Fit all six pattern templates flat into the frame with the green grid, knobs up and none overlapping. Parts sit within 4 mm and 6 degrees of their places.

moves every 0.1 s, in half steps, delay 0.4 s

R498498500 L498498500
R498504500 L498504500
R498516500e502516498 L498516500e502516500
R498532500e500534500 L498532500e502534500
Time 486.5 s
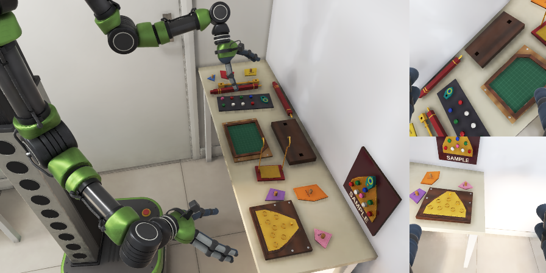C546 R510694350586550512525479406126t500425646i512574647m488574647e405644384 L538682508562578492446535423126t500575645i512426647m488426647e429638504

R498550500e500550500 L498550500e502548500
R498562500e502554498 L498562500e500554500
R498562500e502554498 L498562500e500554500
R498558500e502554498 L498558500e500554500
R498552500e500554500 L498554500e502554500
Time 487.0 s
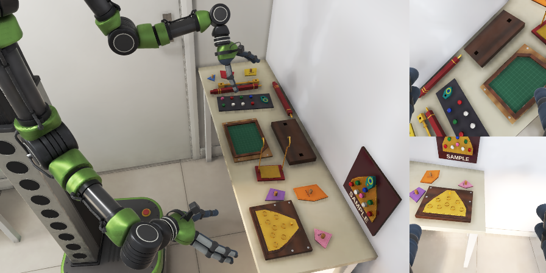C546 R510696350586550512525479406126t500425646i512574647m488574647e405646384 L538684508562578492446535423126t500575645i512426647m488426647e429640504

R498550500e500554500 L496552500e502554500
R498552502e500554500 L498550500e502554500
R498550502e500554500 L498548502e502554500
R498540500e498554502 L498538502e502552500
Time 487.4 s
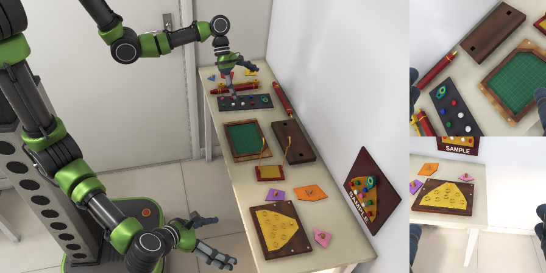C546 R510707350586550512525479406126t500425646i512574647m488574647e405655384 L538695508562578492446535423126t500575645i512426647m488426647e429649504

R498522500e500536500 L498522502e502536500
L498508500
hold
hold
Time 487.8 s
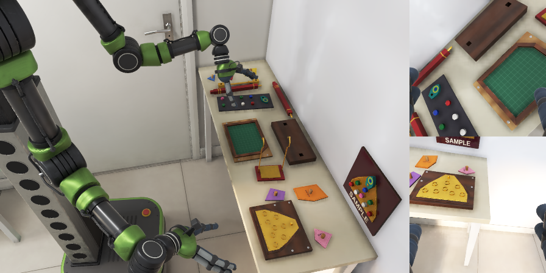C546 R510716350586550512525479406126t500425646i512574647m488574647e405664384 L538704508562578492446535423126t500575645i512426647m488426647e429658504

hold
B505501502
B514503505
B526505509
B536508512
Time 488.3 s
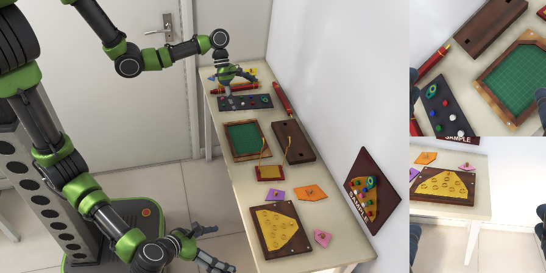C546 R510718350586550512525479406126t500425646i512574647m488574647e405669384 L538706508562578492446535423126t500575645i512426647m488426647e429663504

B543510515
B549511517
B552511518
B552511519
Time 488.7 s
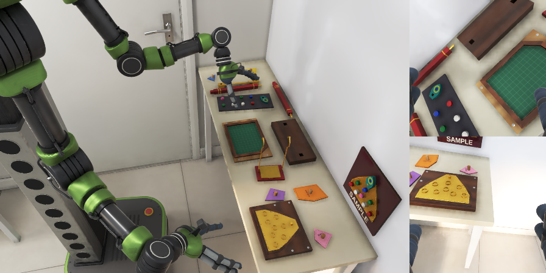C546 R516718353586550513527479406126t500425646i512574647m488574647e411669386 L541706511563578493447535423126t500575645i512426647m488426647e434663506

B550511518
B546510516
B540509514
B532507512
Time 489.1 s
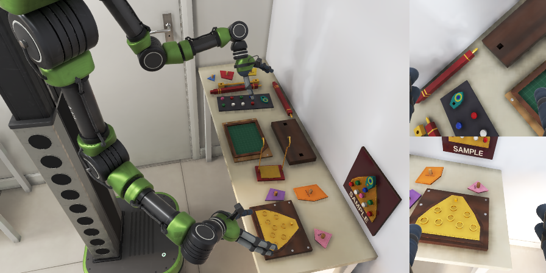C546 R542719367585551517531479408126t500425646i512574647m488574647e434669394 L559707526562578496451535420126t500575645i512426647m488426647e451663515

B522504508
B511502504
hold
hold
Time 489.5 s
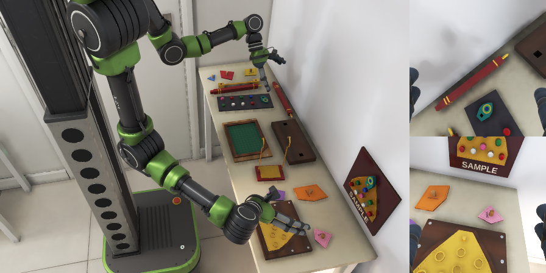C546 R565719381584551521536479409126t500425646i512574647m488574647e456669403 L575707540562578499455535418126t500575645i512426647m488426647e467663524

hold
hold
hold
hold
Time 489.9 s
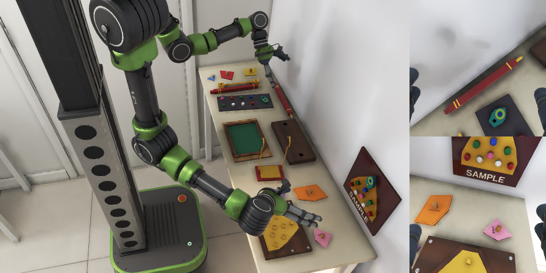C546 R572719385583551523537479410126t500425646i512574647m488574647e463669406 L579707545562578500456535417126t500575645i512426647m488426647e471663527

hold
hold
L494498502t500499500i500501500m500501500
L487504511506504500500t500491500i500509500m500509500
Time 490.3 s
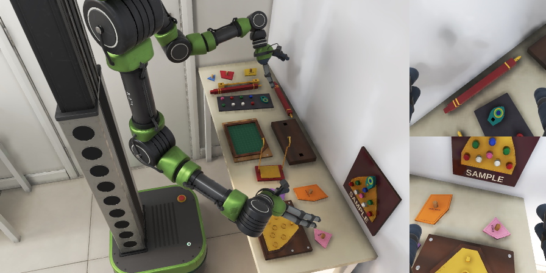C546 R572719385583550523537479410126t500425646i512574647m488574647e463669405 L578707545563578500456535417126t500575645i512426647m488426647e471663527

L477512525512508503500t500488500i500512500m500512500
L460522544520516505500t500489500i500511500m500511500
L443530562528522509500t500489500i500511500m500511500
L430536579535530514500t500489500i500511500m500511500
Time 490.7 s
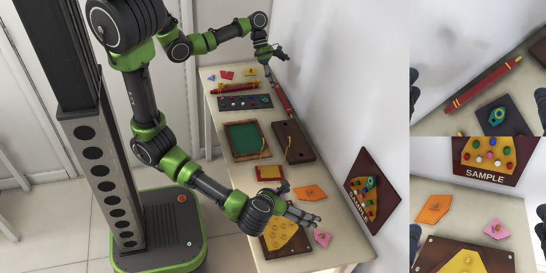C546 R572719385583550523537479410126t500425646i512574647m488574647e463669405 L578707545563578500456535417126t500575645i512426647m488426647e471663527

R498498500 L422540591541536518500t500489500i500511500m500511500
L418542598541540522500t500489500i500511500m500511500
L415542602541540526500t500489500i500511500m500511500
L415540602539542528500t500489500i500511500m500511500
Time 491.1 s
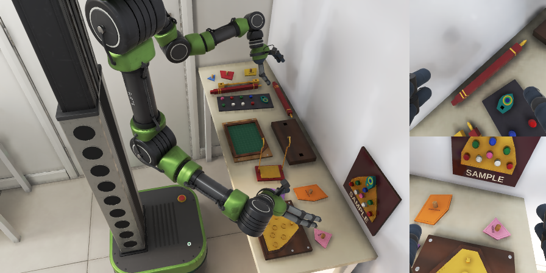C546 R572719385583550523537479410126t500425646i512574647m488574647e463669405 L573710551561579503449541424103t500561646i512440647m488440647e469663527

L413536602539542530500t500489500i500511500m500511500
L411532602535542534500t500489500i500512500m500512500
L408530598532542539500t500488500i500512500m500512500
L406532596528542543500t500488500i500512500m500512500
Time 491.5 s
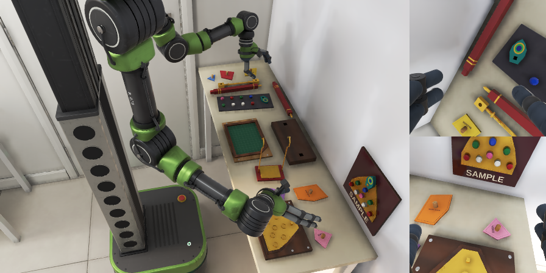C546 R572719385583550523537479410126t500425646i512574647m488574647e463669405 L560717567553584509430550449076t500547646i512454647m488454647e467664529

L404536594524542543500t500497499i500502499m500502499
L410542586518538539500t500497500i500503500m500503500
L417548572513534531500t500497499i500502499m500502499
L434544555509526522500i500503500m500503500
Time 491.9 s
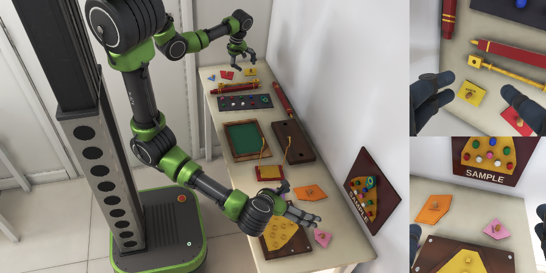C546 R572719385583550523537479410126t500425646i512574647m488574647e463669405 L545723585540590515412543478048t500533646i512468647m488468647e466663532

L448536538507520516500t500499500i500501500m500501500
L469522521t500499500i500501500m500501500
Li500501500m500501500
L494502502502502502500
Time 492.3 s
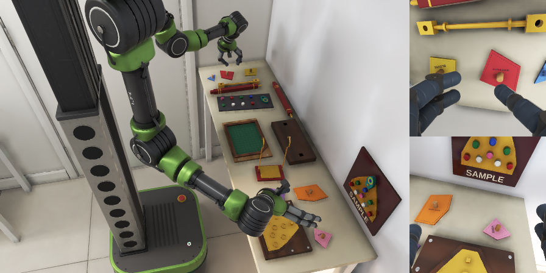C546 R572719385583550523537479410126t500425646i512574647m488574647e463669405 L530730599523596518403523503036t500527646i512473647m488473647e467663535

Lt500499500i500501500m500501500
Lt500499500
Lt500500501
Lt500501500
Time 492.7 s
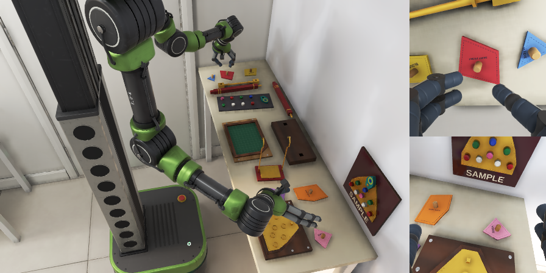C546 R572718385583550523537478410126t500425646i512574647m488574647e463669405 L523735604518597519402516512033t500525645i512475646m488475646e466663536

hold
L498498500
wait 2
L500514496t500496500i500505500m500505500
L502530494
L504546496498500500500t500496500
L506552500t500499500i500501500m500501500
L508548502t500499500i500501500m500501500
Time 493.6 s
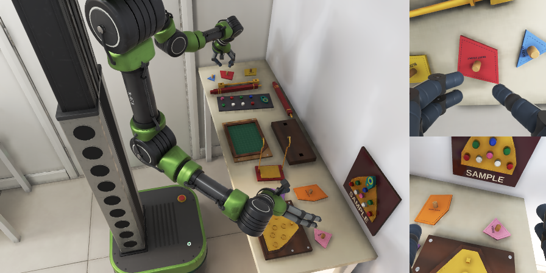C546 R572719385583550523537479410126t500425646i512574647m488574647e463669405 L523735604518597519402515513032t500525645i512476646m488476646e466663536

L506538502t500496500i500504500m500504500
L502522502
L500510500t500496500i500504500m500504500
L498504500t500496500i500504500m500504500
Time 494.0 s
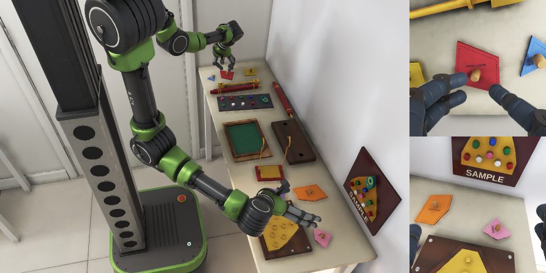C546 R572719385583550523537479410126t500425646i512574647m488574647e463669405 L524742604518597518402515513024t500521645i512480646m488480646e468662537

Lt500496500i500504500m500504500
Lt500496500i500505500m500505500
Lt500496500i500505500m500505500
Lt500496500i500505500m500505500
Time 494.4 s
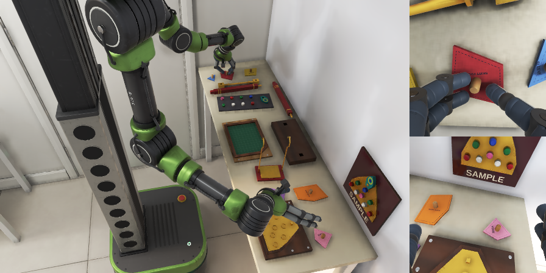C546 R572719385583550523537479410126t500425646i512574647m488574647e463669405 L525747605518597518402515513016t500517645i512484646m488484646e470660539

Lt500496500i500505500m500505500
Lt500501500i500505500m500502500
Lt500499499i500501499
L498502498t500498499m500501499
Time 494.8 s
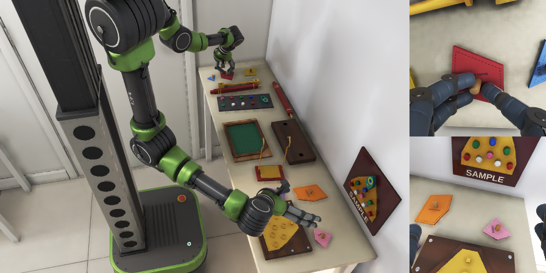C546 R572719385583550523537479410126t500425646i512574647m488574647e463669405 L525747605518597518402516513007t500513645i512489647m488489647e470660539

L498504500i500501499m500502499
L498506500
Li500501500
L498498498
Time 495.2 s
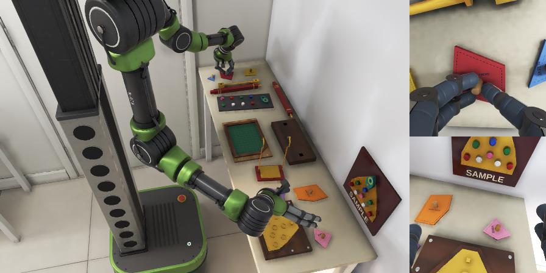C546 R572719385583550523537479410126t500425646i512574647m488574647e463669405 L525747605518597518402516513003t500512645i512492647m488491647e470660539

L500490498
L500474500
L498462500
L498468500
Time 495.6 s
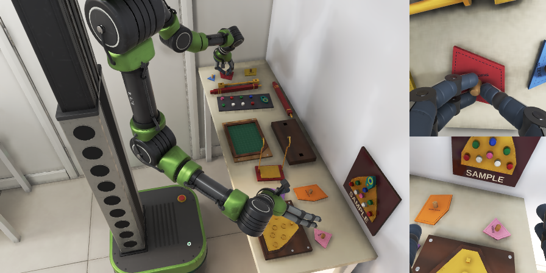C546 R572719385583550523537479410126t500425646i512574647m488574647e463669405 L524748605518597518402515513002t500511645i512492646m488492647e471660540

hold
hold
L498496500
hold
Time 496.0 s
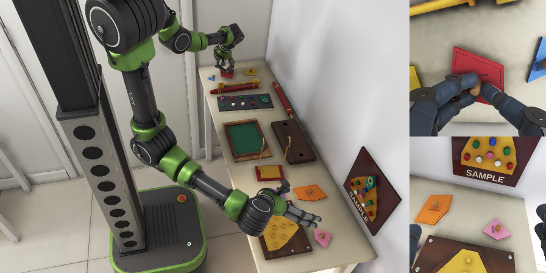C546 R572719385583550523537478410126t500425646i512574647m488574647e463669405 L525744605518597518402516513002t500511645i512492647m488492647e470661539

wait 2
L498480494502494498500
L499462486502488496500
L502450460502478492500
L503450430501470488500
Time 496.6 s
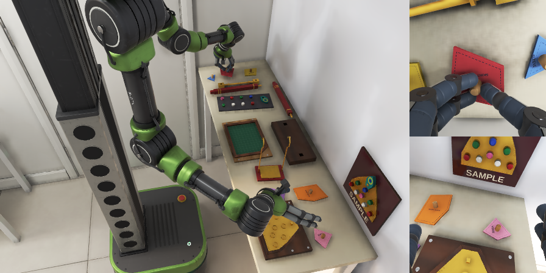C546 R572719385583550523537479410126t500425646i512574647m488574647e463669405 L525743605518597518402516513002t500511645i512492647m488492647e469661538

L504464402499460484500
L505480386497452482500
L505492380495446480500
L505496382491444480500
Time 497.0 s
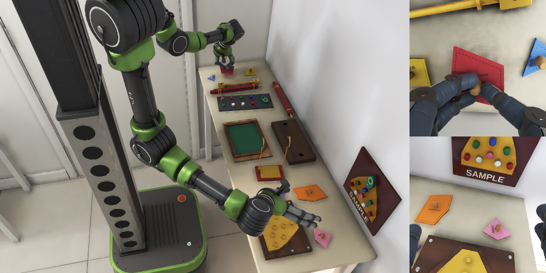C546 R572719385583550523537478410126t500425646i512574647m488574647e463669405 L525738602518596521402517507002t500511645i512492647m488492647e467662536

L505498386489442479500
L505500390485442481500
L505500392481442483500
L507500396479442485500
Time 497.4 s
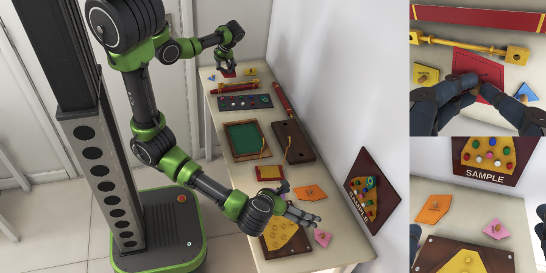C546 R572719385583550523537479410126t500425646i512574647m488574647e463669405 L526733585522594525405527482002t500511645i512492647m488492647e459666526

L506500398477440487500
L506500398476440491500
L506500398474440495500
L506500400474440499500
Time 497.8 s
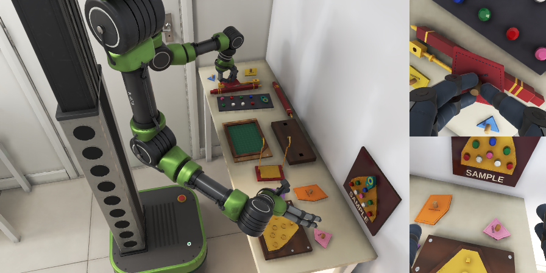C546 R572719385583550523537479410126t500425646i512574647m488574647e463669405 L527733566523594527420534450002t500511645i512492647m488492647e452668520

L506500400476440501500
L506500400478442505500
L508498398480442509500
L508498398481442513500
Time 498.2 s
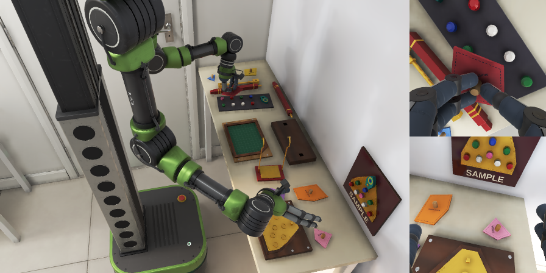C546 R572719385583550523537479410126t500425646i512574647m488574647e463669405 L528733549520595522445530422002t500511645i512492647m488492647e447668517

L509498396483442517500
L509500394487444519500
L509502390491448522500
L509506390495450522500
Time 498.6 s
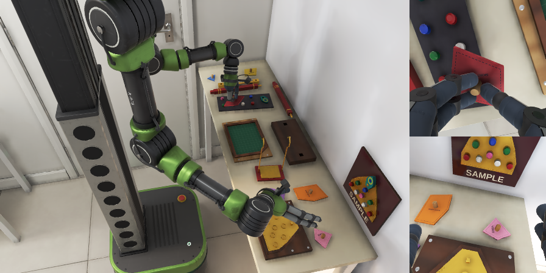C546 R572719385583550523537479410126t500425646i512574647m488574647e463669405 L529733532511598516474518405002t500511645i512492647m488492647e445669515

L506520398499456520500
L504536412501464518500
L503544440501476512500
L501544468
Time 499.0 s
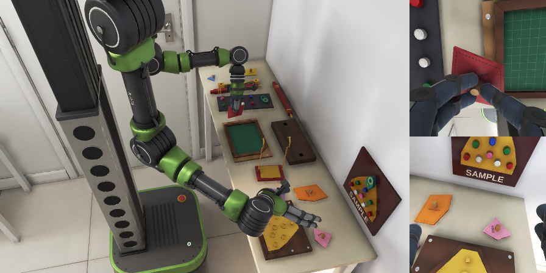C546 R572719385583550523537479410126t500425646i512574647m488574647e463669405 L531734514496599510505510401002t500511645i512492647m488492647e447668515

L499530488
hold
L498504500
hold
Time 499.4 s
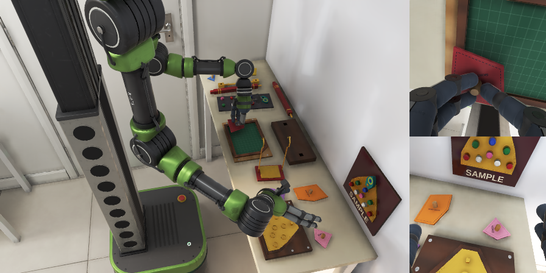C546 R572719385583550523537479410126t500425646i512574647m488574647e463669405 L532738499483598508526512404002t500511645i512492647m488492647e451668514

hold
hold
hold
hold
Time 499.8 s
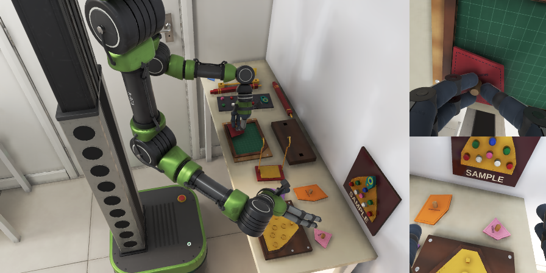C546 R572719385583550523537479410126t500425646i512574647m488574647e463669405 L532742497482598508528513405002t500511645i512492647m488492647e453668514

L498498502
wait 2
L500504504
L502508506
L502512504
L500514504
L494512504
L492508506
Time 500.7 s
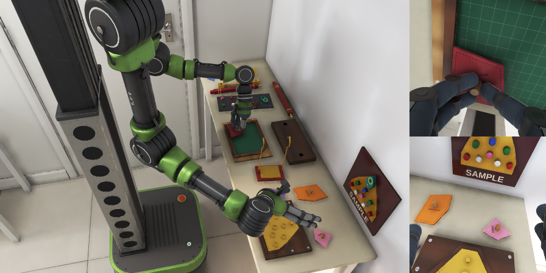C546 R572719385583550523537479410126t500425646i512574647m488574647e463669405 L532743497482598508527513405002t500511645i512492647m488492647e452668514

L492506506
hold
L498504502
hold
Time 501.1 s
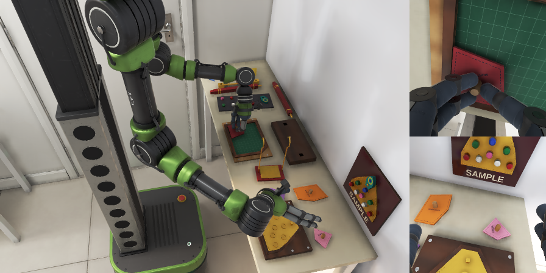C546 R572719385583550523537479410126t500425646i512574647m488574647e463669405 L532745498482598508527513405002t500511645i512492647m488492647e453668514

hold
L498500500
L498498500
Lm500501500
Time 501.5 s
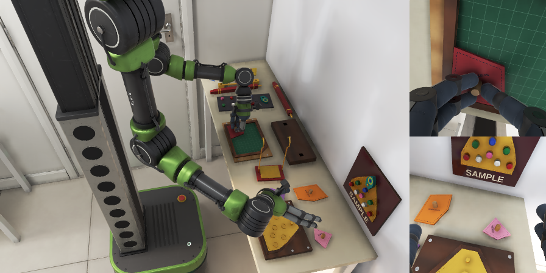C546 R572719385583550523537479410126t500425646i512574647m488574647e463669405 L531746498482598508527512405002t500511645i512492646m488492646e453668514

Lt500500499i500499500m500499500
Lt500503500i500495500m500495500
Lt500505500i500493500m500493500
Lt500505501i500493500m500493500
hold
Lm500498500
Lt500502500
hold
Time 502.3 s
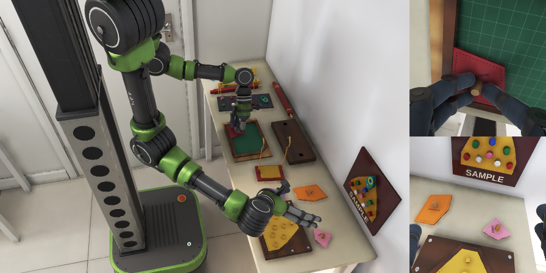C546 R572719385583550523537479410126t500425646i512574647m488574647e463669405 L531746498482598508527513405010t500515645i512487646m488487647e453668514

Lt500502500
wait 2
L498476502500500498500
L498454504498504498500t500506500i500496500m500495500
L503442522496518492500t500508500i500492500m500492500
L506446544495534486500t500506500i500493500
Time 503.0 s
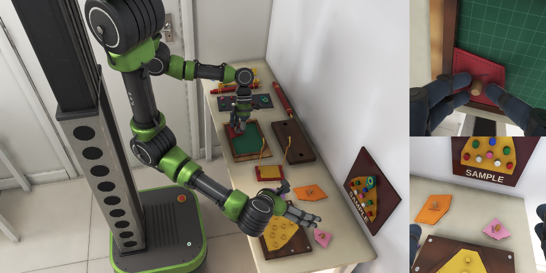C546 R572719385583550523537479410126t500425646i512574647m488574647e463669405 L531746498482598508527512405016t500517645i512484647m488484647e453668514

L509460564495548482500
L511474575495558480500
L513486579499564478500
L513494577501566478500
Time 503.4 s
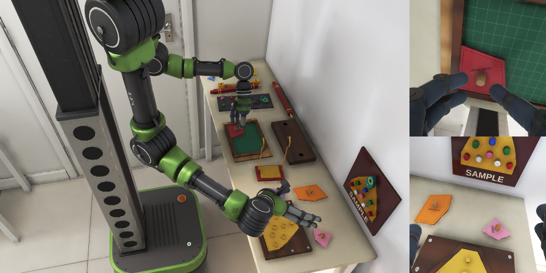C546 R572719385583550523537479410126t500425646i512574647m488574647e463669405 L532739500485599507522511403027t500523645i512479647m488479647e451668514

L513496575507566480500
L511498571511568482500
L511498569515568483500
L511500567517570485500
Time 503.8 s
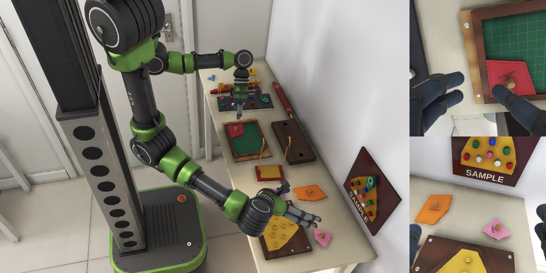C546 R572719385583550523537479410126t500425646i512574647m488574647e463669405 L534735512500600507490507401031t500525645i512476647m488476647e451668515

L511498565519570487500
L511498563520570491500
L511498561524568493500
L511500561526568493500
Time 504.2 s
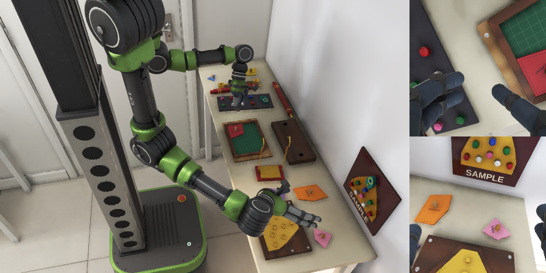C546 R572719385583550523537479410126t500425646i512574647m488574647e463669405 L537735525515598510454516412031t500525645i512476647m488476647e453668517

L511500561528570495500
L509500560530570499500
L509498560530570501500
L511498561532570503500
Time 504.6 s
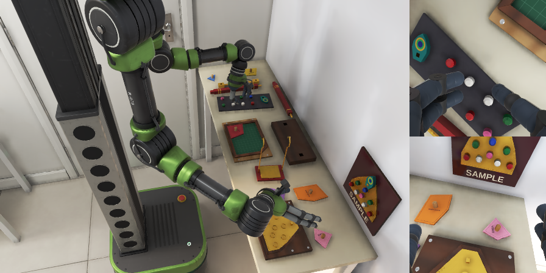C546 R572719385583550523537479410126t500425646i512574647m488574647e463669405 L540735535525596514425528440031t500525645i512476647m488476647e455668518

L511498563532570505500
L511500561534570507500
L511500563534570511500
L511500563533570513500
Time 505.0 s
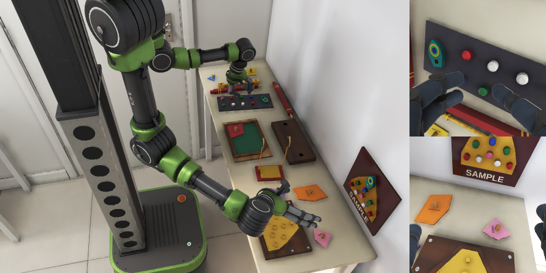C546 R572719385583550523537479410126t500425646i512574647m488574647e463669405 L542735546533593518409536480031t500525645i512476647m488476647e456667518

L513498563533570515500
L511498565531570515500
L513498565531570517500
L513498567529570519500
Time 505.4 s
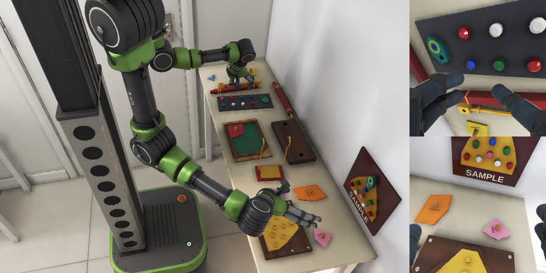C546 R572719385583550523537479410126t500425646i512574647m488574647e463669405 L544735556537591520408531525031t500525645i512476647m488476647e457667518

L513498567527572521500
L513498569527572521500
L513498571523570523500
L513498571521570523500
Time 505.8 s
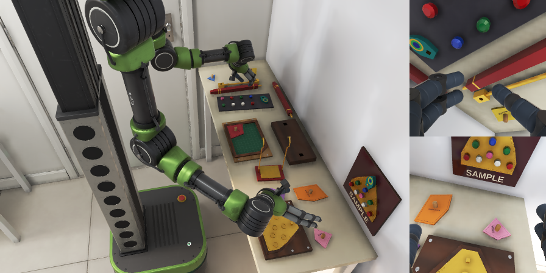C546 R572719385583550523537479410126t500425646i512574647m488574647e463669405 L547735567537591521425515564031t500525645i512476647m488476647e458667519

L515498573519570523500
L515498575517568523500
L515498575513566521500
L515498575511564521500
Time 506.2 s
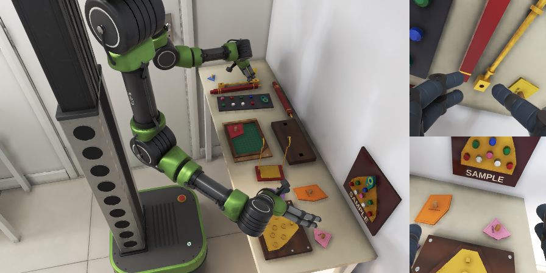C546 R572719385583550523537479410126t500425646i512574647m488574647e463669405 L549735579533592520457496590031t500525645i512476647m488476647e459667521

L515498577507562518500
L515498577505558516500
L513496573503550514500
L513496567503542512500
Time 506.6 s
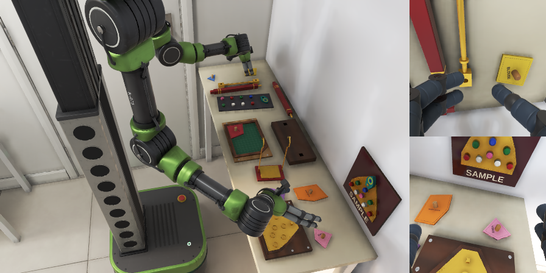C546 R572719385583550523537479410126t500425646i512574647m488574647e463669405 L552735591528595515497485599031t500525645i512476647m488476647e462666525

L510496554502532510500
L506496542502522506500
L503496524500514504500
hold
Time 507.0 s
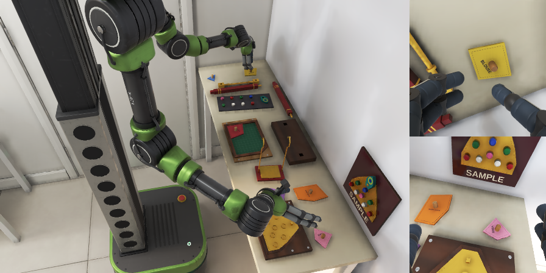C546 R572719385583550523537479410126t500425646i512574647m488574647e463669405 L555735604522597509530484594031t500525645i512476647m488476647e468663533

L500498502500502500500
hold
hold
hold
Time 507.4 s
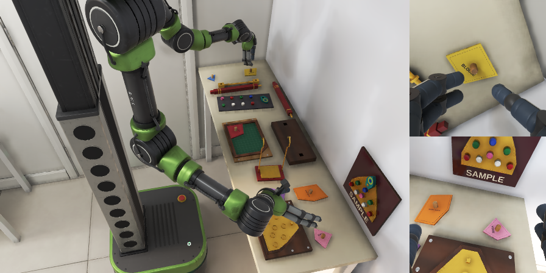C546 R572719385583550523537479410126t500425646i512574647m488574647e463669405 L556735610519598507543485589031t500525645i512476647m488476647e472660539

hold
hold
L496498498
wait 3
L500514500t500496500i500504500m500504500
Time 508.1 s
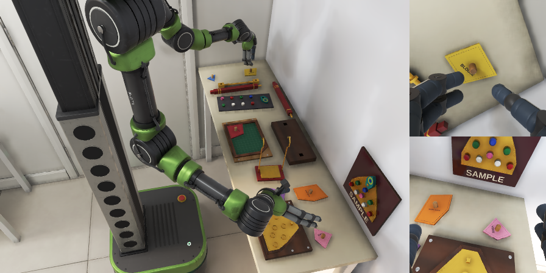C546 R572719385583550523537479410126t500425646i512574647m488574647e463669405 L557735610520598507543485589031t500525645i512476647m488476647e473660539

L500532500t500495500i500505500m500505500
L504548502t500499500i500501500m500501500
L504554502t500498500i500501500m500502500
L506548502t500497500i500503500m500503500
L504536500t500495500i500505500m500505500
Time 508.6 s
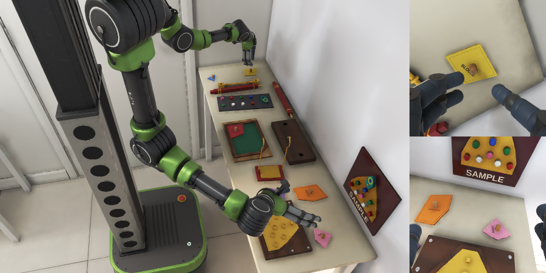C546 R572719385583550523537479410126t500425646i512574647m488574647e463669405 L556735610520598507543485589030t500524645i512477647m488477647e472660539

L502522500t500495500i500505500m500505500
Lt500495500i500505500m500505500
Lt500495500i500505500m500505500
Lt500495500i500505500m500505500
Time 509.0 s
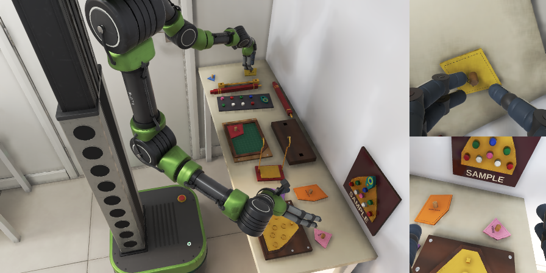C546 R572719385583550523537479410126t500425646i512574647m488574647e463669405 L557744611519598507543485589023t500520645i512480647m488481647e476657542

L498500500t500495500i500505500m500505500
Lt500495500i500505500m500505500
Lt500495500i500505500m500505500
Lt500499499i500501499m500501499
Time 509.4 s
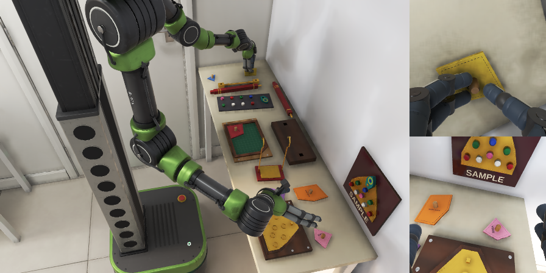C546 R572719385583550523537479410126t500425646i512574647m488574647e463669405 L558747611519598507543485589011t500514645i512486647m488486647e478656544

Lt500499499i500501499m500501499
hold
hold
L498500498
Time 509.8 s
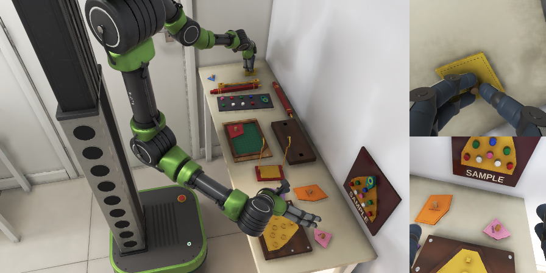C546 R572719385583550523537479410126t500425646i512574647m488574647e463669405 L558747611520598507543485589003t500510646i512490647m488491647e479656544

L498502498
hold
L498498500
L498488500
L498472500
L498462498
L498466498
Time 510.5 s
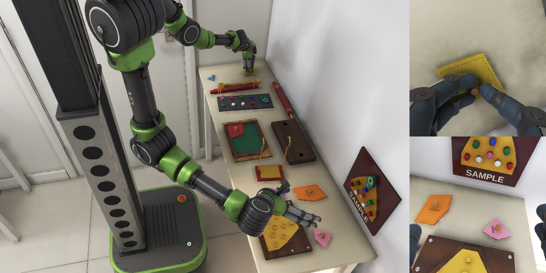C546 R572719385583550523537479410126t500425646i512574647m488574647e463669405 L558747611520598507543485589002t500510646i512490647m488491647e479656544

hold
hold
hold
hold
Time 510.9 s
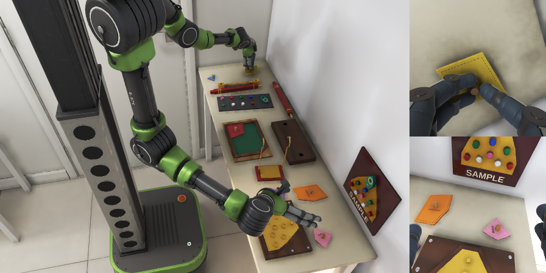C546 R572719385583550523537478410126t500425646i512574647m488574647e463669405 L558743611520598507543485589002t500510646i512490647m488491647e477657543

hold
L498480496
L499464488
L496450464500498502500
L493450434498496502500
L490460397498494502500
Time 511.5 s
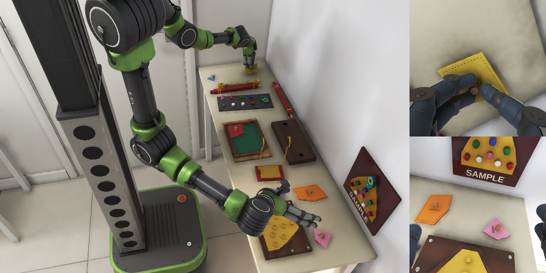C546 R572719385583550523537479410126t500425646i512574647m488574647e463669405 L558742611520598507543485589002t500510646i512490647m488491647e476657542

L490476369498492502500
L488490351498492504500
L487496347496490506500
L487500345496490506500
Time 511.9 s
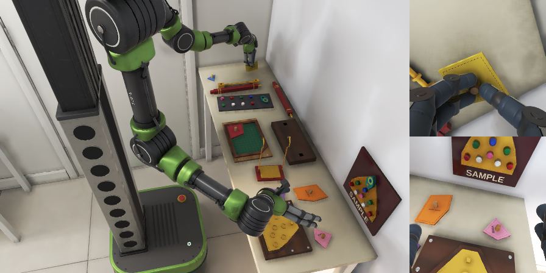C546 R572718385583550523537478410126t500425646i512574647m488574647e463669405 L557736606519598507542486590002t500510646i512490647m488491647e472660537

L487500345496488506500
L489500345496488504500
L489500345496488504500
L487500345494488506500
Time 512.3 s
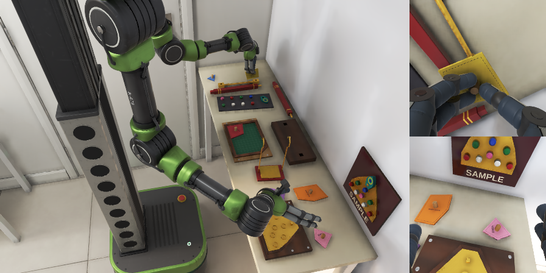C546 R572719385583550523537479410126t500425646i512574647m488574647e463669405 L556733583517598507538487592002t500510646i512490647m488491647e463665525

L487500345494488506500
L487500347494488506500
L487500347496490506500
L489500345496490506500
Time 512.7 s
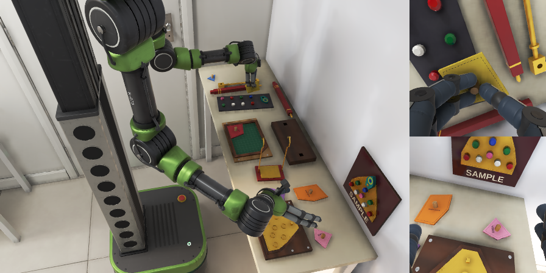C546 R572719385583550523537479410126t500425646i512574647m488574647e463669405 L554733557514599506532490594002t500510646i512490647m488491647e457667518

L489500345496490506500
L489502345496490506500
L488506351496492506500
L490522371496494504500
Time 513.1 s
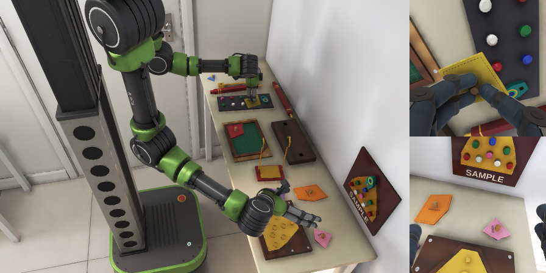C546 R572719385583550523537479410126t500425646i512574647m488574647e463669405 L552733531510599505525493596002t500510646i512490647m488491647e456668514

L490538397
L493546434498498502500
L495542466498498502500
L497528488
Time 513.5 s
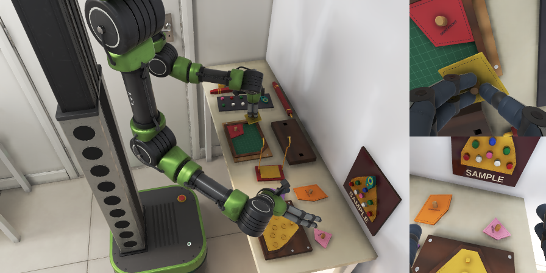C546 R572719385583550523537479410126t500425646i512574647m488574647e463669405 L550733505507600504520495598002t500510646i512490647m488491647e460667509

L498514496
hold
hold
hold
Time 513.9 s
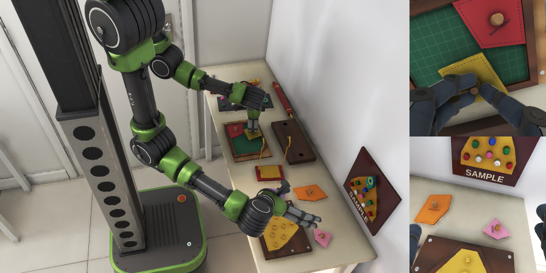C546 R572719385583550523537479410126t500425646i512574647m488574647e463669405 L549740491506600503518496598002t500510646i512490647m488491647e464665504

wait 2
L498498504
hold
L498500504
hold
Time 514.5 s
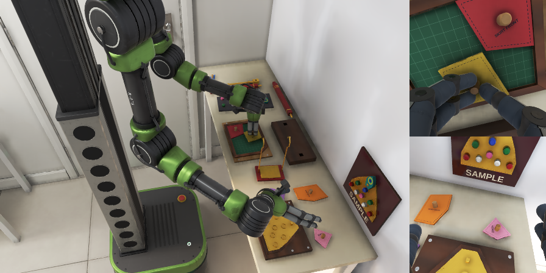C546 R572719385583550523537479410126t500425646i512574647m488574647e463669405 L549742490506600503518496598002t500510646i512490647m488491647e465665504

hold
hold
L500502502
L502506502498500500500
L500510502
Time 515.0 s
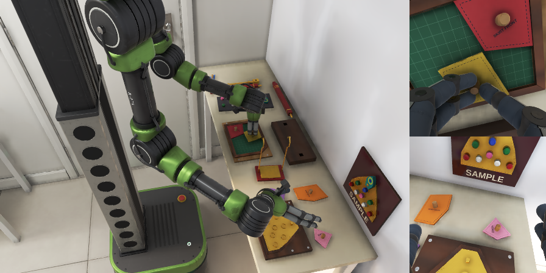C546 R572719385583550523537479410126t500425646i512574647m488574647e463669405 L549742491506600503518496598002t500510646i512490647m488491647e465665504

L500512502
L500510506
L504506508500502500500
L504504506
L502502504
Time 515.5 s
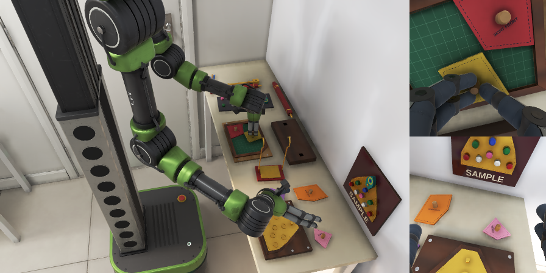C546 R572719385583550523537479410126t500425646i512574647m488574647e463669405 L549743491506600502518497598002t500510646i512490647m488491647e466665504

L498504502
hold
hold
L498498500
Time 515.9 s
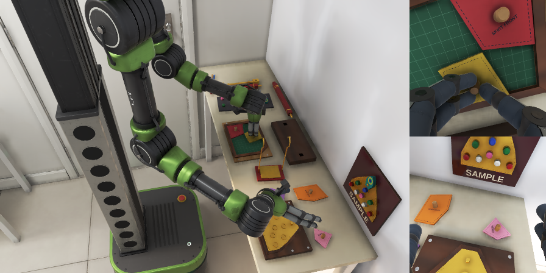C546 R572719385583550523537479410126t500425646i512574647m488574647e463669405 L550745492505600502519497598002t500510646i512490647m488491647e466665504

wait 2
L498498502t500501500i500499500m500499500
Lt500504500i500496500m500496500
Lt500506500i500494500m500494500
Lt500506500m500494500
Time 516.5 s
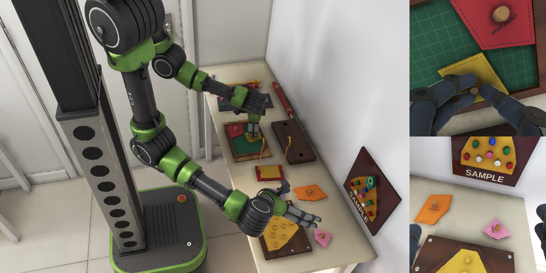C546 R572719385583550523537479410126t500425646i512574647m488574647e463669405 L550745492505600502519497598002t500510645i512490647m488491647e466665504

L498498500
hold
hold
hold
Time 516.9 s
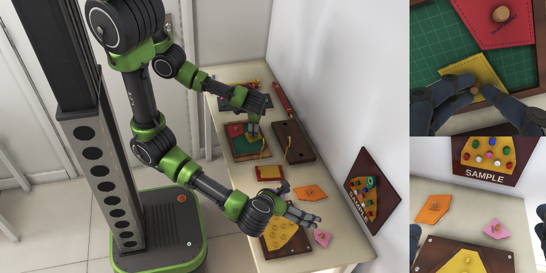C546 R572719385583550523537479410126t500425646i512574647m488574647e463669405 L550745492505600502519497598009t500513646i512487647m488488647e466665504

L498498502
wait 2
L498476502
L496456506500496500500t500504500i500496500m500496500
L487444527500488498500t500508500i500492500m500492500
L474448555500478498500
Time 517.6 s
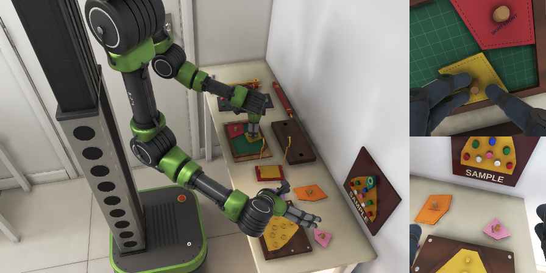C546 R572719385583550523537479410126t500425646i512574647m488574647e463669405 L550745492505600502519497598016t500517646i512484647m488484647e466665504

L458462588500466496500
L447478614502456496500
L442490628502446496500
L440498632502438494500
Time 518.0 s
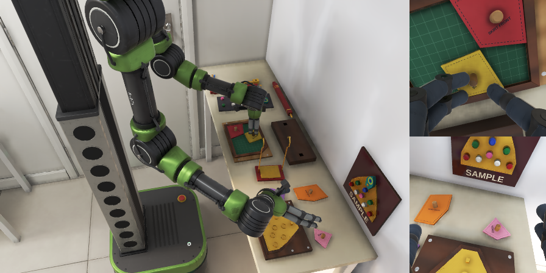C546 R572719385583550523537479410126t500425646i512574647m488574647e463669405 L549739493506600502516497599023t500521646i512481647m488481647e464665505

L440500630502434492500
L442500626502430492500
L443500624502430490500
L445500622502428490500
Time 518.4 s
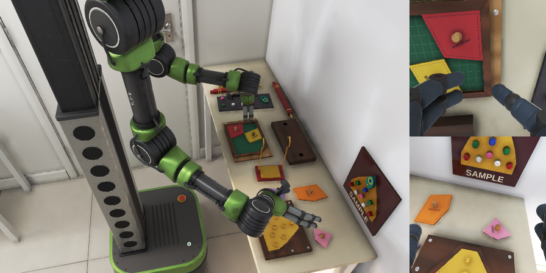C546 R572719385583550523537479410126t500425646i512574647m488574647e463669405 L542735510507600504493497600032t500525646i512476647m488476647e456667511

L445500620502428490500
L445500618500428490500
L445500620501430488500
L443500620501430488500
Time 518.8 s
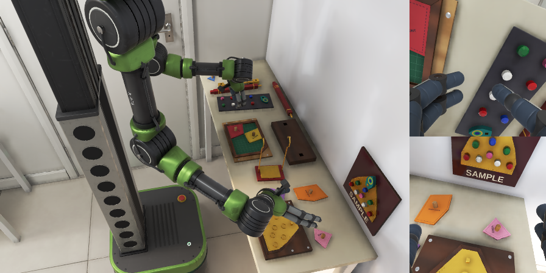C546 R572719385583550523537479410126t500425646i512574647m488574647e463669405 L532735531510599508455498589032t500525646i512476647m488476647e449668514

L443500622501432486500
L443500624501432486500
L442500628501436486500
L440500630499438486500
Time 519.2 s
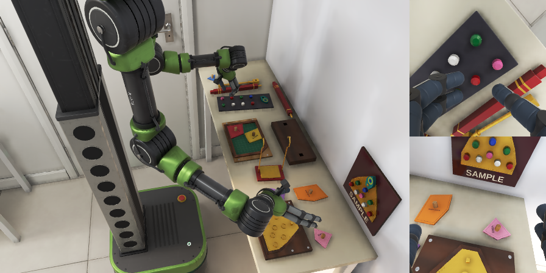C546 R572719385583550523537479410126t500425646i512574647m488574647e463669405 L524735552512599512422502563032t500525646i512476647m488476647e447668515

L442500626499446488500
L447498616498456490500
L456500592500468492500
L467498569500478494500
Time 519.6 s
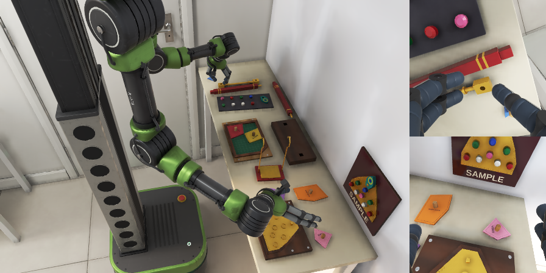C546 R572719385583550523537479410126t500425646i512574647m488574647e463669405 L514735573514598517405509528032t500525646i512476647m488476647e448668518

L480498541
hold
hold
hold
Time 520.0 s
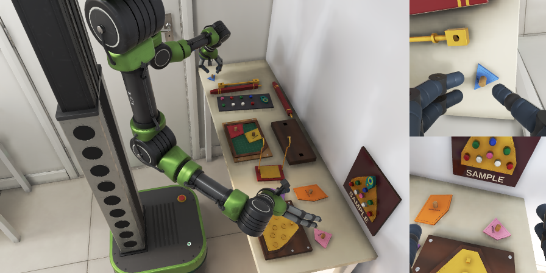C546 R572719385583550523537479410126t500425646i512574647m488574647e463669405 L506735593516597519401516501032t500525646i512476647m488476647e451668524

hold
hold
L498500498
hold
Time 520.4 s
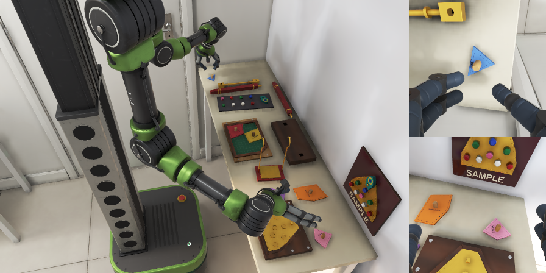C546 R572719385583550523537479410126t500425646i512574647m488574647e463669405 L503735598516597520402517496032t500525646i512476647m488476647e452667526

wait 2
L502514494t500499500i500501500m500501500
L504532492500498500500t500498500i500502500m500502500
L506548494t500496500i500504500m500504500
L506554498t500498500i500502500m500502500
L506548502t500498500i500502500m500502500
L506536504t500495500i500505500m500505500
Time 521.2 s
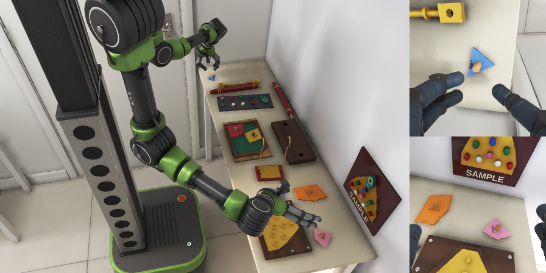C546 R572719385583550523537479410126t500425646i512574647m488574647e463669405 L504736597516597520402517496031t500525646i512477647m488476647e452667526

L502522502
L500512500t500495500i500505500m500505500
Lt500495500i500505500m500505500
Lt500495500i500505500m500505500
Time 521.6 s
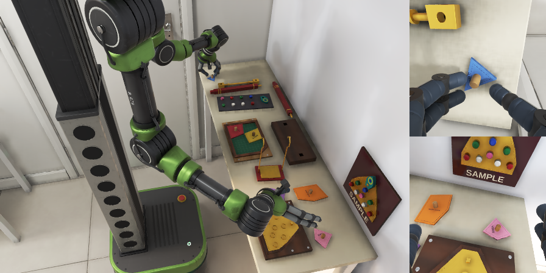C546 R572719385583550523537479410126t500425646i512574647m488574647e463669405 L505745597516597520402517495025t500522646i512480647m488479647e454667527

Lt500495500i500505500m500505500
Lt500495500i500506500m500506500
Lt500495500i500506500m500506500
Lt500495500i500506500m500506500
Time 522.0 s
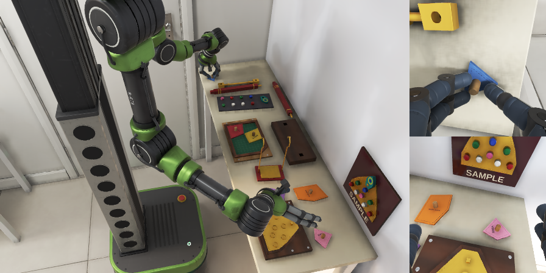C546 R572719385583550523537479410126t500425646i512574647m488574647e463669405 L505747597516597520402517495012t500515646i512486647m488485647e455667528

Lt500498499i500502499m500502499
L498500500
L498502500
L500504500
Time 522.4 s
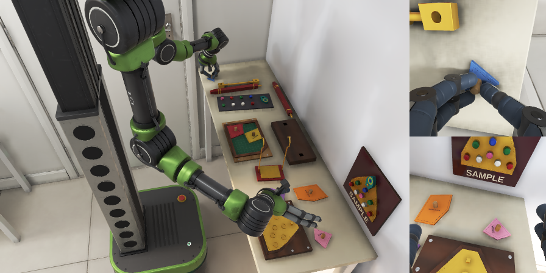C546 R572719385583550523537479410126t500425646i512574647m488574647e463669405 L505747597516597520402517495002t500510646i512491647m488491647e455667528

L500506500
hold
L498498500
L498490500
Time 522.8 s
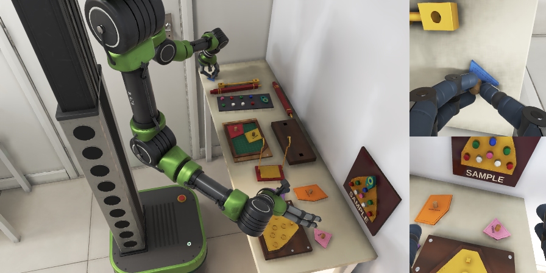C546 R572719385583550523537479410126t500425646i512574647m488574647e463669405 L505748598516597520402517495002t500510646i512491647m488491647e455667528

L498476500
L498464500
L498468500
L498480498
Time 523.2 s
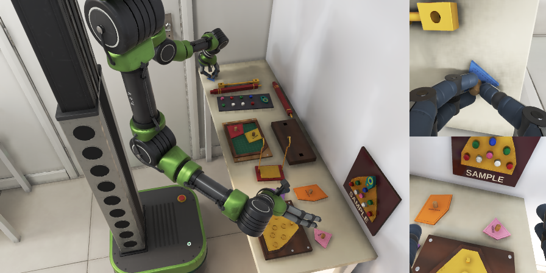C546 R572719385583550523537479410126t500425646i512574647m488574647e463669405 L505748598516597520402517495002t500510645i512492647m488491647e455666528

hold
hold
hold
L500480494502498498500
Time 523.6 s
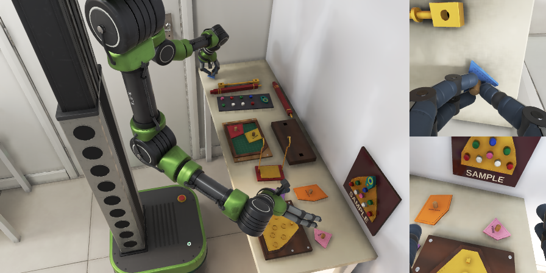C546 R572719385583550523537479410126t500425646i512574647m488574647e463669405 L505743598516597520402517495002t500510645i512492647m488491647e454667528

L503462484504496496500
L512450454506492494500
L521452423506490490500
L531466389507486486500
L538482370507482482500
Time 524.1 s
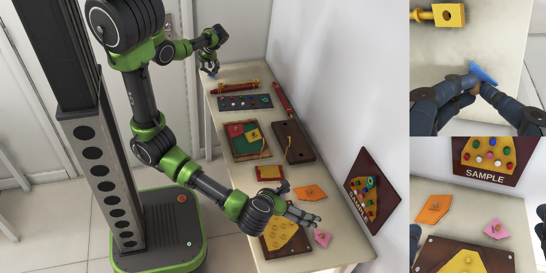C546 R572719385583550523537479410126t500425646i512574647m488574647e463669405 L505742597516597521402517495002t500510645i512492647m488491647e454667527

L540494360503480480500
L542500356499480480500
L542502356495478480500
L542502358491478480500
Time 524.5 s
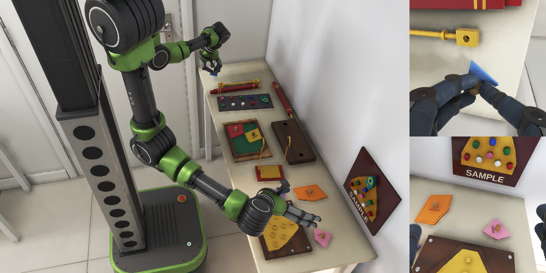C546 R572719385583550523537478410126t500425646i512574647m488574647e463669405 L509734587519595526403522490002t500510645i512492647m488491647e448668520

L542500358487476481500
L542500358483476485500
L544500356480474489500
L546500356478474493500
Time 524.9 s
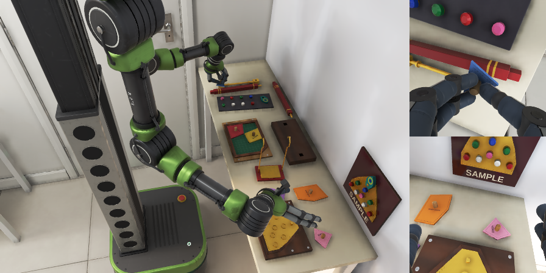C546 R572719385583550523537479410126t500425646i512574647m488574647e463669405 L516734563526592530408533479002t500510645i512492647m488491647e440669514

L546500356476474499500
L548500356476472505500
L546500356477472511500
L548498356481472515500
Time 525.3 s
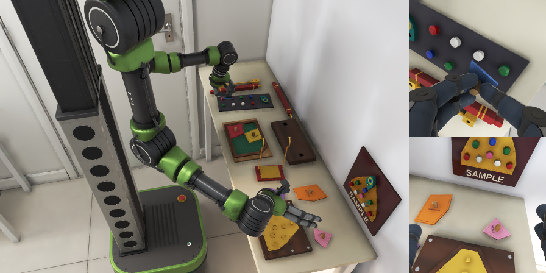C546 R572719385583550523537479410126t500425646i512574647m488574647e463669405 L524734539530591527415539464002t500510645i512492647m488491647e437669513

L548498354485474517500
L549498352489474520500
L549502352493476522500
L548506356497478520500
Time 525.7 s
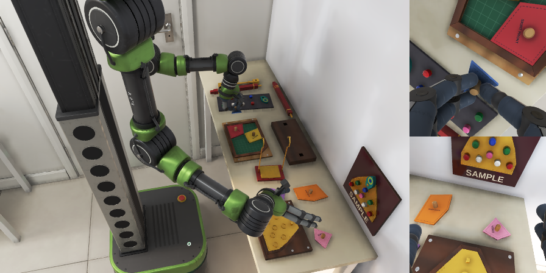C546 R572719385583550523537479410126t500425646i512574647m488574647e463669405 L531734515525595521422532447002t500510645i512492647m488491647e445669514

L541520376499482518500
L532536403501486514500
L519544441
L509542468
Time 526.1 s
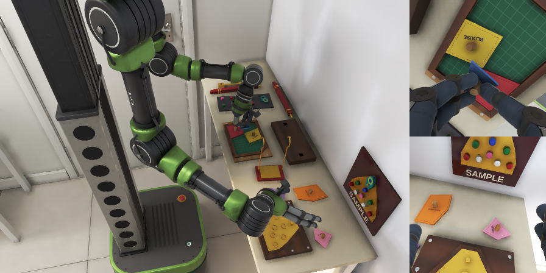C546 R572719385583550523537479410126t500425646i512574647m488574647e463669405 L539734490511598518428520434002t500510645i512492647m488491647e461666510

L503528488
hold
hold
L498500502
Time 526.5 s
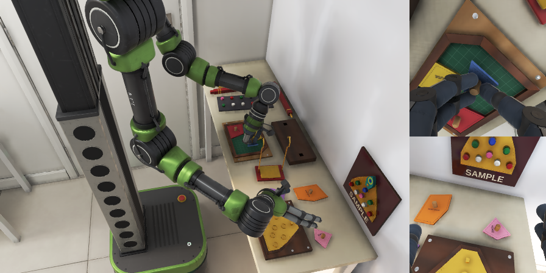C546 R572719385583550523537479410126t500425646i512574647m488574647e463669405 L545739472500598520433515428002t500510645i512492647m488491647e477661502

hold
hold
hold
hold
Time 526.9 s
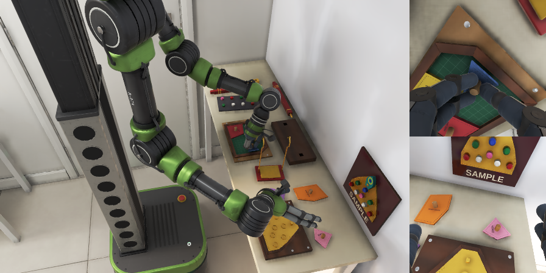C546 R572719385583550523537479410126t500425646i512574647m488574647e463669405 L545743471500598519433514427002t500510645i512492647m488491647e479659500

L498498504
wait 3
L496502500
L496506500502500500500
L496510500
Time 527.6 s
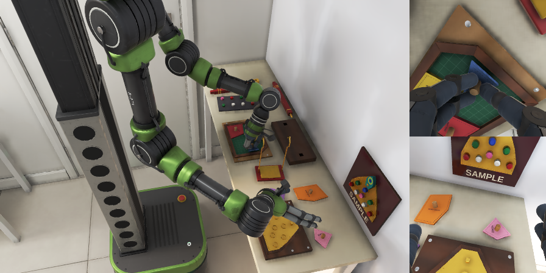C546 R572719385583550523537479410126t500425646i512574647m488574647e463669405 L545743471500598519433514427002t500510645i512492647m488491647e479660501

L498512500502500500500
L500510498
L502506496
L502504496
hold
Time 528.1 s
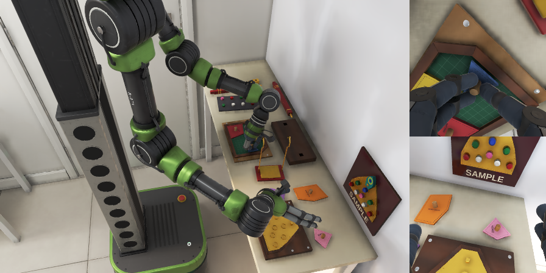C546 R572719385583550523537479410126t500425646i512574647m488574647e463669405 L545744471500598520433515427002t500510645i512492647m488491647e479659500

L498502502
L498502502
hold
L498500502
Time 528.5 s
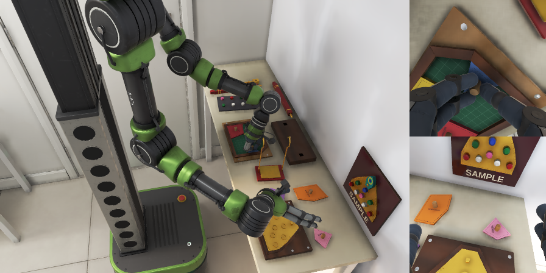C546 R572719385583550523537479410126t500425646i512574647m488574647e463669405 L546746470500598520433515427002t500510645i512492647m488491647e481659500

hold
L498498502
Lt500501500i500499500m500499500
Lt500504500i500495500m500496500
L498498502t500507500i500493500m500494500
Li500493500m500494500
Lt500505500i500496500
L498498502t500504500
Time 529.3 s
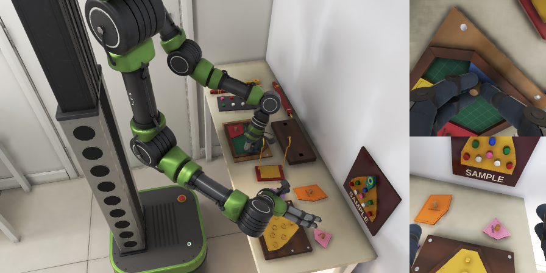C546 R572719385583550523537479410126t500425646i512574647m488574647e463669405 L546746470500598520433515427003t500511645i512491647m488490647e481658500

hold
Lt500502501
hold
hold
R508504496498498508500t500508500i500492500m500492500 L498478502
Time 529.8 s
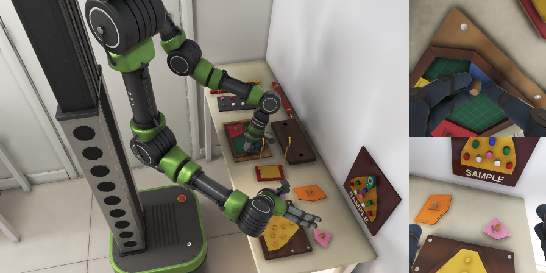C546 R572719385583550523537479410126t500425646i512574647m488574647e463669405 L546746470500598520433515427016t500518645i512484647m488484647e481658500

R522512491493496520500t500512500i500488500m500488500 L496454502t500505500i500495500m500495500
R541520482488494536500t500511500i500489500m500489500 L494424506498496496500t500512500i500487500m500487500
R553526474482494549500t500510499i500490499m500490499 L487408517496490490500t500519500i500479500m500480500
R563530471473496563500t500511500i500489500m500489500 L474404541495484486500t500519500i500480500m500480500
R567534469467498569500t500511500i500489500m500489500 L459414568493478482500
R559540473461502566500t500512500i500488500m500488500 L442438596491472478500
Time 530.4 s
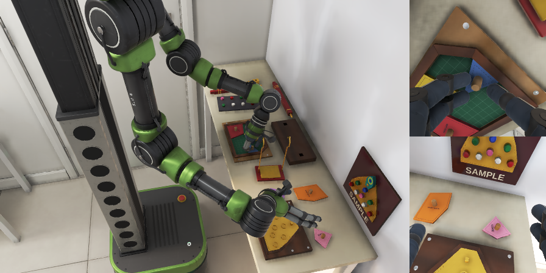C546 R573720384581554523539479410117t500432646i512566647m488566647e465669404 L546743471500598520433515427020t500520646i512483647m488483647e480659500

R545546478460506556500t500511500i500489500m500489500 L429462617487468473500
R527544485464506542500t500511500i500489500m500489500 L420482631485466471500
R514538491471504529500t500511500i500488500m500488500 L416492636483464469500
R504524494481502515500t500512500i500488500m500488500 L416498636483464471500
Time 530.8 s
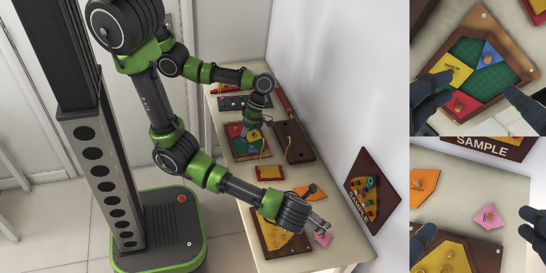C546 R583726379558580516548482414090t500446646i512553647m488553647e483666395 L543728476506598518440518422061t500540646i512462647m488462647e468664506

Rt500512500i500488500m500488500 L418500633483466473500
R498504500t500512500i500489500m500489500 L425500623485470477500
Rt500502499i500498499m500498499 L433500609489476481500
Rt500503500i500497500m500497500 L448500588493484488500
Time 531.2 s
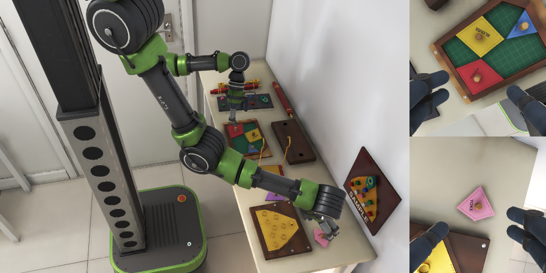C546 R589734376534594497551479417063t500460646i512539647m488539647e499660392 L531723496519598511459518411065t500542646i512460647m488460647e442669514

Rt500503500i500498500m500498500 L461500564494490492500
Rt500503500 L476500539
L487500519500496498500
Rt500502500i500498500m500498500
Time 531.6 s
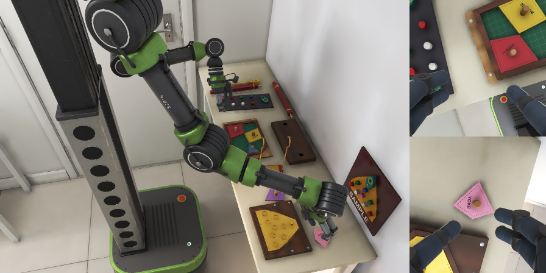C546 R589736375531595493552477418038t500472646i512527647m488527647e501659392 L519723517530595506478513403065t500542646i512460647m488460647e422667509

Rt500501500i500499500m500499500
Ri500499500m500499500
hold
hold
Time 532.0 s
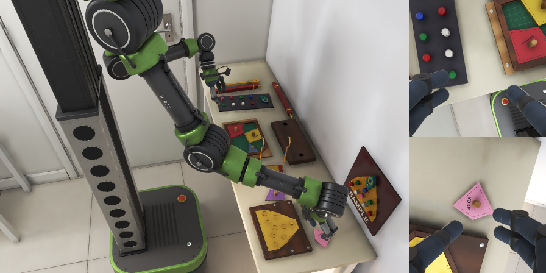C546 R589736375531595493552477418034t500474646i512525647m488525647e501659392 L514723525534594505482511402065t500542646i512460647m488460647e420666505

hold
R498496502
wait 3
R506512504t500504500i500496500m500496500
R514528509t500505500i500495500m500495500
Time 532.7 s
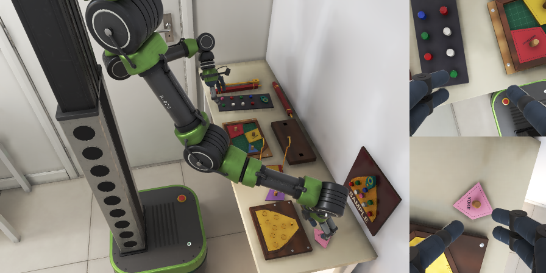C546 R589736375531595493552477418032t500475646i512524647m488524647e501659392 L514723526534594506483512402065t500542646i512460647m488460647e420666504

R522542509t500501500i500499500m500499500
R524548507t500502500i500498500m500498500
R520544503t500504500i500497500m500497500
R512536503t500505500i500495500m500495500
R506522500500500500500t500505500i500495500m500495500
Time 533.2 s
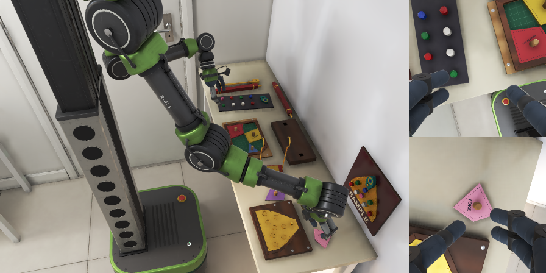C546 R590738376531595493552477418026t500478646i512521647m488521647e503658392 L514723526534594506483512402065t500542646i512460647m488460647e420666505

Rt500505500i500495500m500495500
R498502500t500505500i500495500m500495500
R498500502t500505500i500495500m500495500
Rt500505500i500495500m500495500
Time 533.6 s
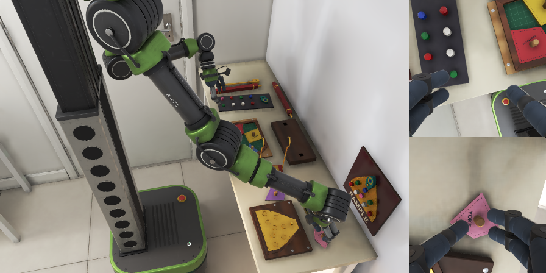C546 R594746376531595493552477418020t500482646i512518647m488518647e510654390 L514723526534594506483512402065t500542646i512460647m488460647e420666505

Rt500505500i500495500m500495500
Rt500505500i500495500m500495500
R498498500t500500499i500494500m500500499
Rt500502499i500498499m500498499
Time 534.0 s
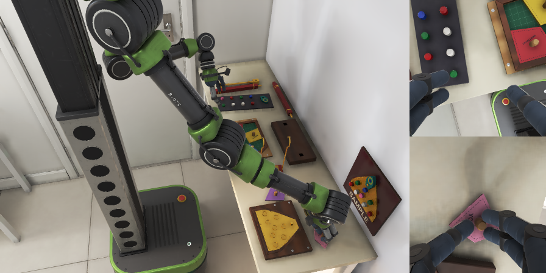C546 R594747376531595493552477418008t500488646i512513647m488513647e511653390 L514723525534594506483512402065t500542646i512460647m488460647e419666504

hold
R498500500
R498502500
hold
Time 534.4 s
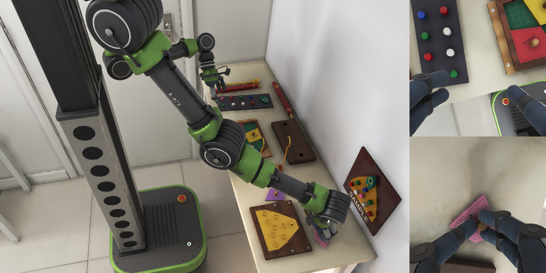C546 R594747376531595493552477418002t500491646i512509648m488510647e511653390 L514723526534594506483512402065t500542646i512460647m488460647e420666504

R498502500
R498496502
R498488500
R498474500
R498462500
R496468502
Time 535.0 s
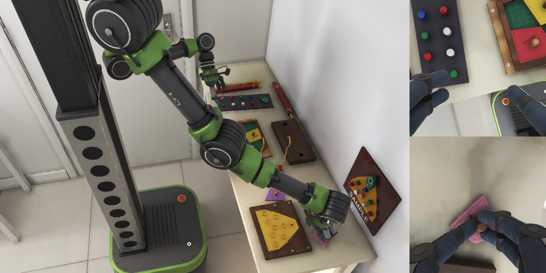C546 R594748376531595493552477418002t500491646i512509647m488509647e512653390 L514723526534594506483512402065t500542646i512460647m488460647e420666505

R496480502
hold
hold
hold
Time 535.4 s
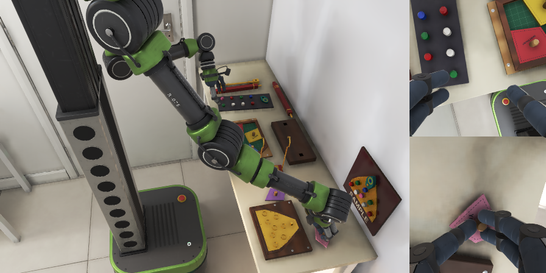C546 R594744376531595493552477418002t500491646i512509647m488510647e510654390 L514723525534594506483512402065t500542646i512460647m488460647e420666505

R500490502502490500500
R500480504504476498500
R500468508506460494500
R501458514506446490500
R503454526505434488500
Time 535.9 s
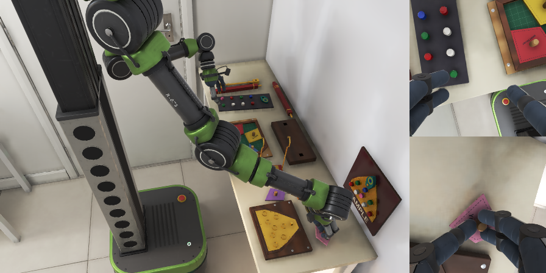C546 R594742376531595493552477418002t500491646i512509647m488510647e509655391 L514723526534594506483512402065t500542646i512460647m488460647e420666505

R504450536503426486500
R504450546499422484500
R506450554497422482500
R505454562493422482500
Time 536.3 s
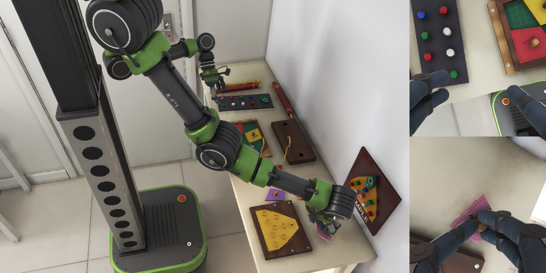C546 R594738378534594502566478428002t500491646i512509647m488510647e509655390 L514723525534594506483512402065t500542646i512460647m488460647e420666504

R505454566489422481500
R503456570483422483500
R503458574479422483500
R503460576475424485500
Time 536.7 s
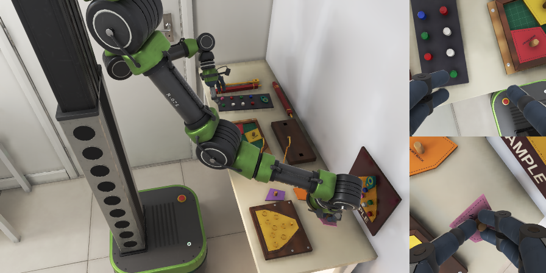C546 R596730385538591518588470463002t500491646i512509647m488510647e509655392 L514723525534594506483512402065t500542646i512460647m488460647e419666505

R503462578472424489500
R501462580470424491500
R499464580470424495500
R496468582468424497500
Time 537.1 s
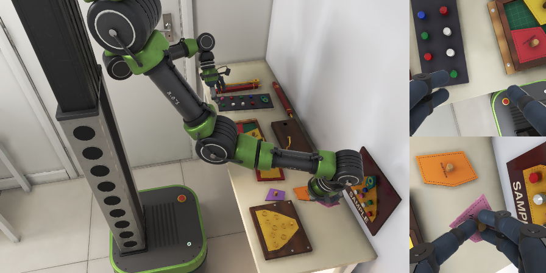C546 R597723397537589528591460508002t500491646i512509647m488510647e508656398 L514723526534594506483512402065t500542646i512460647m488460647e419666505

R494470582468424501500
R492472584468426503500
R490474586468426507500
R488476590470426511500
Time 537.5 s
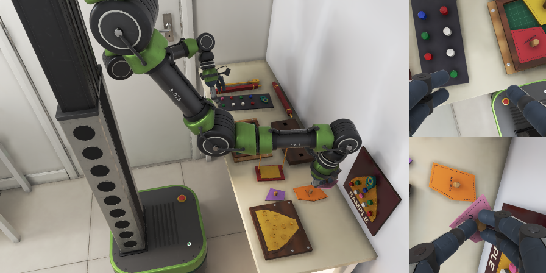C546 R597717410529592527575460553002t500491646i512509647m488510647e507657405 L514723526534594506483512402065t500542646i512460647m488460647e419666505

R484478591471426515500
R478484595473426519500
R472488601475428523500
R461494610479432527500
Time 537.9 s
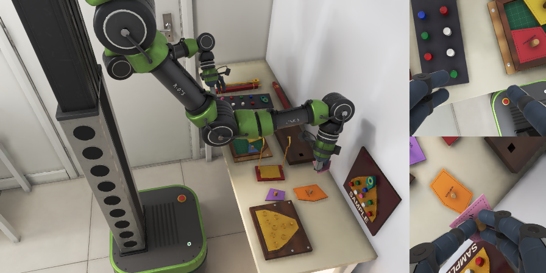C546 R596712424517596520544474586002t500491646i512509647m488510647e509656413 L514723526534594506483512402065t500542646i512460647m488460647e419666505

R449502618483438529500
R433518623491450530500
R417532620499466526500
R403552610507488520500
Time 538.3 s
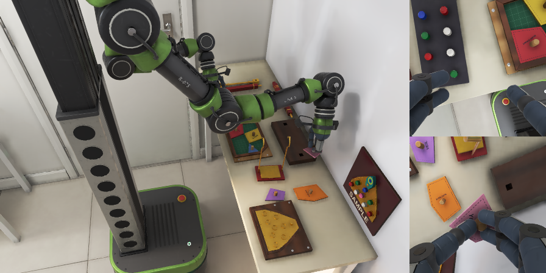C546 R593710439501600508505492600002t500491646i512509647m488510647e511653423 L514723526534594506483512402065t500542646i512460647m488460647e419666504

R392568593513506513500
R389584571520522507500
R392596551522532505500
R405600532522536503500
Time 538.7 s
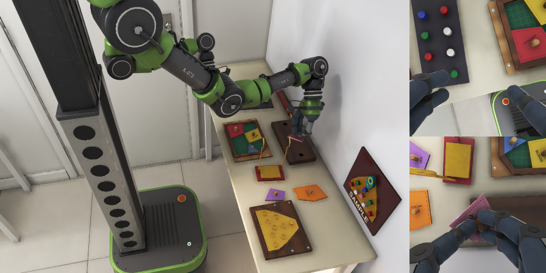C546 R582712460483599498475497597002t500491646i512509647m488510647e512649435 L514723526534594506483512402065t500542646i512460647m488460647e419666504

R423596517518532503500
R448580508514524503500
R470560503508514500500
R486536499
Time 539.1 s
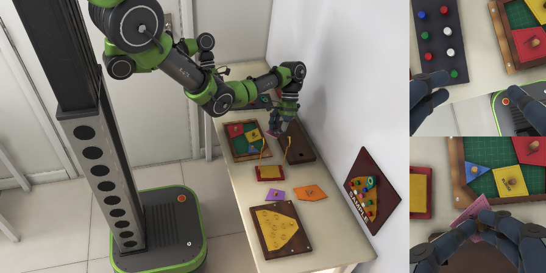C546 R564725474478597508483488598002t500491646i512509647m488510647e505653437 L514723526534594505483512402065t500542646i512460647m488460647e419666504

hold
R498504498
hold
hold
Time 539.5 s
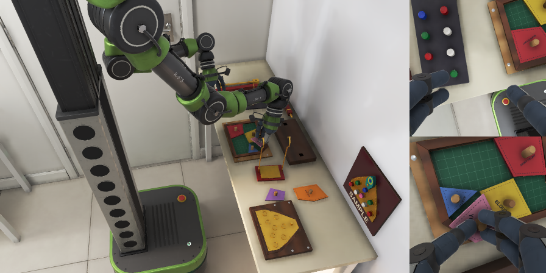C546 R554740477479596520498479598002t500491646i512509647m488510647e500656434 L514723526534594505483512402065t500542646i512460647m488460647e420666505

hold
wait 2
R500498498
hold
hold
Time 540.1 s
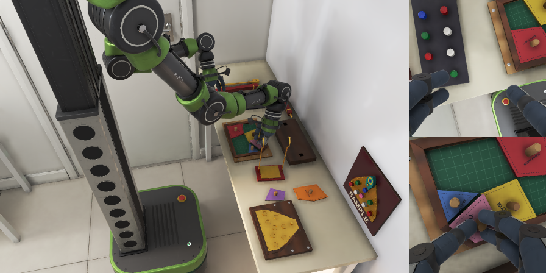C546 R554742477479596521499479598002t500491646i512509647m488510647e499656434 L514723526534594505483512402065t500542646i512460647m488460647e420666504

R498504496
R496510496
R496514496
R498514498
R500512498
R500510498
R500508498
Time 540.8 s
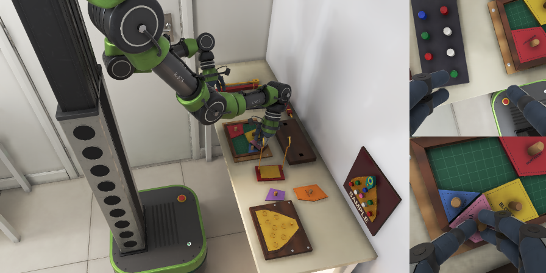C546 R554743476479596520499479598002t500491646i512509647m488510647e500656434 L514723526534594505483512402065t500542646i512460647m488460647e420666504

hold
hold
R498498498
hold
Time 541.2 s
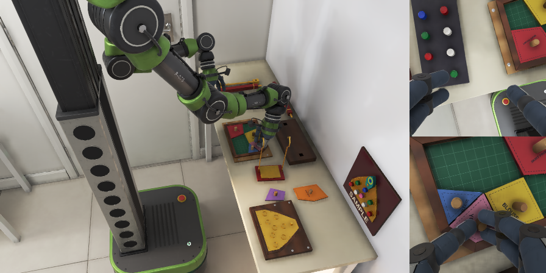C546 R554745476479596521499479598002t500491646i512509647m488510647e500656434 L514723526534594505483512402065t500542646i512460647m488460647e420666505

R498498498500498500500t500502499
Rt500500499i500500499m500500499
R498496500t500495500i500504500m500504500
Rt500492500i500506500m500506500
Ri500506500m500506500
hold
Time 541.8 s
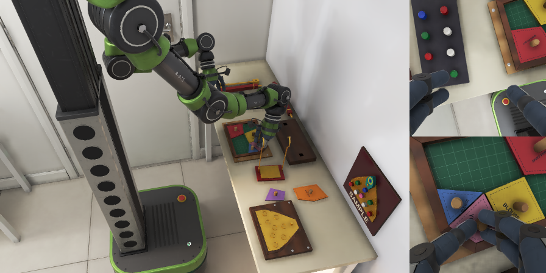C546 R554745476479596521499479598001t500491646i512509647m488510647e501656434 L514723526534594505483512402065t500542646i512460647m488460647e420666505

hold
hold
hold
hold
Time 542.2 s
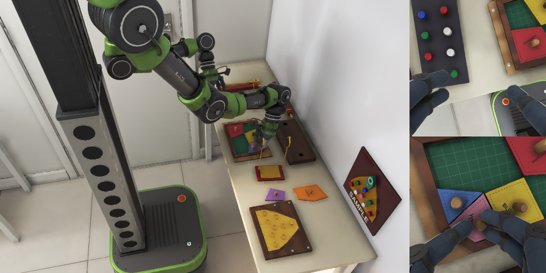C546 R554745476479596520498479598013t500484646i512514647m488515647e501656434 L514723526534594505483512402065t500542646i512460647m488460647e420666505

R498478498
R496458498500500498500t500496500i500504500m500504500
R486442497502496490500t500492500i500508500m500507500
R468438497503494480500i500507500
R440444489505494472500
R417450478505498466500m500502500
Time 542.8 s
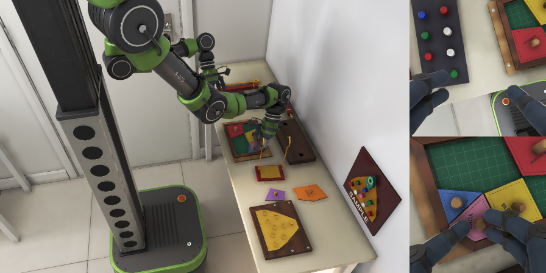C546 R554744476479596520498479598017t500483646i512516647m488517647e500656434 L514723526534594505483512402065t500542646i512460647m488460647e420666504

R402460460509514466500
R400470444511532468500
R413480432515552479500
R431488431519564489500
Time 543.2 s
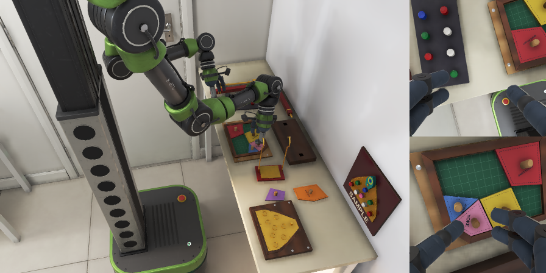C546 R548734475490597521493478597031t500475646i512523647m488523647e489662428 L514723526534594505483512402065t500542646i512460647m488460647e419666504

R449492434522572497500
R461496436524574503500
R471496441526576509500
R478498443527576513500
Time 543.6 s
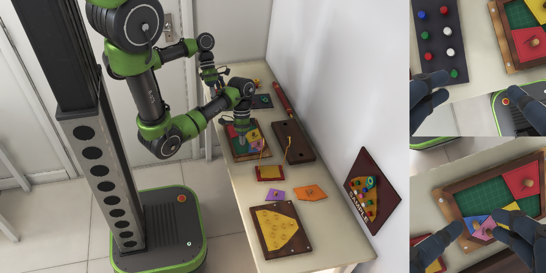C546 R533729467511596528508472596032t500475646i512524647m488524647e468668411 L514723526534594505483512402065t500542646i512460647m488460647e420666505

R484498445527576517500
R486498445529574517500
R492498448529574519500
R494498448529572521500
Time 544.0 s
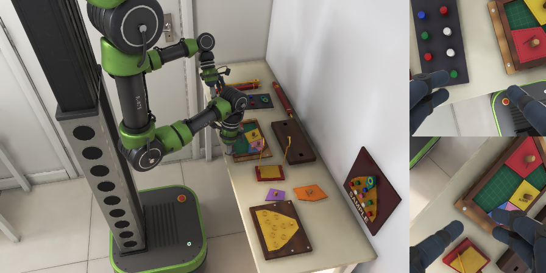C546 R527728456523591533547460579032t500475646i512524647m488524647e455668400 L514723526534594505483512402065t500542646i512460647m488460647e420666505

R498498450529572523500
R502498450529572525500
R504498448529572525500
R508498448529572525500
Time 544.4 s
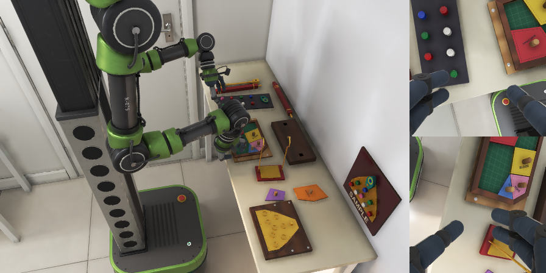C546 R526728447529588537579456543032t500475646i512524647m488524647e446667398 L514723526534594505483512402065t500542646i512460647m488460647e420666505

R512498446529572527500
R516498447527572529500
R522498445525572529500
R531498443521572529500
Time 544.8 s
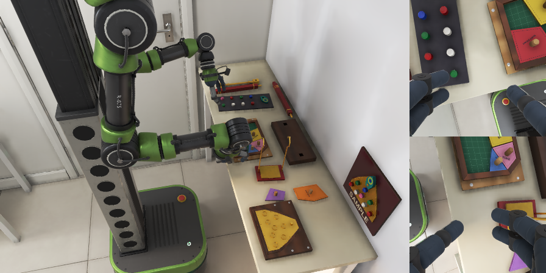C546 R526728439532586539594465499032t500475646i512524647m488524647e441666401 L514723526534594506483512402065t500542646i512460647m488460647e420666505

R541498440517572529500
R555498436509570526500
R575502439495564526500
R594508446481556523500
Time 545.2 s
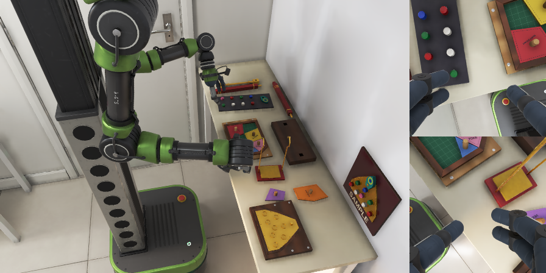C546 R529727430535586539588484456032t500475646i512524647m488524647e440666407 L514723526534594506483512402065t500542646i512460647m488460647e420666505

R604520464469540519500
R599532482465526514500
R576540497470512509500
R550540502480506503500
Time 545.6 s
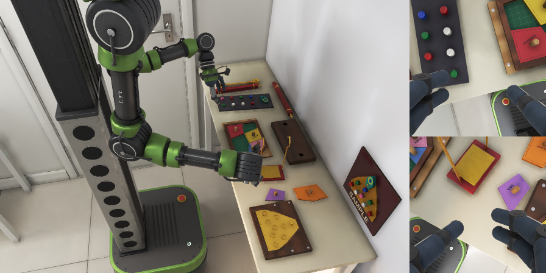C546 R539728419534590528565499424032t500475646i512524647m488524647e447667409 L514723526534594506483512402065t500542646i512460647m488460647e420666505

R524528503
hold
hold
hold
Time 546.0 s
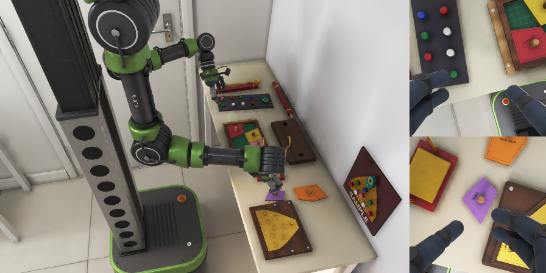C546 R555734415529596506554489416032t500475646i512524647m488524647e462669406 L514723526534594506483512402065t500542646i512460647m488460647e420666505

hold
hold
hold
R506512504t500504500i500496500m500496500
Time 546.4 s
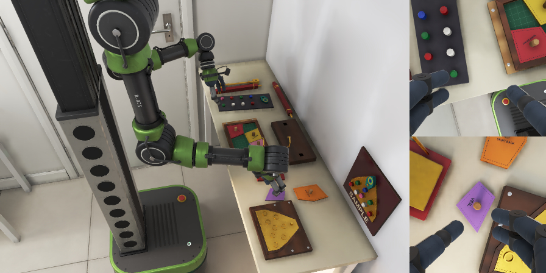C546 R557736416529596503553487416032t500475646i512524647m488524647e465669406 L514723526534594506483512402065t500542646i512460647m488460647e420666505

R512528509t500502500i500498500m500498500
R518542511t500502500
R520548511t500505500i500495500m500495500
R518542509
R512534505t500505500i500495500m500495500
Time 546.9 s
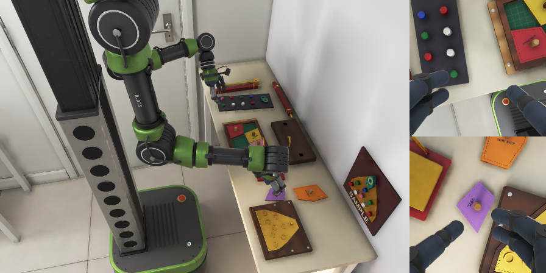C546 R557737416529596503553487416030t500476646i512523647m488523647e465669406 L514723526534594506483512402065t500542646i512460647m488460647e420666505

R506520502t500505500i500495500m500495500
R500510500t500505500i500495500m500495500
R498504500t500505500i500495500m500495500
Rt500505500i500495500m500495500
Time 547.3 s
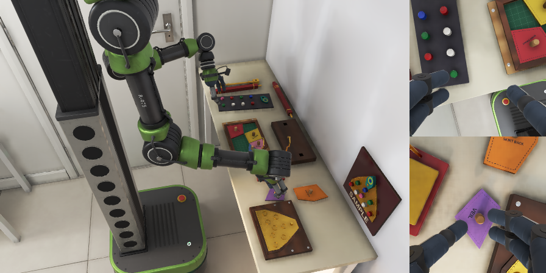C546 R561744418529596503553487416021t500481646i512519647m488518647e470668405 L514723526534594506483512402065t500542646i512460647m488460647e420666505

Rt500505500i500495500m500495500
Rt500505500i500495500m500494500
Rt500501500i500494500m500499500
Rt500502499i500498499m500498499
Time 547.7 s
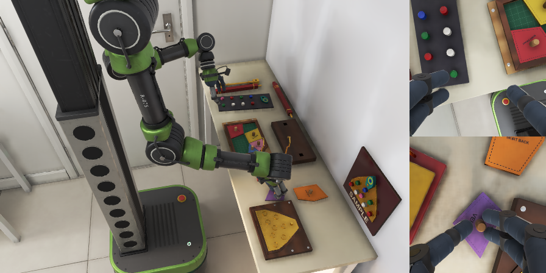C546 R562747418529596503553487416009t500487646i512513647m488513647e472668405 L514723526534594506483512402065t500542646i512460647m488460647e420666505

hold
Rt500503499
R498500500
R498502500
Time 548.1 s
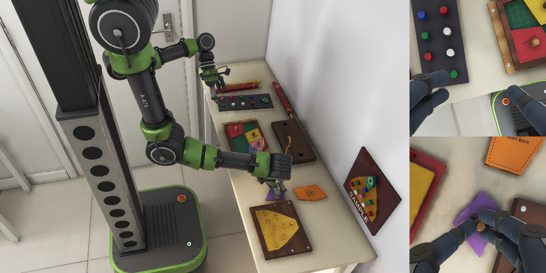C546 R562747418529596503553487416002t500490646i512509647m488509648e472668405 L514723526534594506483512402065t500542646i512460647m488460647e420666505

R498504500
R498504500
R498498500
R498488500
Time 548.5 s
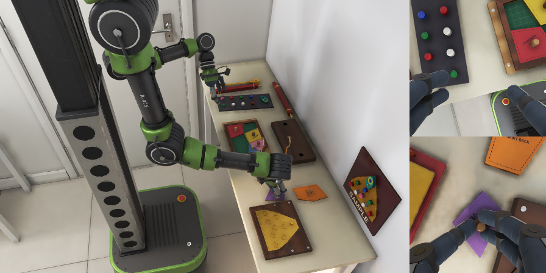C546 R562747418529596503553487416002t500490646i512509647m488509647e472668405 L514723526534594506483512402065t500542646i512460647m488460647e420666505

R498474500
R498464500
R498468500
hold
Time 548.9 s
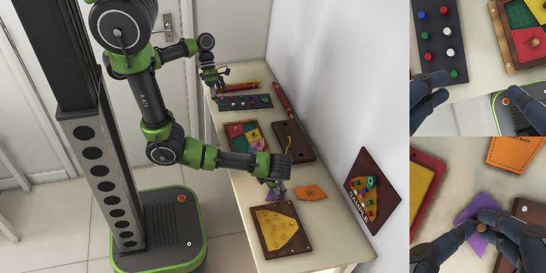C546 R562748418529596503553487416002t500491646i512509647m488509647e472668405 L514723526534594506483512402065t500542646i512460647m488460647e420666505

hold
hold
hold
R492486498506494496500
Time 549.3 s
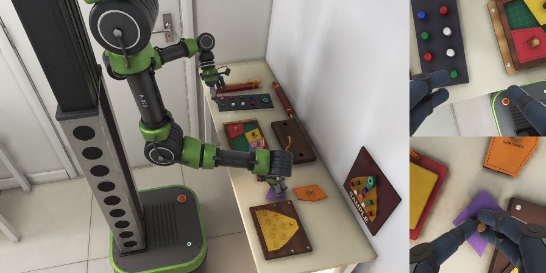C546 R562743418529596503553487416002t500490646i512509647m488509647e471668405 L514723526534594506483512402065t500542646i512460647m488460647e420666505

R480474497512488491500
R456466498521480483500
R430464501525476477500
R405466510527470471500
R391470523525466469500
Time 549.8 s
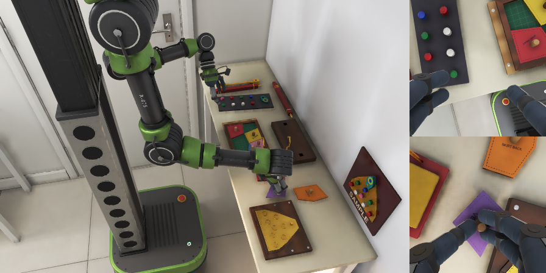C546 R561742418529596504554487417002t500490646i512509647m488509647e470668405 L514723526534594506483512402065t500542646i512460647m488460647e420666505

R384476547515464473500
R389484571503464480500
R410490590486468491500
R436494601472474503500
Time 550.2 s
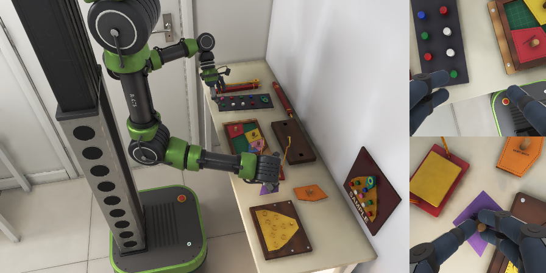C546 R552736418539590521563491423002t500490646i512509647m488509647e458669406 L514723526534594506483512402065t500542646i512460647m488460647e420666505

R461498608463480512500
R483500613461484518500
R501502620463488522500
R512502629463492524500
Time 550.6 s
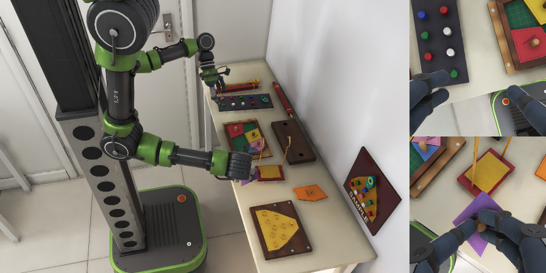C546 R534733429544584533576485437002t500490646i512509647m488509647e439666408 L514723526534594506483512402065t500542646i512460647m488460647e420666505

R522502639469494523500
R530502647475496521500
R538504648485498515500
R542506646495500512500
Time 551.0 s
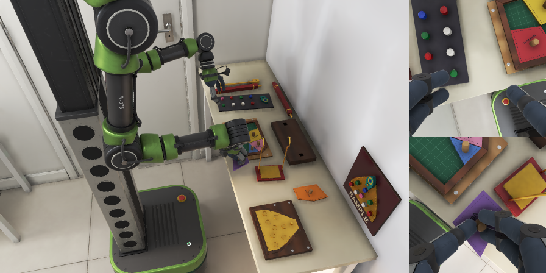C546 R529733447533593518584479449002t500490646i512509647m488509647e445667400 L514723526534594506483512402065t500542646i512460647m488460647e420666505

R544510642504502506500
R544512638512502503500
R539518622516502499500
R534524602518502497500
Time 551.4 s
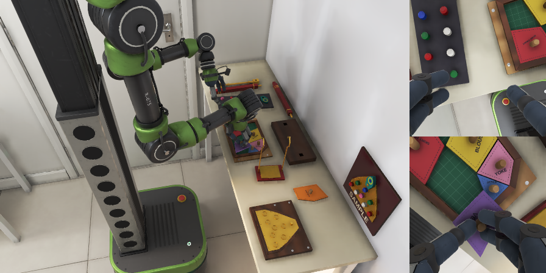C546 R534734471522598503587482454002t500490646i512509647m488509647e468668410 L514723526534594506483512402065t500542646i512460647m488460647e420666505

R523530569516502497500
R514530541512502499500
R505522518508502498500
hold
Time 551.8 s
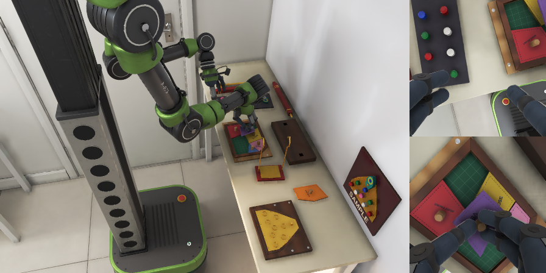C546 R541737494519598506587486453002t500490646i512509647m488509647e483664425 L514723526534594506483512402065t500542646i512460647m488460647e420666505

hold
hold
hold
R500502498500500500500
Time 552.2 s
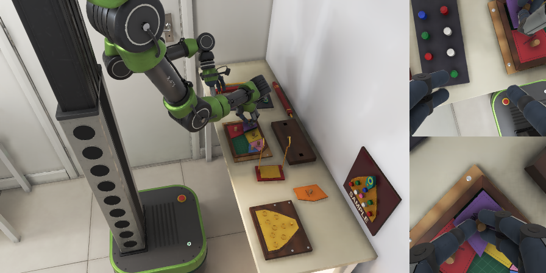C546 R545742504520597512586488451002t500490646i512509647m488509647e489661431 L514723526534594505483512402065t500542646i512460647m488460647e420666505

R500508496
R500512496
R500514498498500500500
R500512500
R498510500
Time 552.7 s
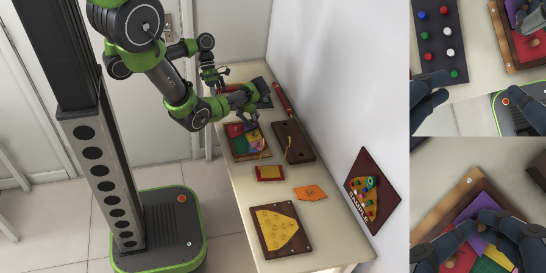C546 R545742504521597513586488451002t500490646i512509647m488509647e489661431 L514723526534594505483512402065t500542646i512460647m488460647e420666505

R498506498
R498504498
R498500498
hold
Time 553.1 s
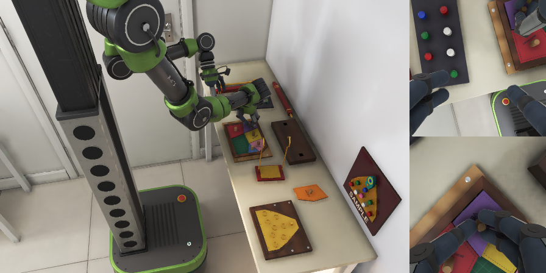C546 R545745504521597512586488451002t500490646i512509647m488509647e490661432 L514723526534594505483512402065t500542646i512460647m488460647e420666505

R498498498
Rt500502499
Rt500500499i500500499m500500499
Rt500496500i500504500m500504500
R498496498t500493500i500506500m500506500
Rt500493500i500506500m500506500
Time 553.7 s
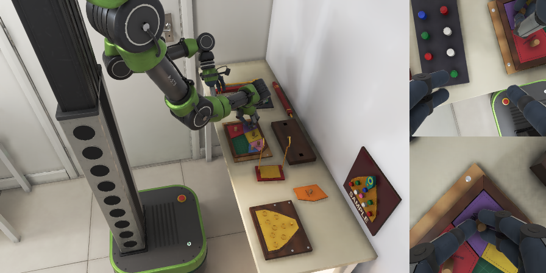C546 R545746504521597512586488451002t500491646i512509647m488509647e490660432 L514723526534594505483512402065t500542646i512460647m488460647e420666505

Rt500496500
hold
hold
hold
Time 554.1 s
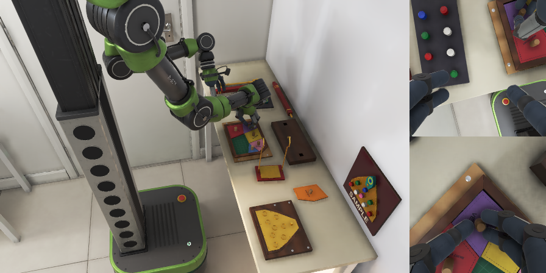C546 R545745504521597512586488451011t500486646i512513647m488513647e490661432 L514723526534594505483512402065t500542646i512460647m488460647e420666505

hold
R500478500
R502456498500504500500t500496500i500504500m500504500
R519436489496518502500t500492500i500508500m500508500
R539428474494534502500
R566422455492544502500
R585422438492548504500
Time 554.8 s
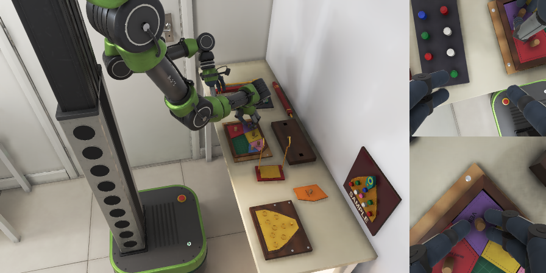C546 R545745504520597512586488451016t500483646i512516646m488516646e489661432 L514723526534594505483512402065t500542646i512460647m488460647e420666505

R598424420494544504500
R602428406496540504500
R599432396500532506500
R595438388504526506500
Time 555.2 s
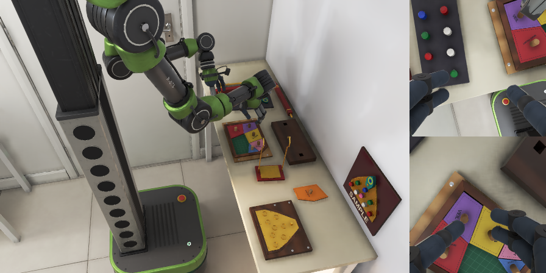C546 R551734500521598506578487439030t500476646i512523646m488523647e489662430 L514723526534594505483512402065t500542646i512460647m488460647e420666505

R591444380508522508500
R588450374510518510500
R580462367512516511500
R572472361514516511500
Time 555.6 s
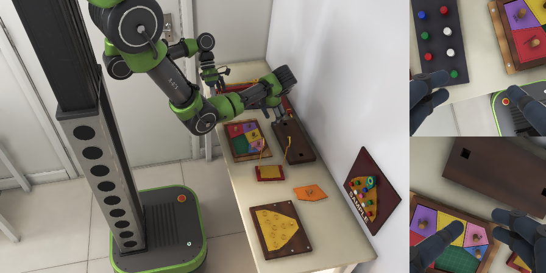C546 R567721486519598499561488422032t500475646i512524646m488524647e495660426 L514723526534594505483512402065t500542646i512460647m488460647e420666505

R562486357514522509500
R550500354512528505500
R532524357506538498500
R516544367500548494500
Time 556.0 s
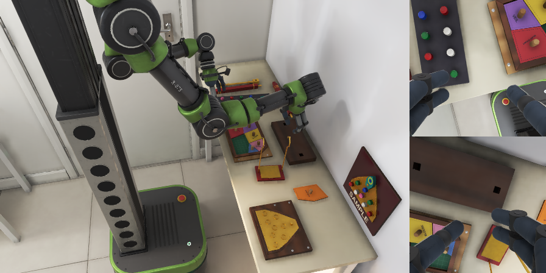C546 R582713465513599503553495415032t500475646i512524646m488524647e503658420 L514723526534594505483512402065t500542646i512460647m488460647e420666504

R499566386495558488500
R488578407493560484500
R481586431491558482500
R480582453493550484500
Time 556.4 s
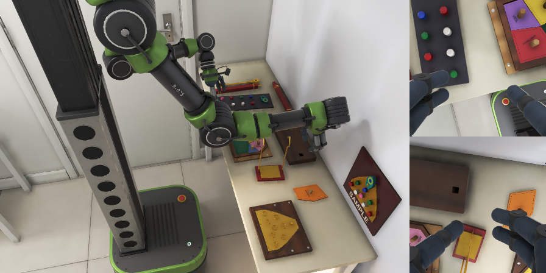C546 R592712441510599508539504408032t500475646i512524647m488524647e507657411 L514723526534594505483512402065t500542646i512460647m488460647e419666504

R485570473493538486500
R491556486496524490500
R496534494
hold
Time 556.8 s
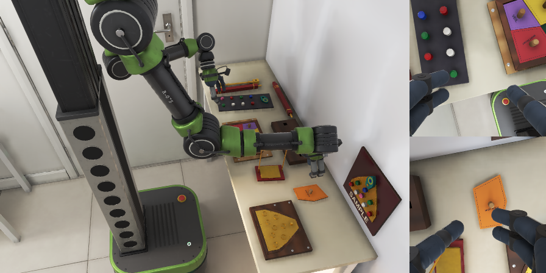C546 R591725424519598501507499400032t500475646i512524647m488524647e496662406 L514723526534594506483512402065t500542646i512460647m488460647e419666504

R498504500
hold
hold
hold
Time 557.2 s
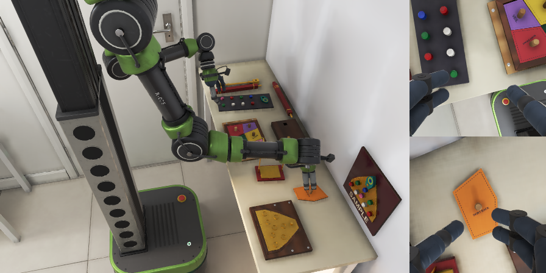C546 R590735420525597494489497401032t500475646i512524647m488524647e489665406 L514723526534594506483512402065t500542646i512460647m488460647e420666505

hold
hold
hold
R498498502
hold
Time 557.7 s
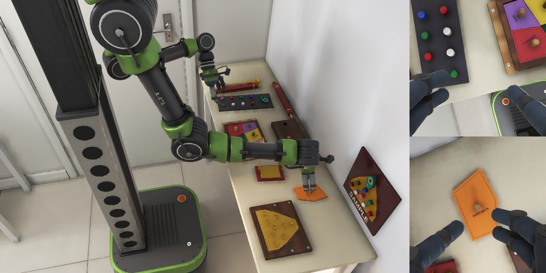C546 R590736420525597494489497401032t500475646i512524647m488524647e489665406 L514723526534594506483512402065t500542646i512460647m488460647e420666505

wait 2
R506514500t500505500i500496500m500496500
R512528499i500495500m500495500
R518542499
R520548497i500499500m500499500
R514544497t500503500i500497500m500497500
R510534498t500505500i500495500m500495500
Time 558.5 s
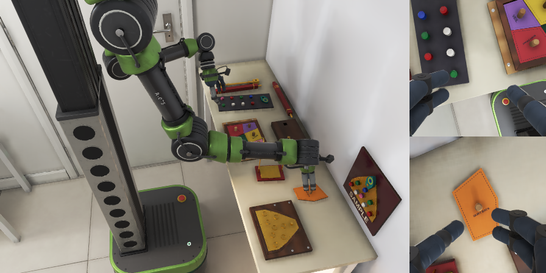C546 R590736420525597494489497401030t500476646i512523646m488523647e490665406 L514723526534594506483512402065t500542646i512460647m488460647e420666505

R504522498t500505500
Rt500505500i500495500m500495500
Rt500505500i500495500m500495500
Rt500505500i500495500m500495500
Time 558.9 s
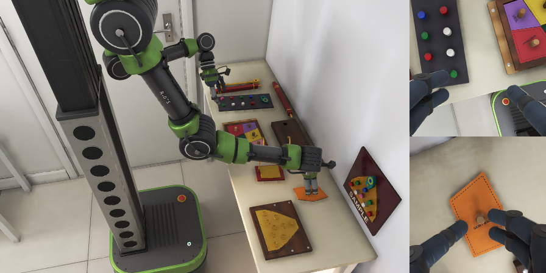C546 R594744420525597494489497401022t500481646i512519646m488519647e495663406 L514723526534594506483512402065t500542646i512460647m488460647e420666505

Rt500505500i500495500m500495500
Rt500505500i500495500m500495500
Rt500501500i500495500m500499500
Rt500502499i500499499m500499499
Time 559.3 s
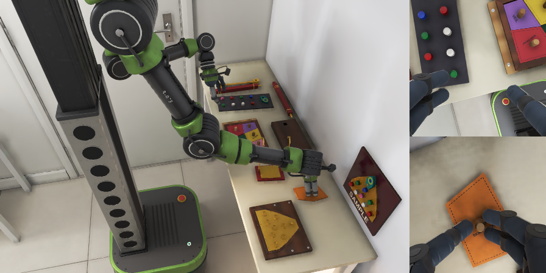C546 R594747420525597494489497401009t500487646i512513647m488513647e497662406 L514723526534594506483512402065t500542646i512460647m488460647e419666504

hold
R498500500i500501499m500498499
R498500500
R498502500
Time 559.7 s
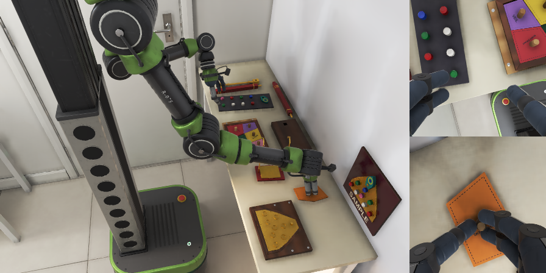C546 R594747420525597494489497401002t500490646i512509647m488510647e497662406 L514723526534594506483512402065t500542646i512460647m488460647e420666505

R498504500
hold
R498498500
R498488500
R498474500
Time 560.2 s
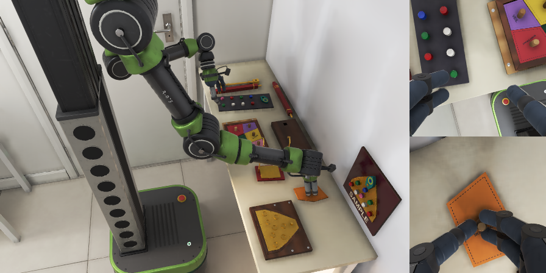C546 R594747420525597494489497401003t500491646i512510646m488510647e498662406 L514723526534594506483512402065t500542646i512460647m488460647e420666505

R498462500
R498468500
R498480500498502500500
hold
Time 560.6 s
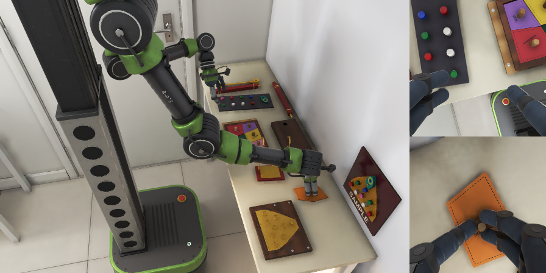C546 R594747420525597494489497401003t500491646i512511646m488510647e497662406 L514723526534594506483512402065t500542646i512460647m488460647e420666505

hold
hold
hold
R498476500502494496500
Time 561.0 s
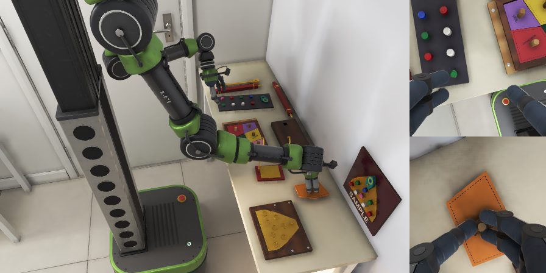C546 R594742420525597494489497401003t500491646i512511646m488510647e495663406 L514723526534594506483512402065t500542646i512460647m488460647e420666504

R498452500504490494500
R498420504507480488500
R500396510509474486500
R503376526509464482500
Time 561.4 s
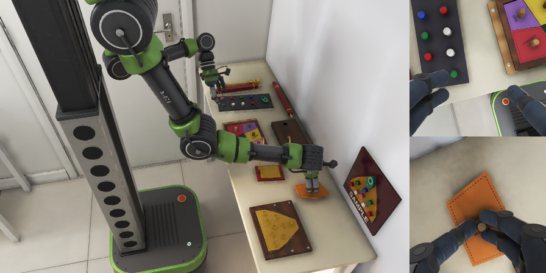C546 R594742420525597493488496401003t500491646i512511646m488510647e495663406 L514723526534594506483512402065t500542646i512460647m488460647e420666505

R504370546509460482500
R503386580503460488500
R499412610494466500500
R490452634485474517500
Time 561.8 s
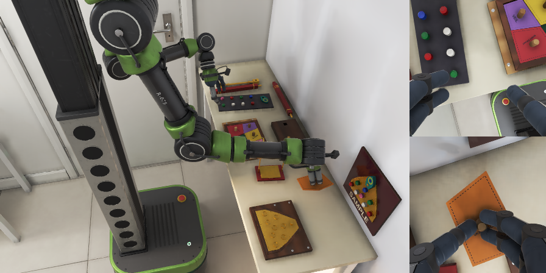C546 R594729421532595500500500400003t500491646i512511646m488510647e492664405 L514723526534594506483512402065t500542646i512460647m488460647e420666504

R478486645477482531500
R460516642472482539500
R442534634472480541500
R425546619478470539500
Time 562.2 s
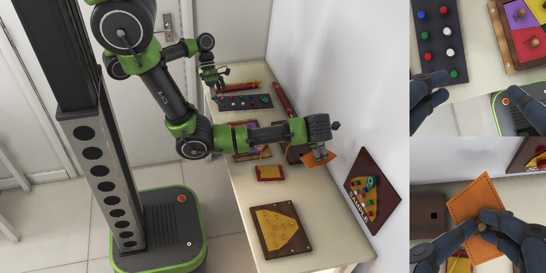C546 R595711435535593508521500402003t500491646i512511646m488510647e492664407 L514723526534594506483512402065t500542646i512460647m488460647e420666505

R409552604487460533500
R398554588495448526500
R391554571503440520500
R387550555511436513500
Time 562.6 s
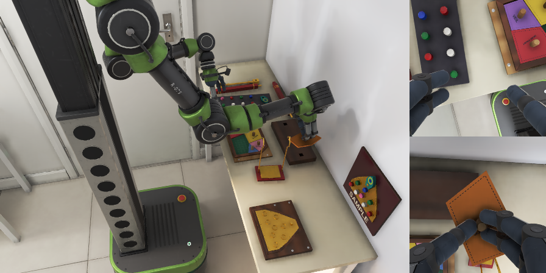C546 R588714458514599496533491406003t500491646i512511646m488510647e502659417 L514723526534594506483512402065t500542646i512460647m488460647e420666505

R384548541518432505500
R383546527522432499500
R385542519522430495500
R387542509522432491500
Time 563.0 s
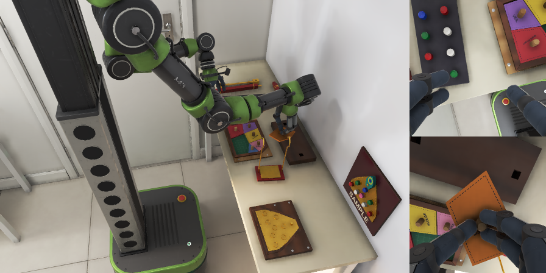C546 R571723473501600494561495421003t500491646i512511646m488510647e504656425 L514723526534594506483512402065t500542646i512460647m488460647e419666504

R392542503523434487500
R404542496521440485500
R420540493519448485500
R444538494513462489500
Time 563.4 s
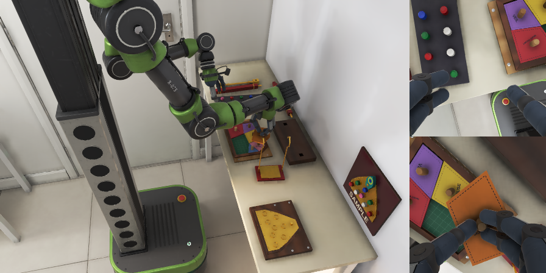C546 R552731478502600506587502451003t500491646i512511646m488510647e494661424 L514723526534594505483512402065t500542646i512460647m488460647e419666504

R464536494508476492500
R482524497
hold
hold
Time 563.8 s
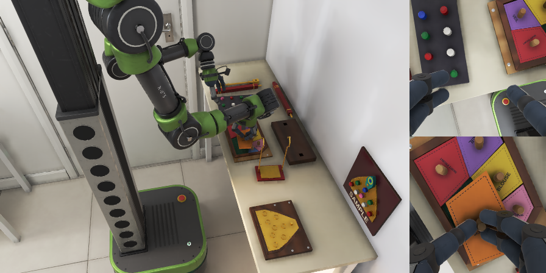C546 R537738478506598519598497483003t500491646i512511646m488510647e481666418 L514723526534594505483512402065t500542646i512460647m488460647e420666505

hold
hold
R500504498498500500500
R502510498
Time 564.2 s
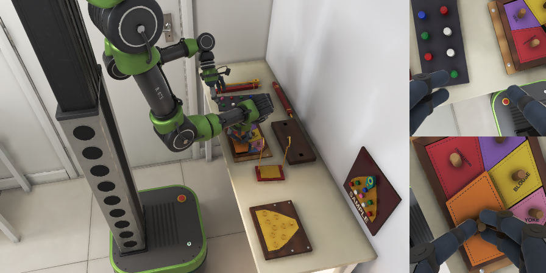C546 R534742478507597522599495490003t500491646i512511646m488510647e478667417 L514723526534594505483512402065t500542646i512460647m488460647e420666505

R502510498498498498500
R500508500
R498506500
R498508498498500500500
R498506498
R498504500
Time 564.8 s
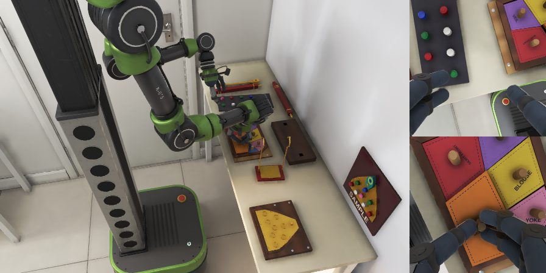C546 R534743478507597521599495490003t500491646i512511646m488510647e479666417 L514723526534594505483512402065t500542646i512460647m488460647e420666505

R498502500
R496502498
R498500496
hold
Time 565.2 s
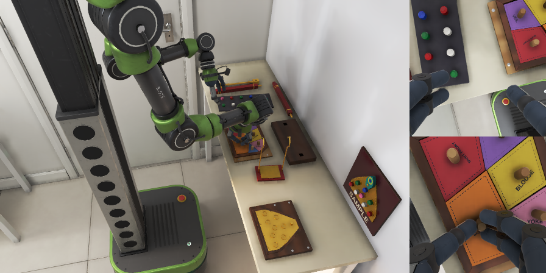C546 R534745478507598520599495491003t500491646i512511646m488510647e479666418 L514723526534594505483512402065t500542646i512460647m488460647e420666505

R502500498
R502500500
R500500502
hold
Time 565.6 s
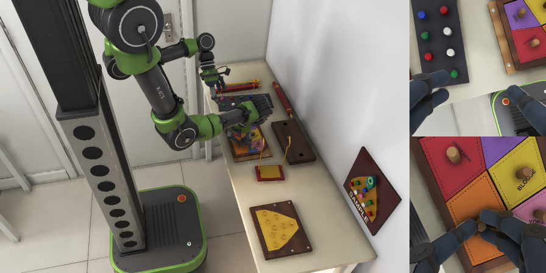C546 R534745478507598520599495491003t500491646i512511646m488510647e479666418 L514723526534594505483512402065t500542646i512460647m488460647e420666505

R496500500
R496502498
hold
R498502498
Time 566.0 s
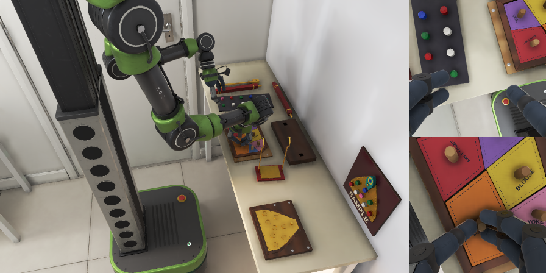C546 R534745478507598520599495491003t500491646i512511646m488510647e479666418 L514723526534594505483512402065t500542646i512460647m488460647e420666505

hold
R498498498
hold
Rm500499500
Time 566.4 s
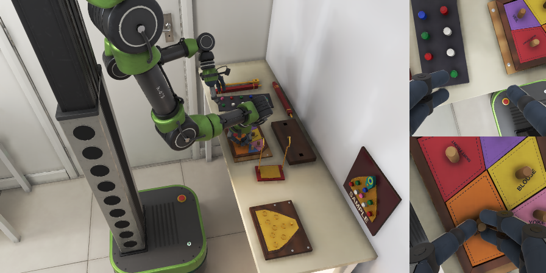C546 R534746478507598520599495491003t500491646i512511647m488510647e479666418 L514723526534594505483512402065t500542646i512460647m488460647e420666505

Rt500501500m500499500
R500496500t500499500i500501500m500501500
Rt500498500i500502500m500502500
Rt500496500i500504500m500504500
Rt500495500i500505500m500505500
Rt500494500
Ri500501500
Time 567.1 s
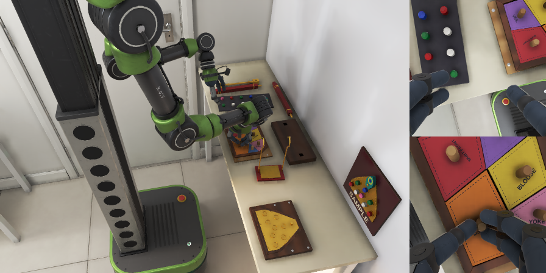C546 R534745478507598520599495491004t500490646i512512647m488510647e479666418 L514723526534594505483512402065t500542646i512460647m488460647e420666505

hold
Rm500501500
hold
hold
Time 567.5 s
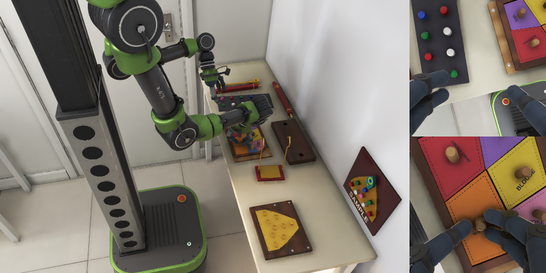C546 R534745478507598520599495491014t500484646i512516647m488515647e479666418 L514723526534594505483512402065t500542646i512460647m488460647e420666505

R498476498
R498448500502500498500t500497500i500504500m500504500
R498410502502500494500t500488500i500512500m500512500
R500386508502502490500t500480500i500520500m500520500
R503380526503502488500t500475500i500525500m500525500
R508392544503502486500t500474500i500527500m500527500
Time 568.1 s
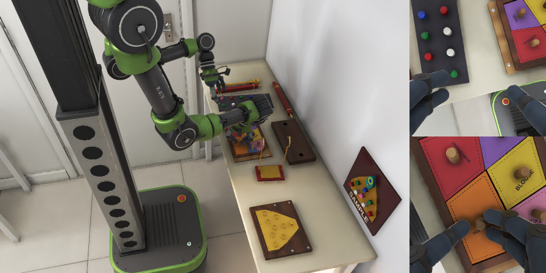C546 R534743478507598520599495491016t500483646i512516647m488516647e479666418 L514723526534594505483512402065t500542646i512460647m488460647e420666505

R513422559503500488500t500481499i500520499m500520499
R514454557502500492500i500512499
R510480540
Ri500502500m500502500
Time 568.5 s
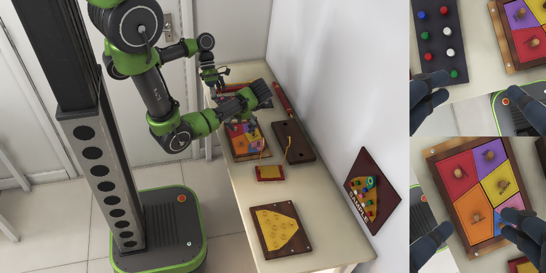C546 R535726480513597522599489490061t500460646i512538647m488538647e475667415 L514723526534594506483512402065t500542646i512460647m488460647e420666505

R500496506
hold
hold
hold
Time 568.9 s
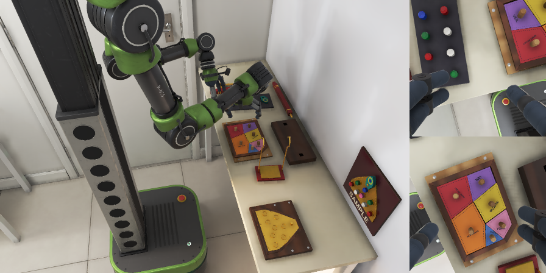C546 R537718489517596522598485490091t500445645i512554646m488554646e478666419 L514723526534594505483512402065t500542646i512460647m488460647e420666505

hold
hold
R498500498
hold
hold
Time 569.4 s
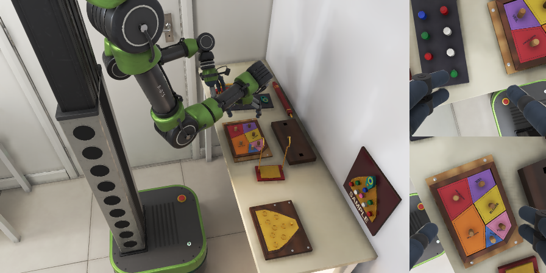C546 R537718489517596523598485490092t500445645i512554646m488554647e479666420 L514723526534594505483512402065t500542646i512460647m488460647e420666505

R500500498
hold
hold
R498498498
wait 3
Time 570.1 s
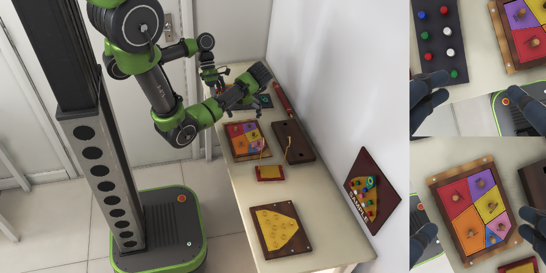C546 R537718489517596523598485490092t500445645i512554646m488554647e479666420 L514723526534594505483512402065t500542646i512460647m488460647e420666505

hold
hold
hold
hold
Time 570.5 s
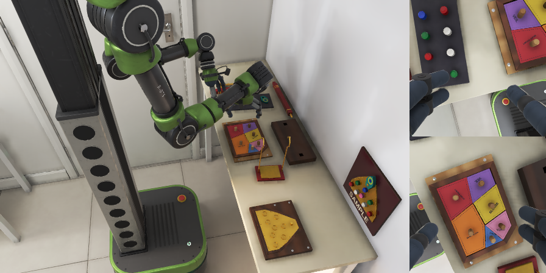C546 R537718489517596523598485490092t500445645i512554646m488554647e479666420 L514723526534594505483512402065t500542646i512460647m488460647e420666505

hold
hold
hold
hold
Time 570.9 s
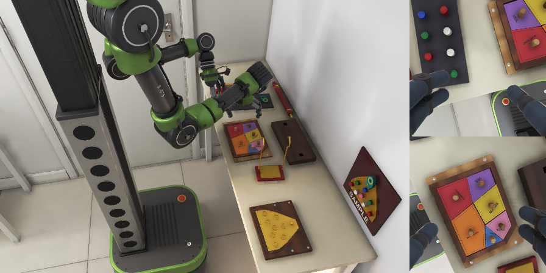C546 R537718489517596523598485490092t500445645i512554646m488554647e479666420 L514723526534594505483512402065t500542646i512460647m488460647e420666505

done
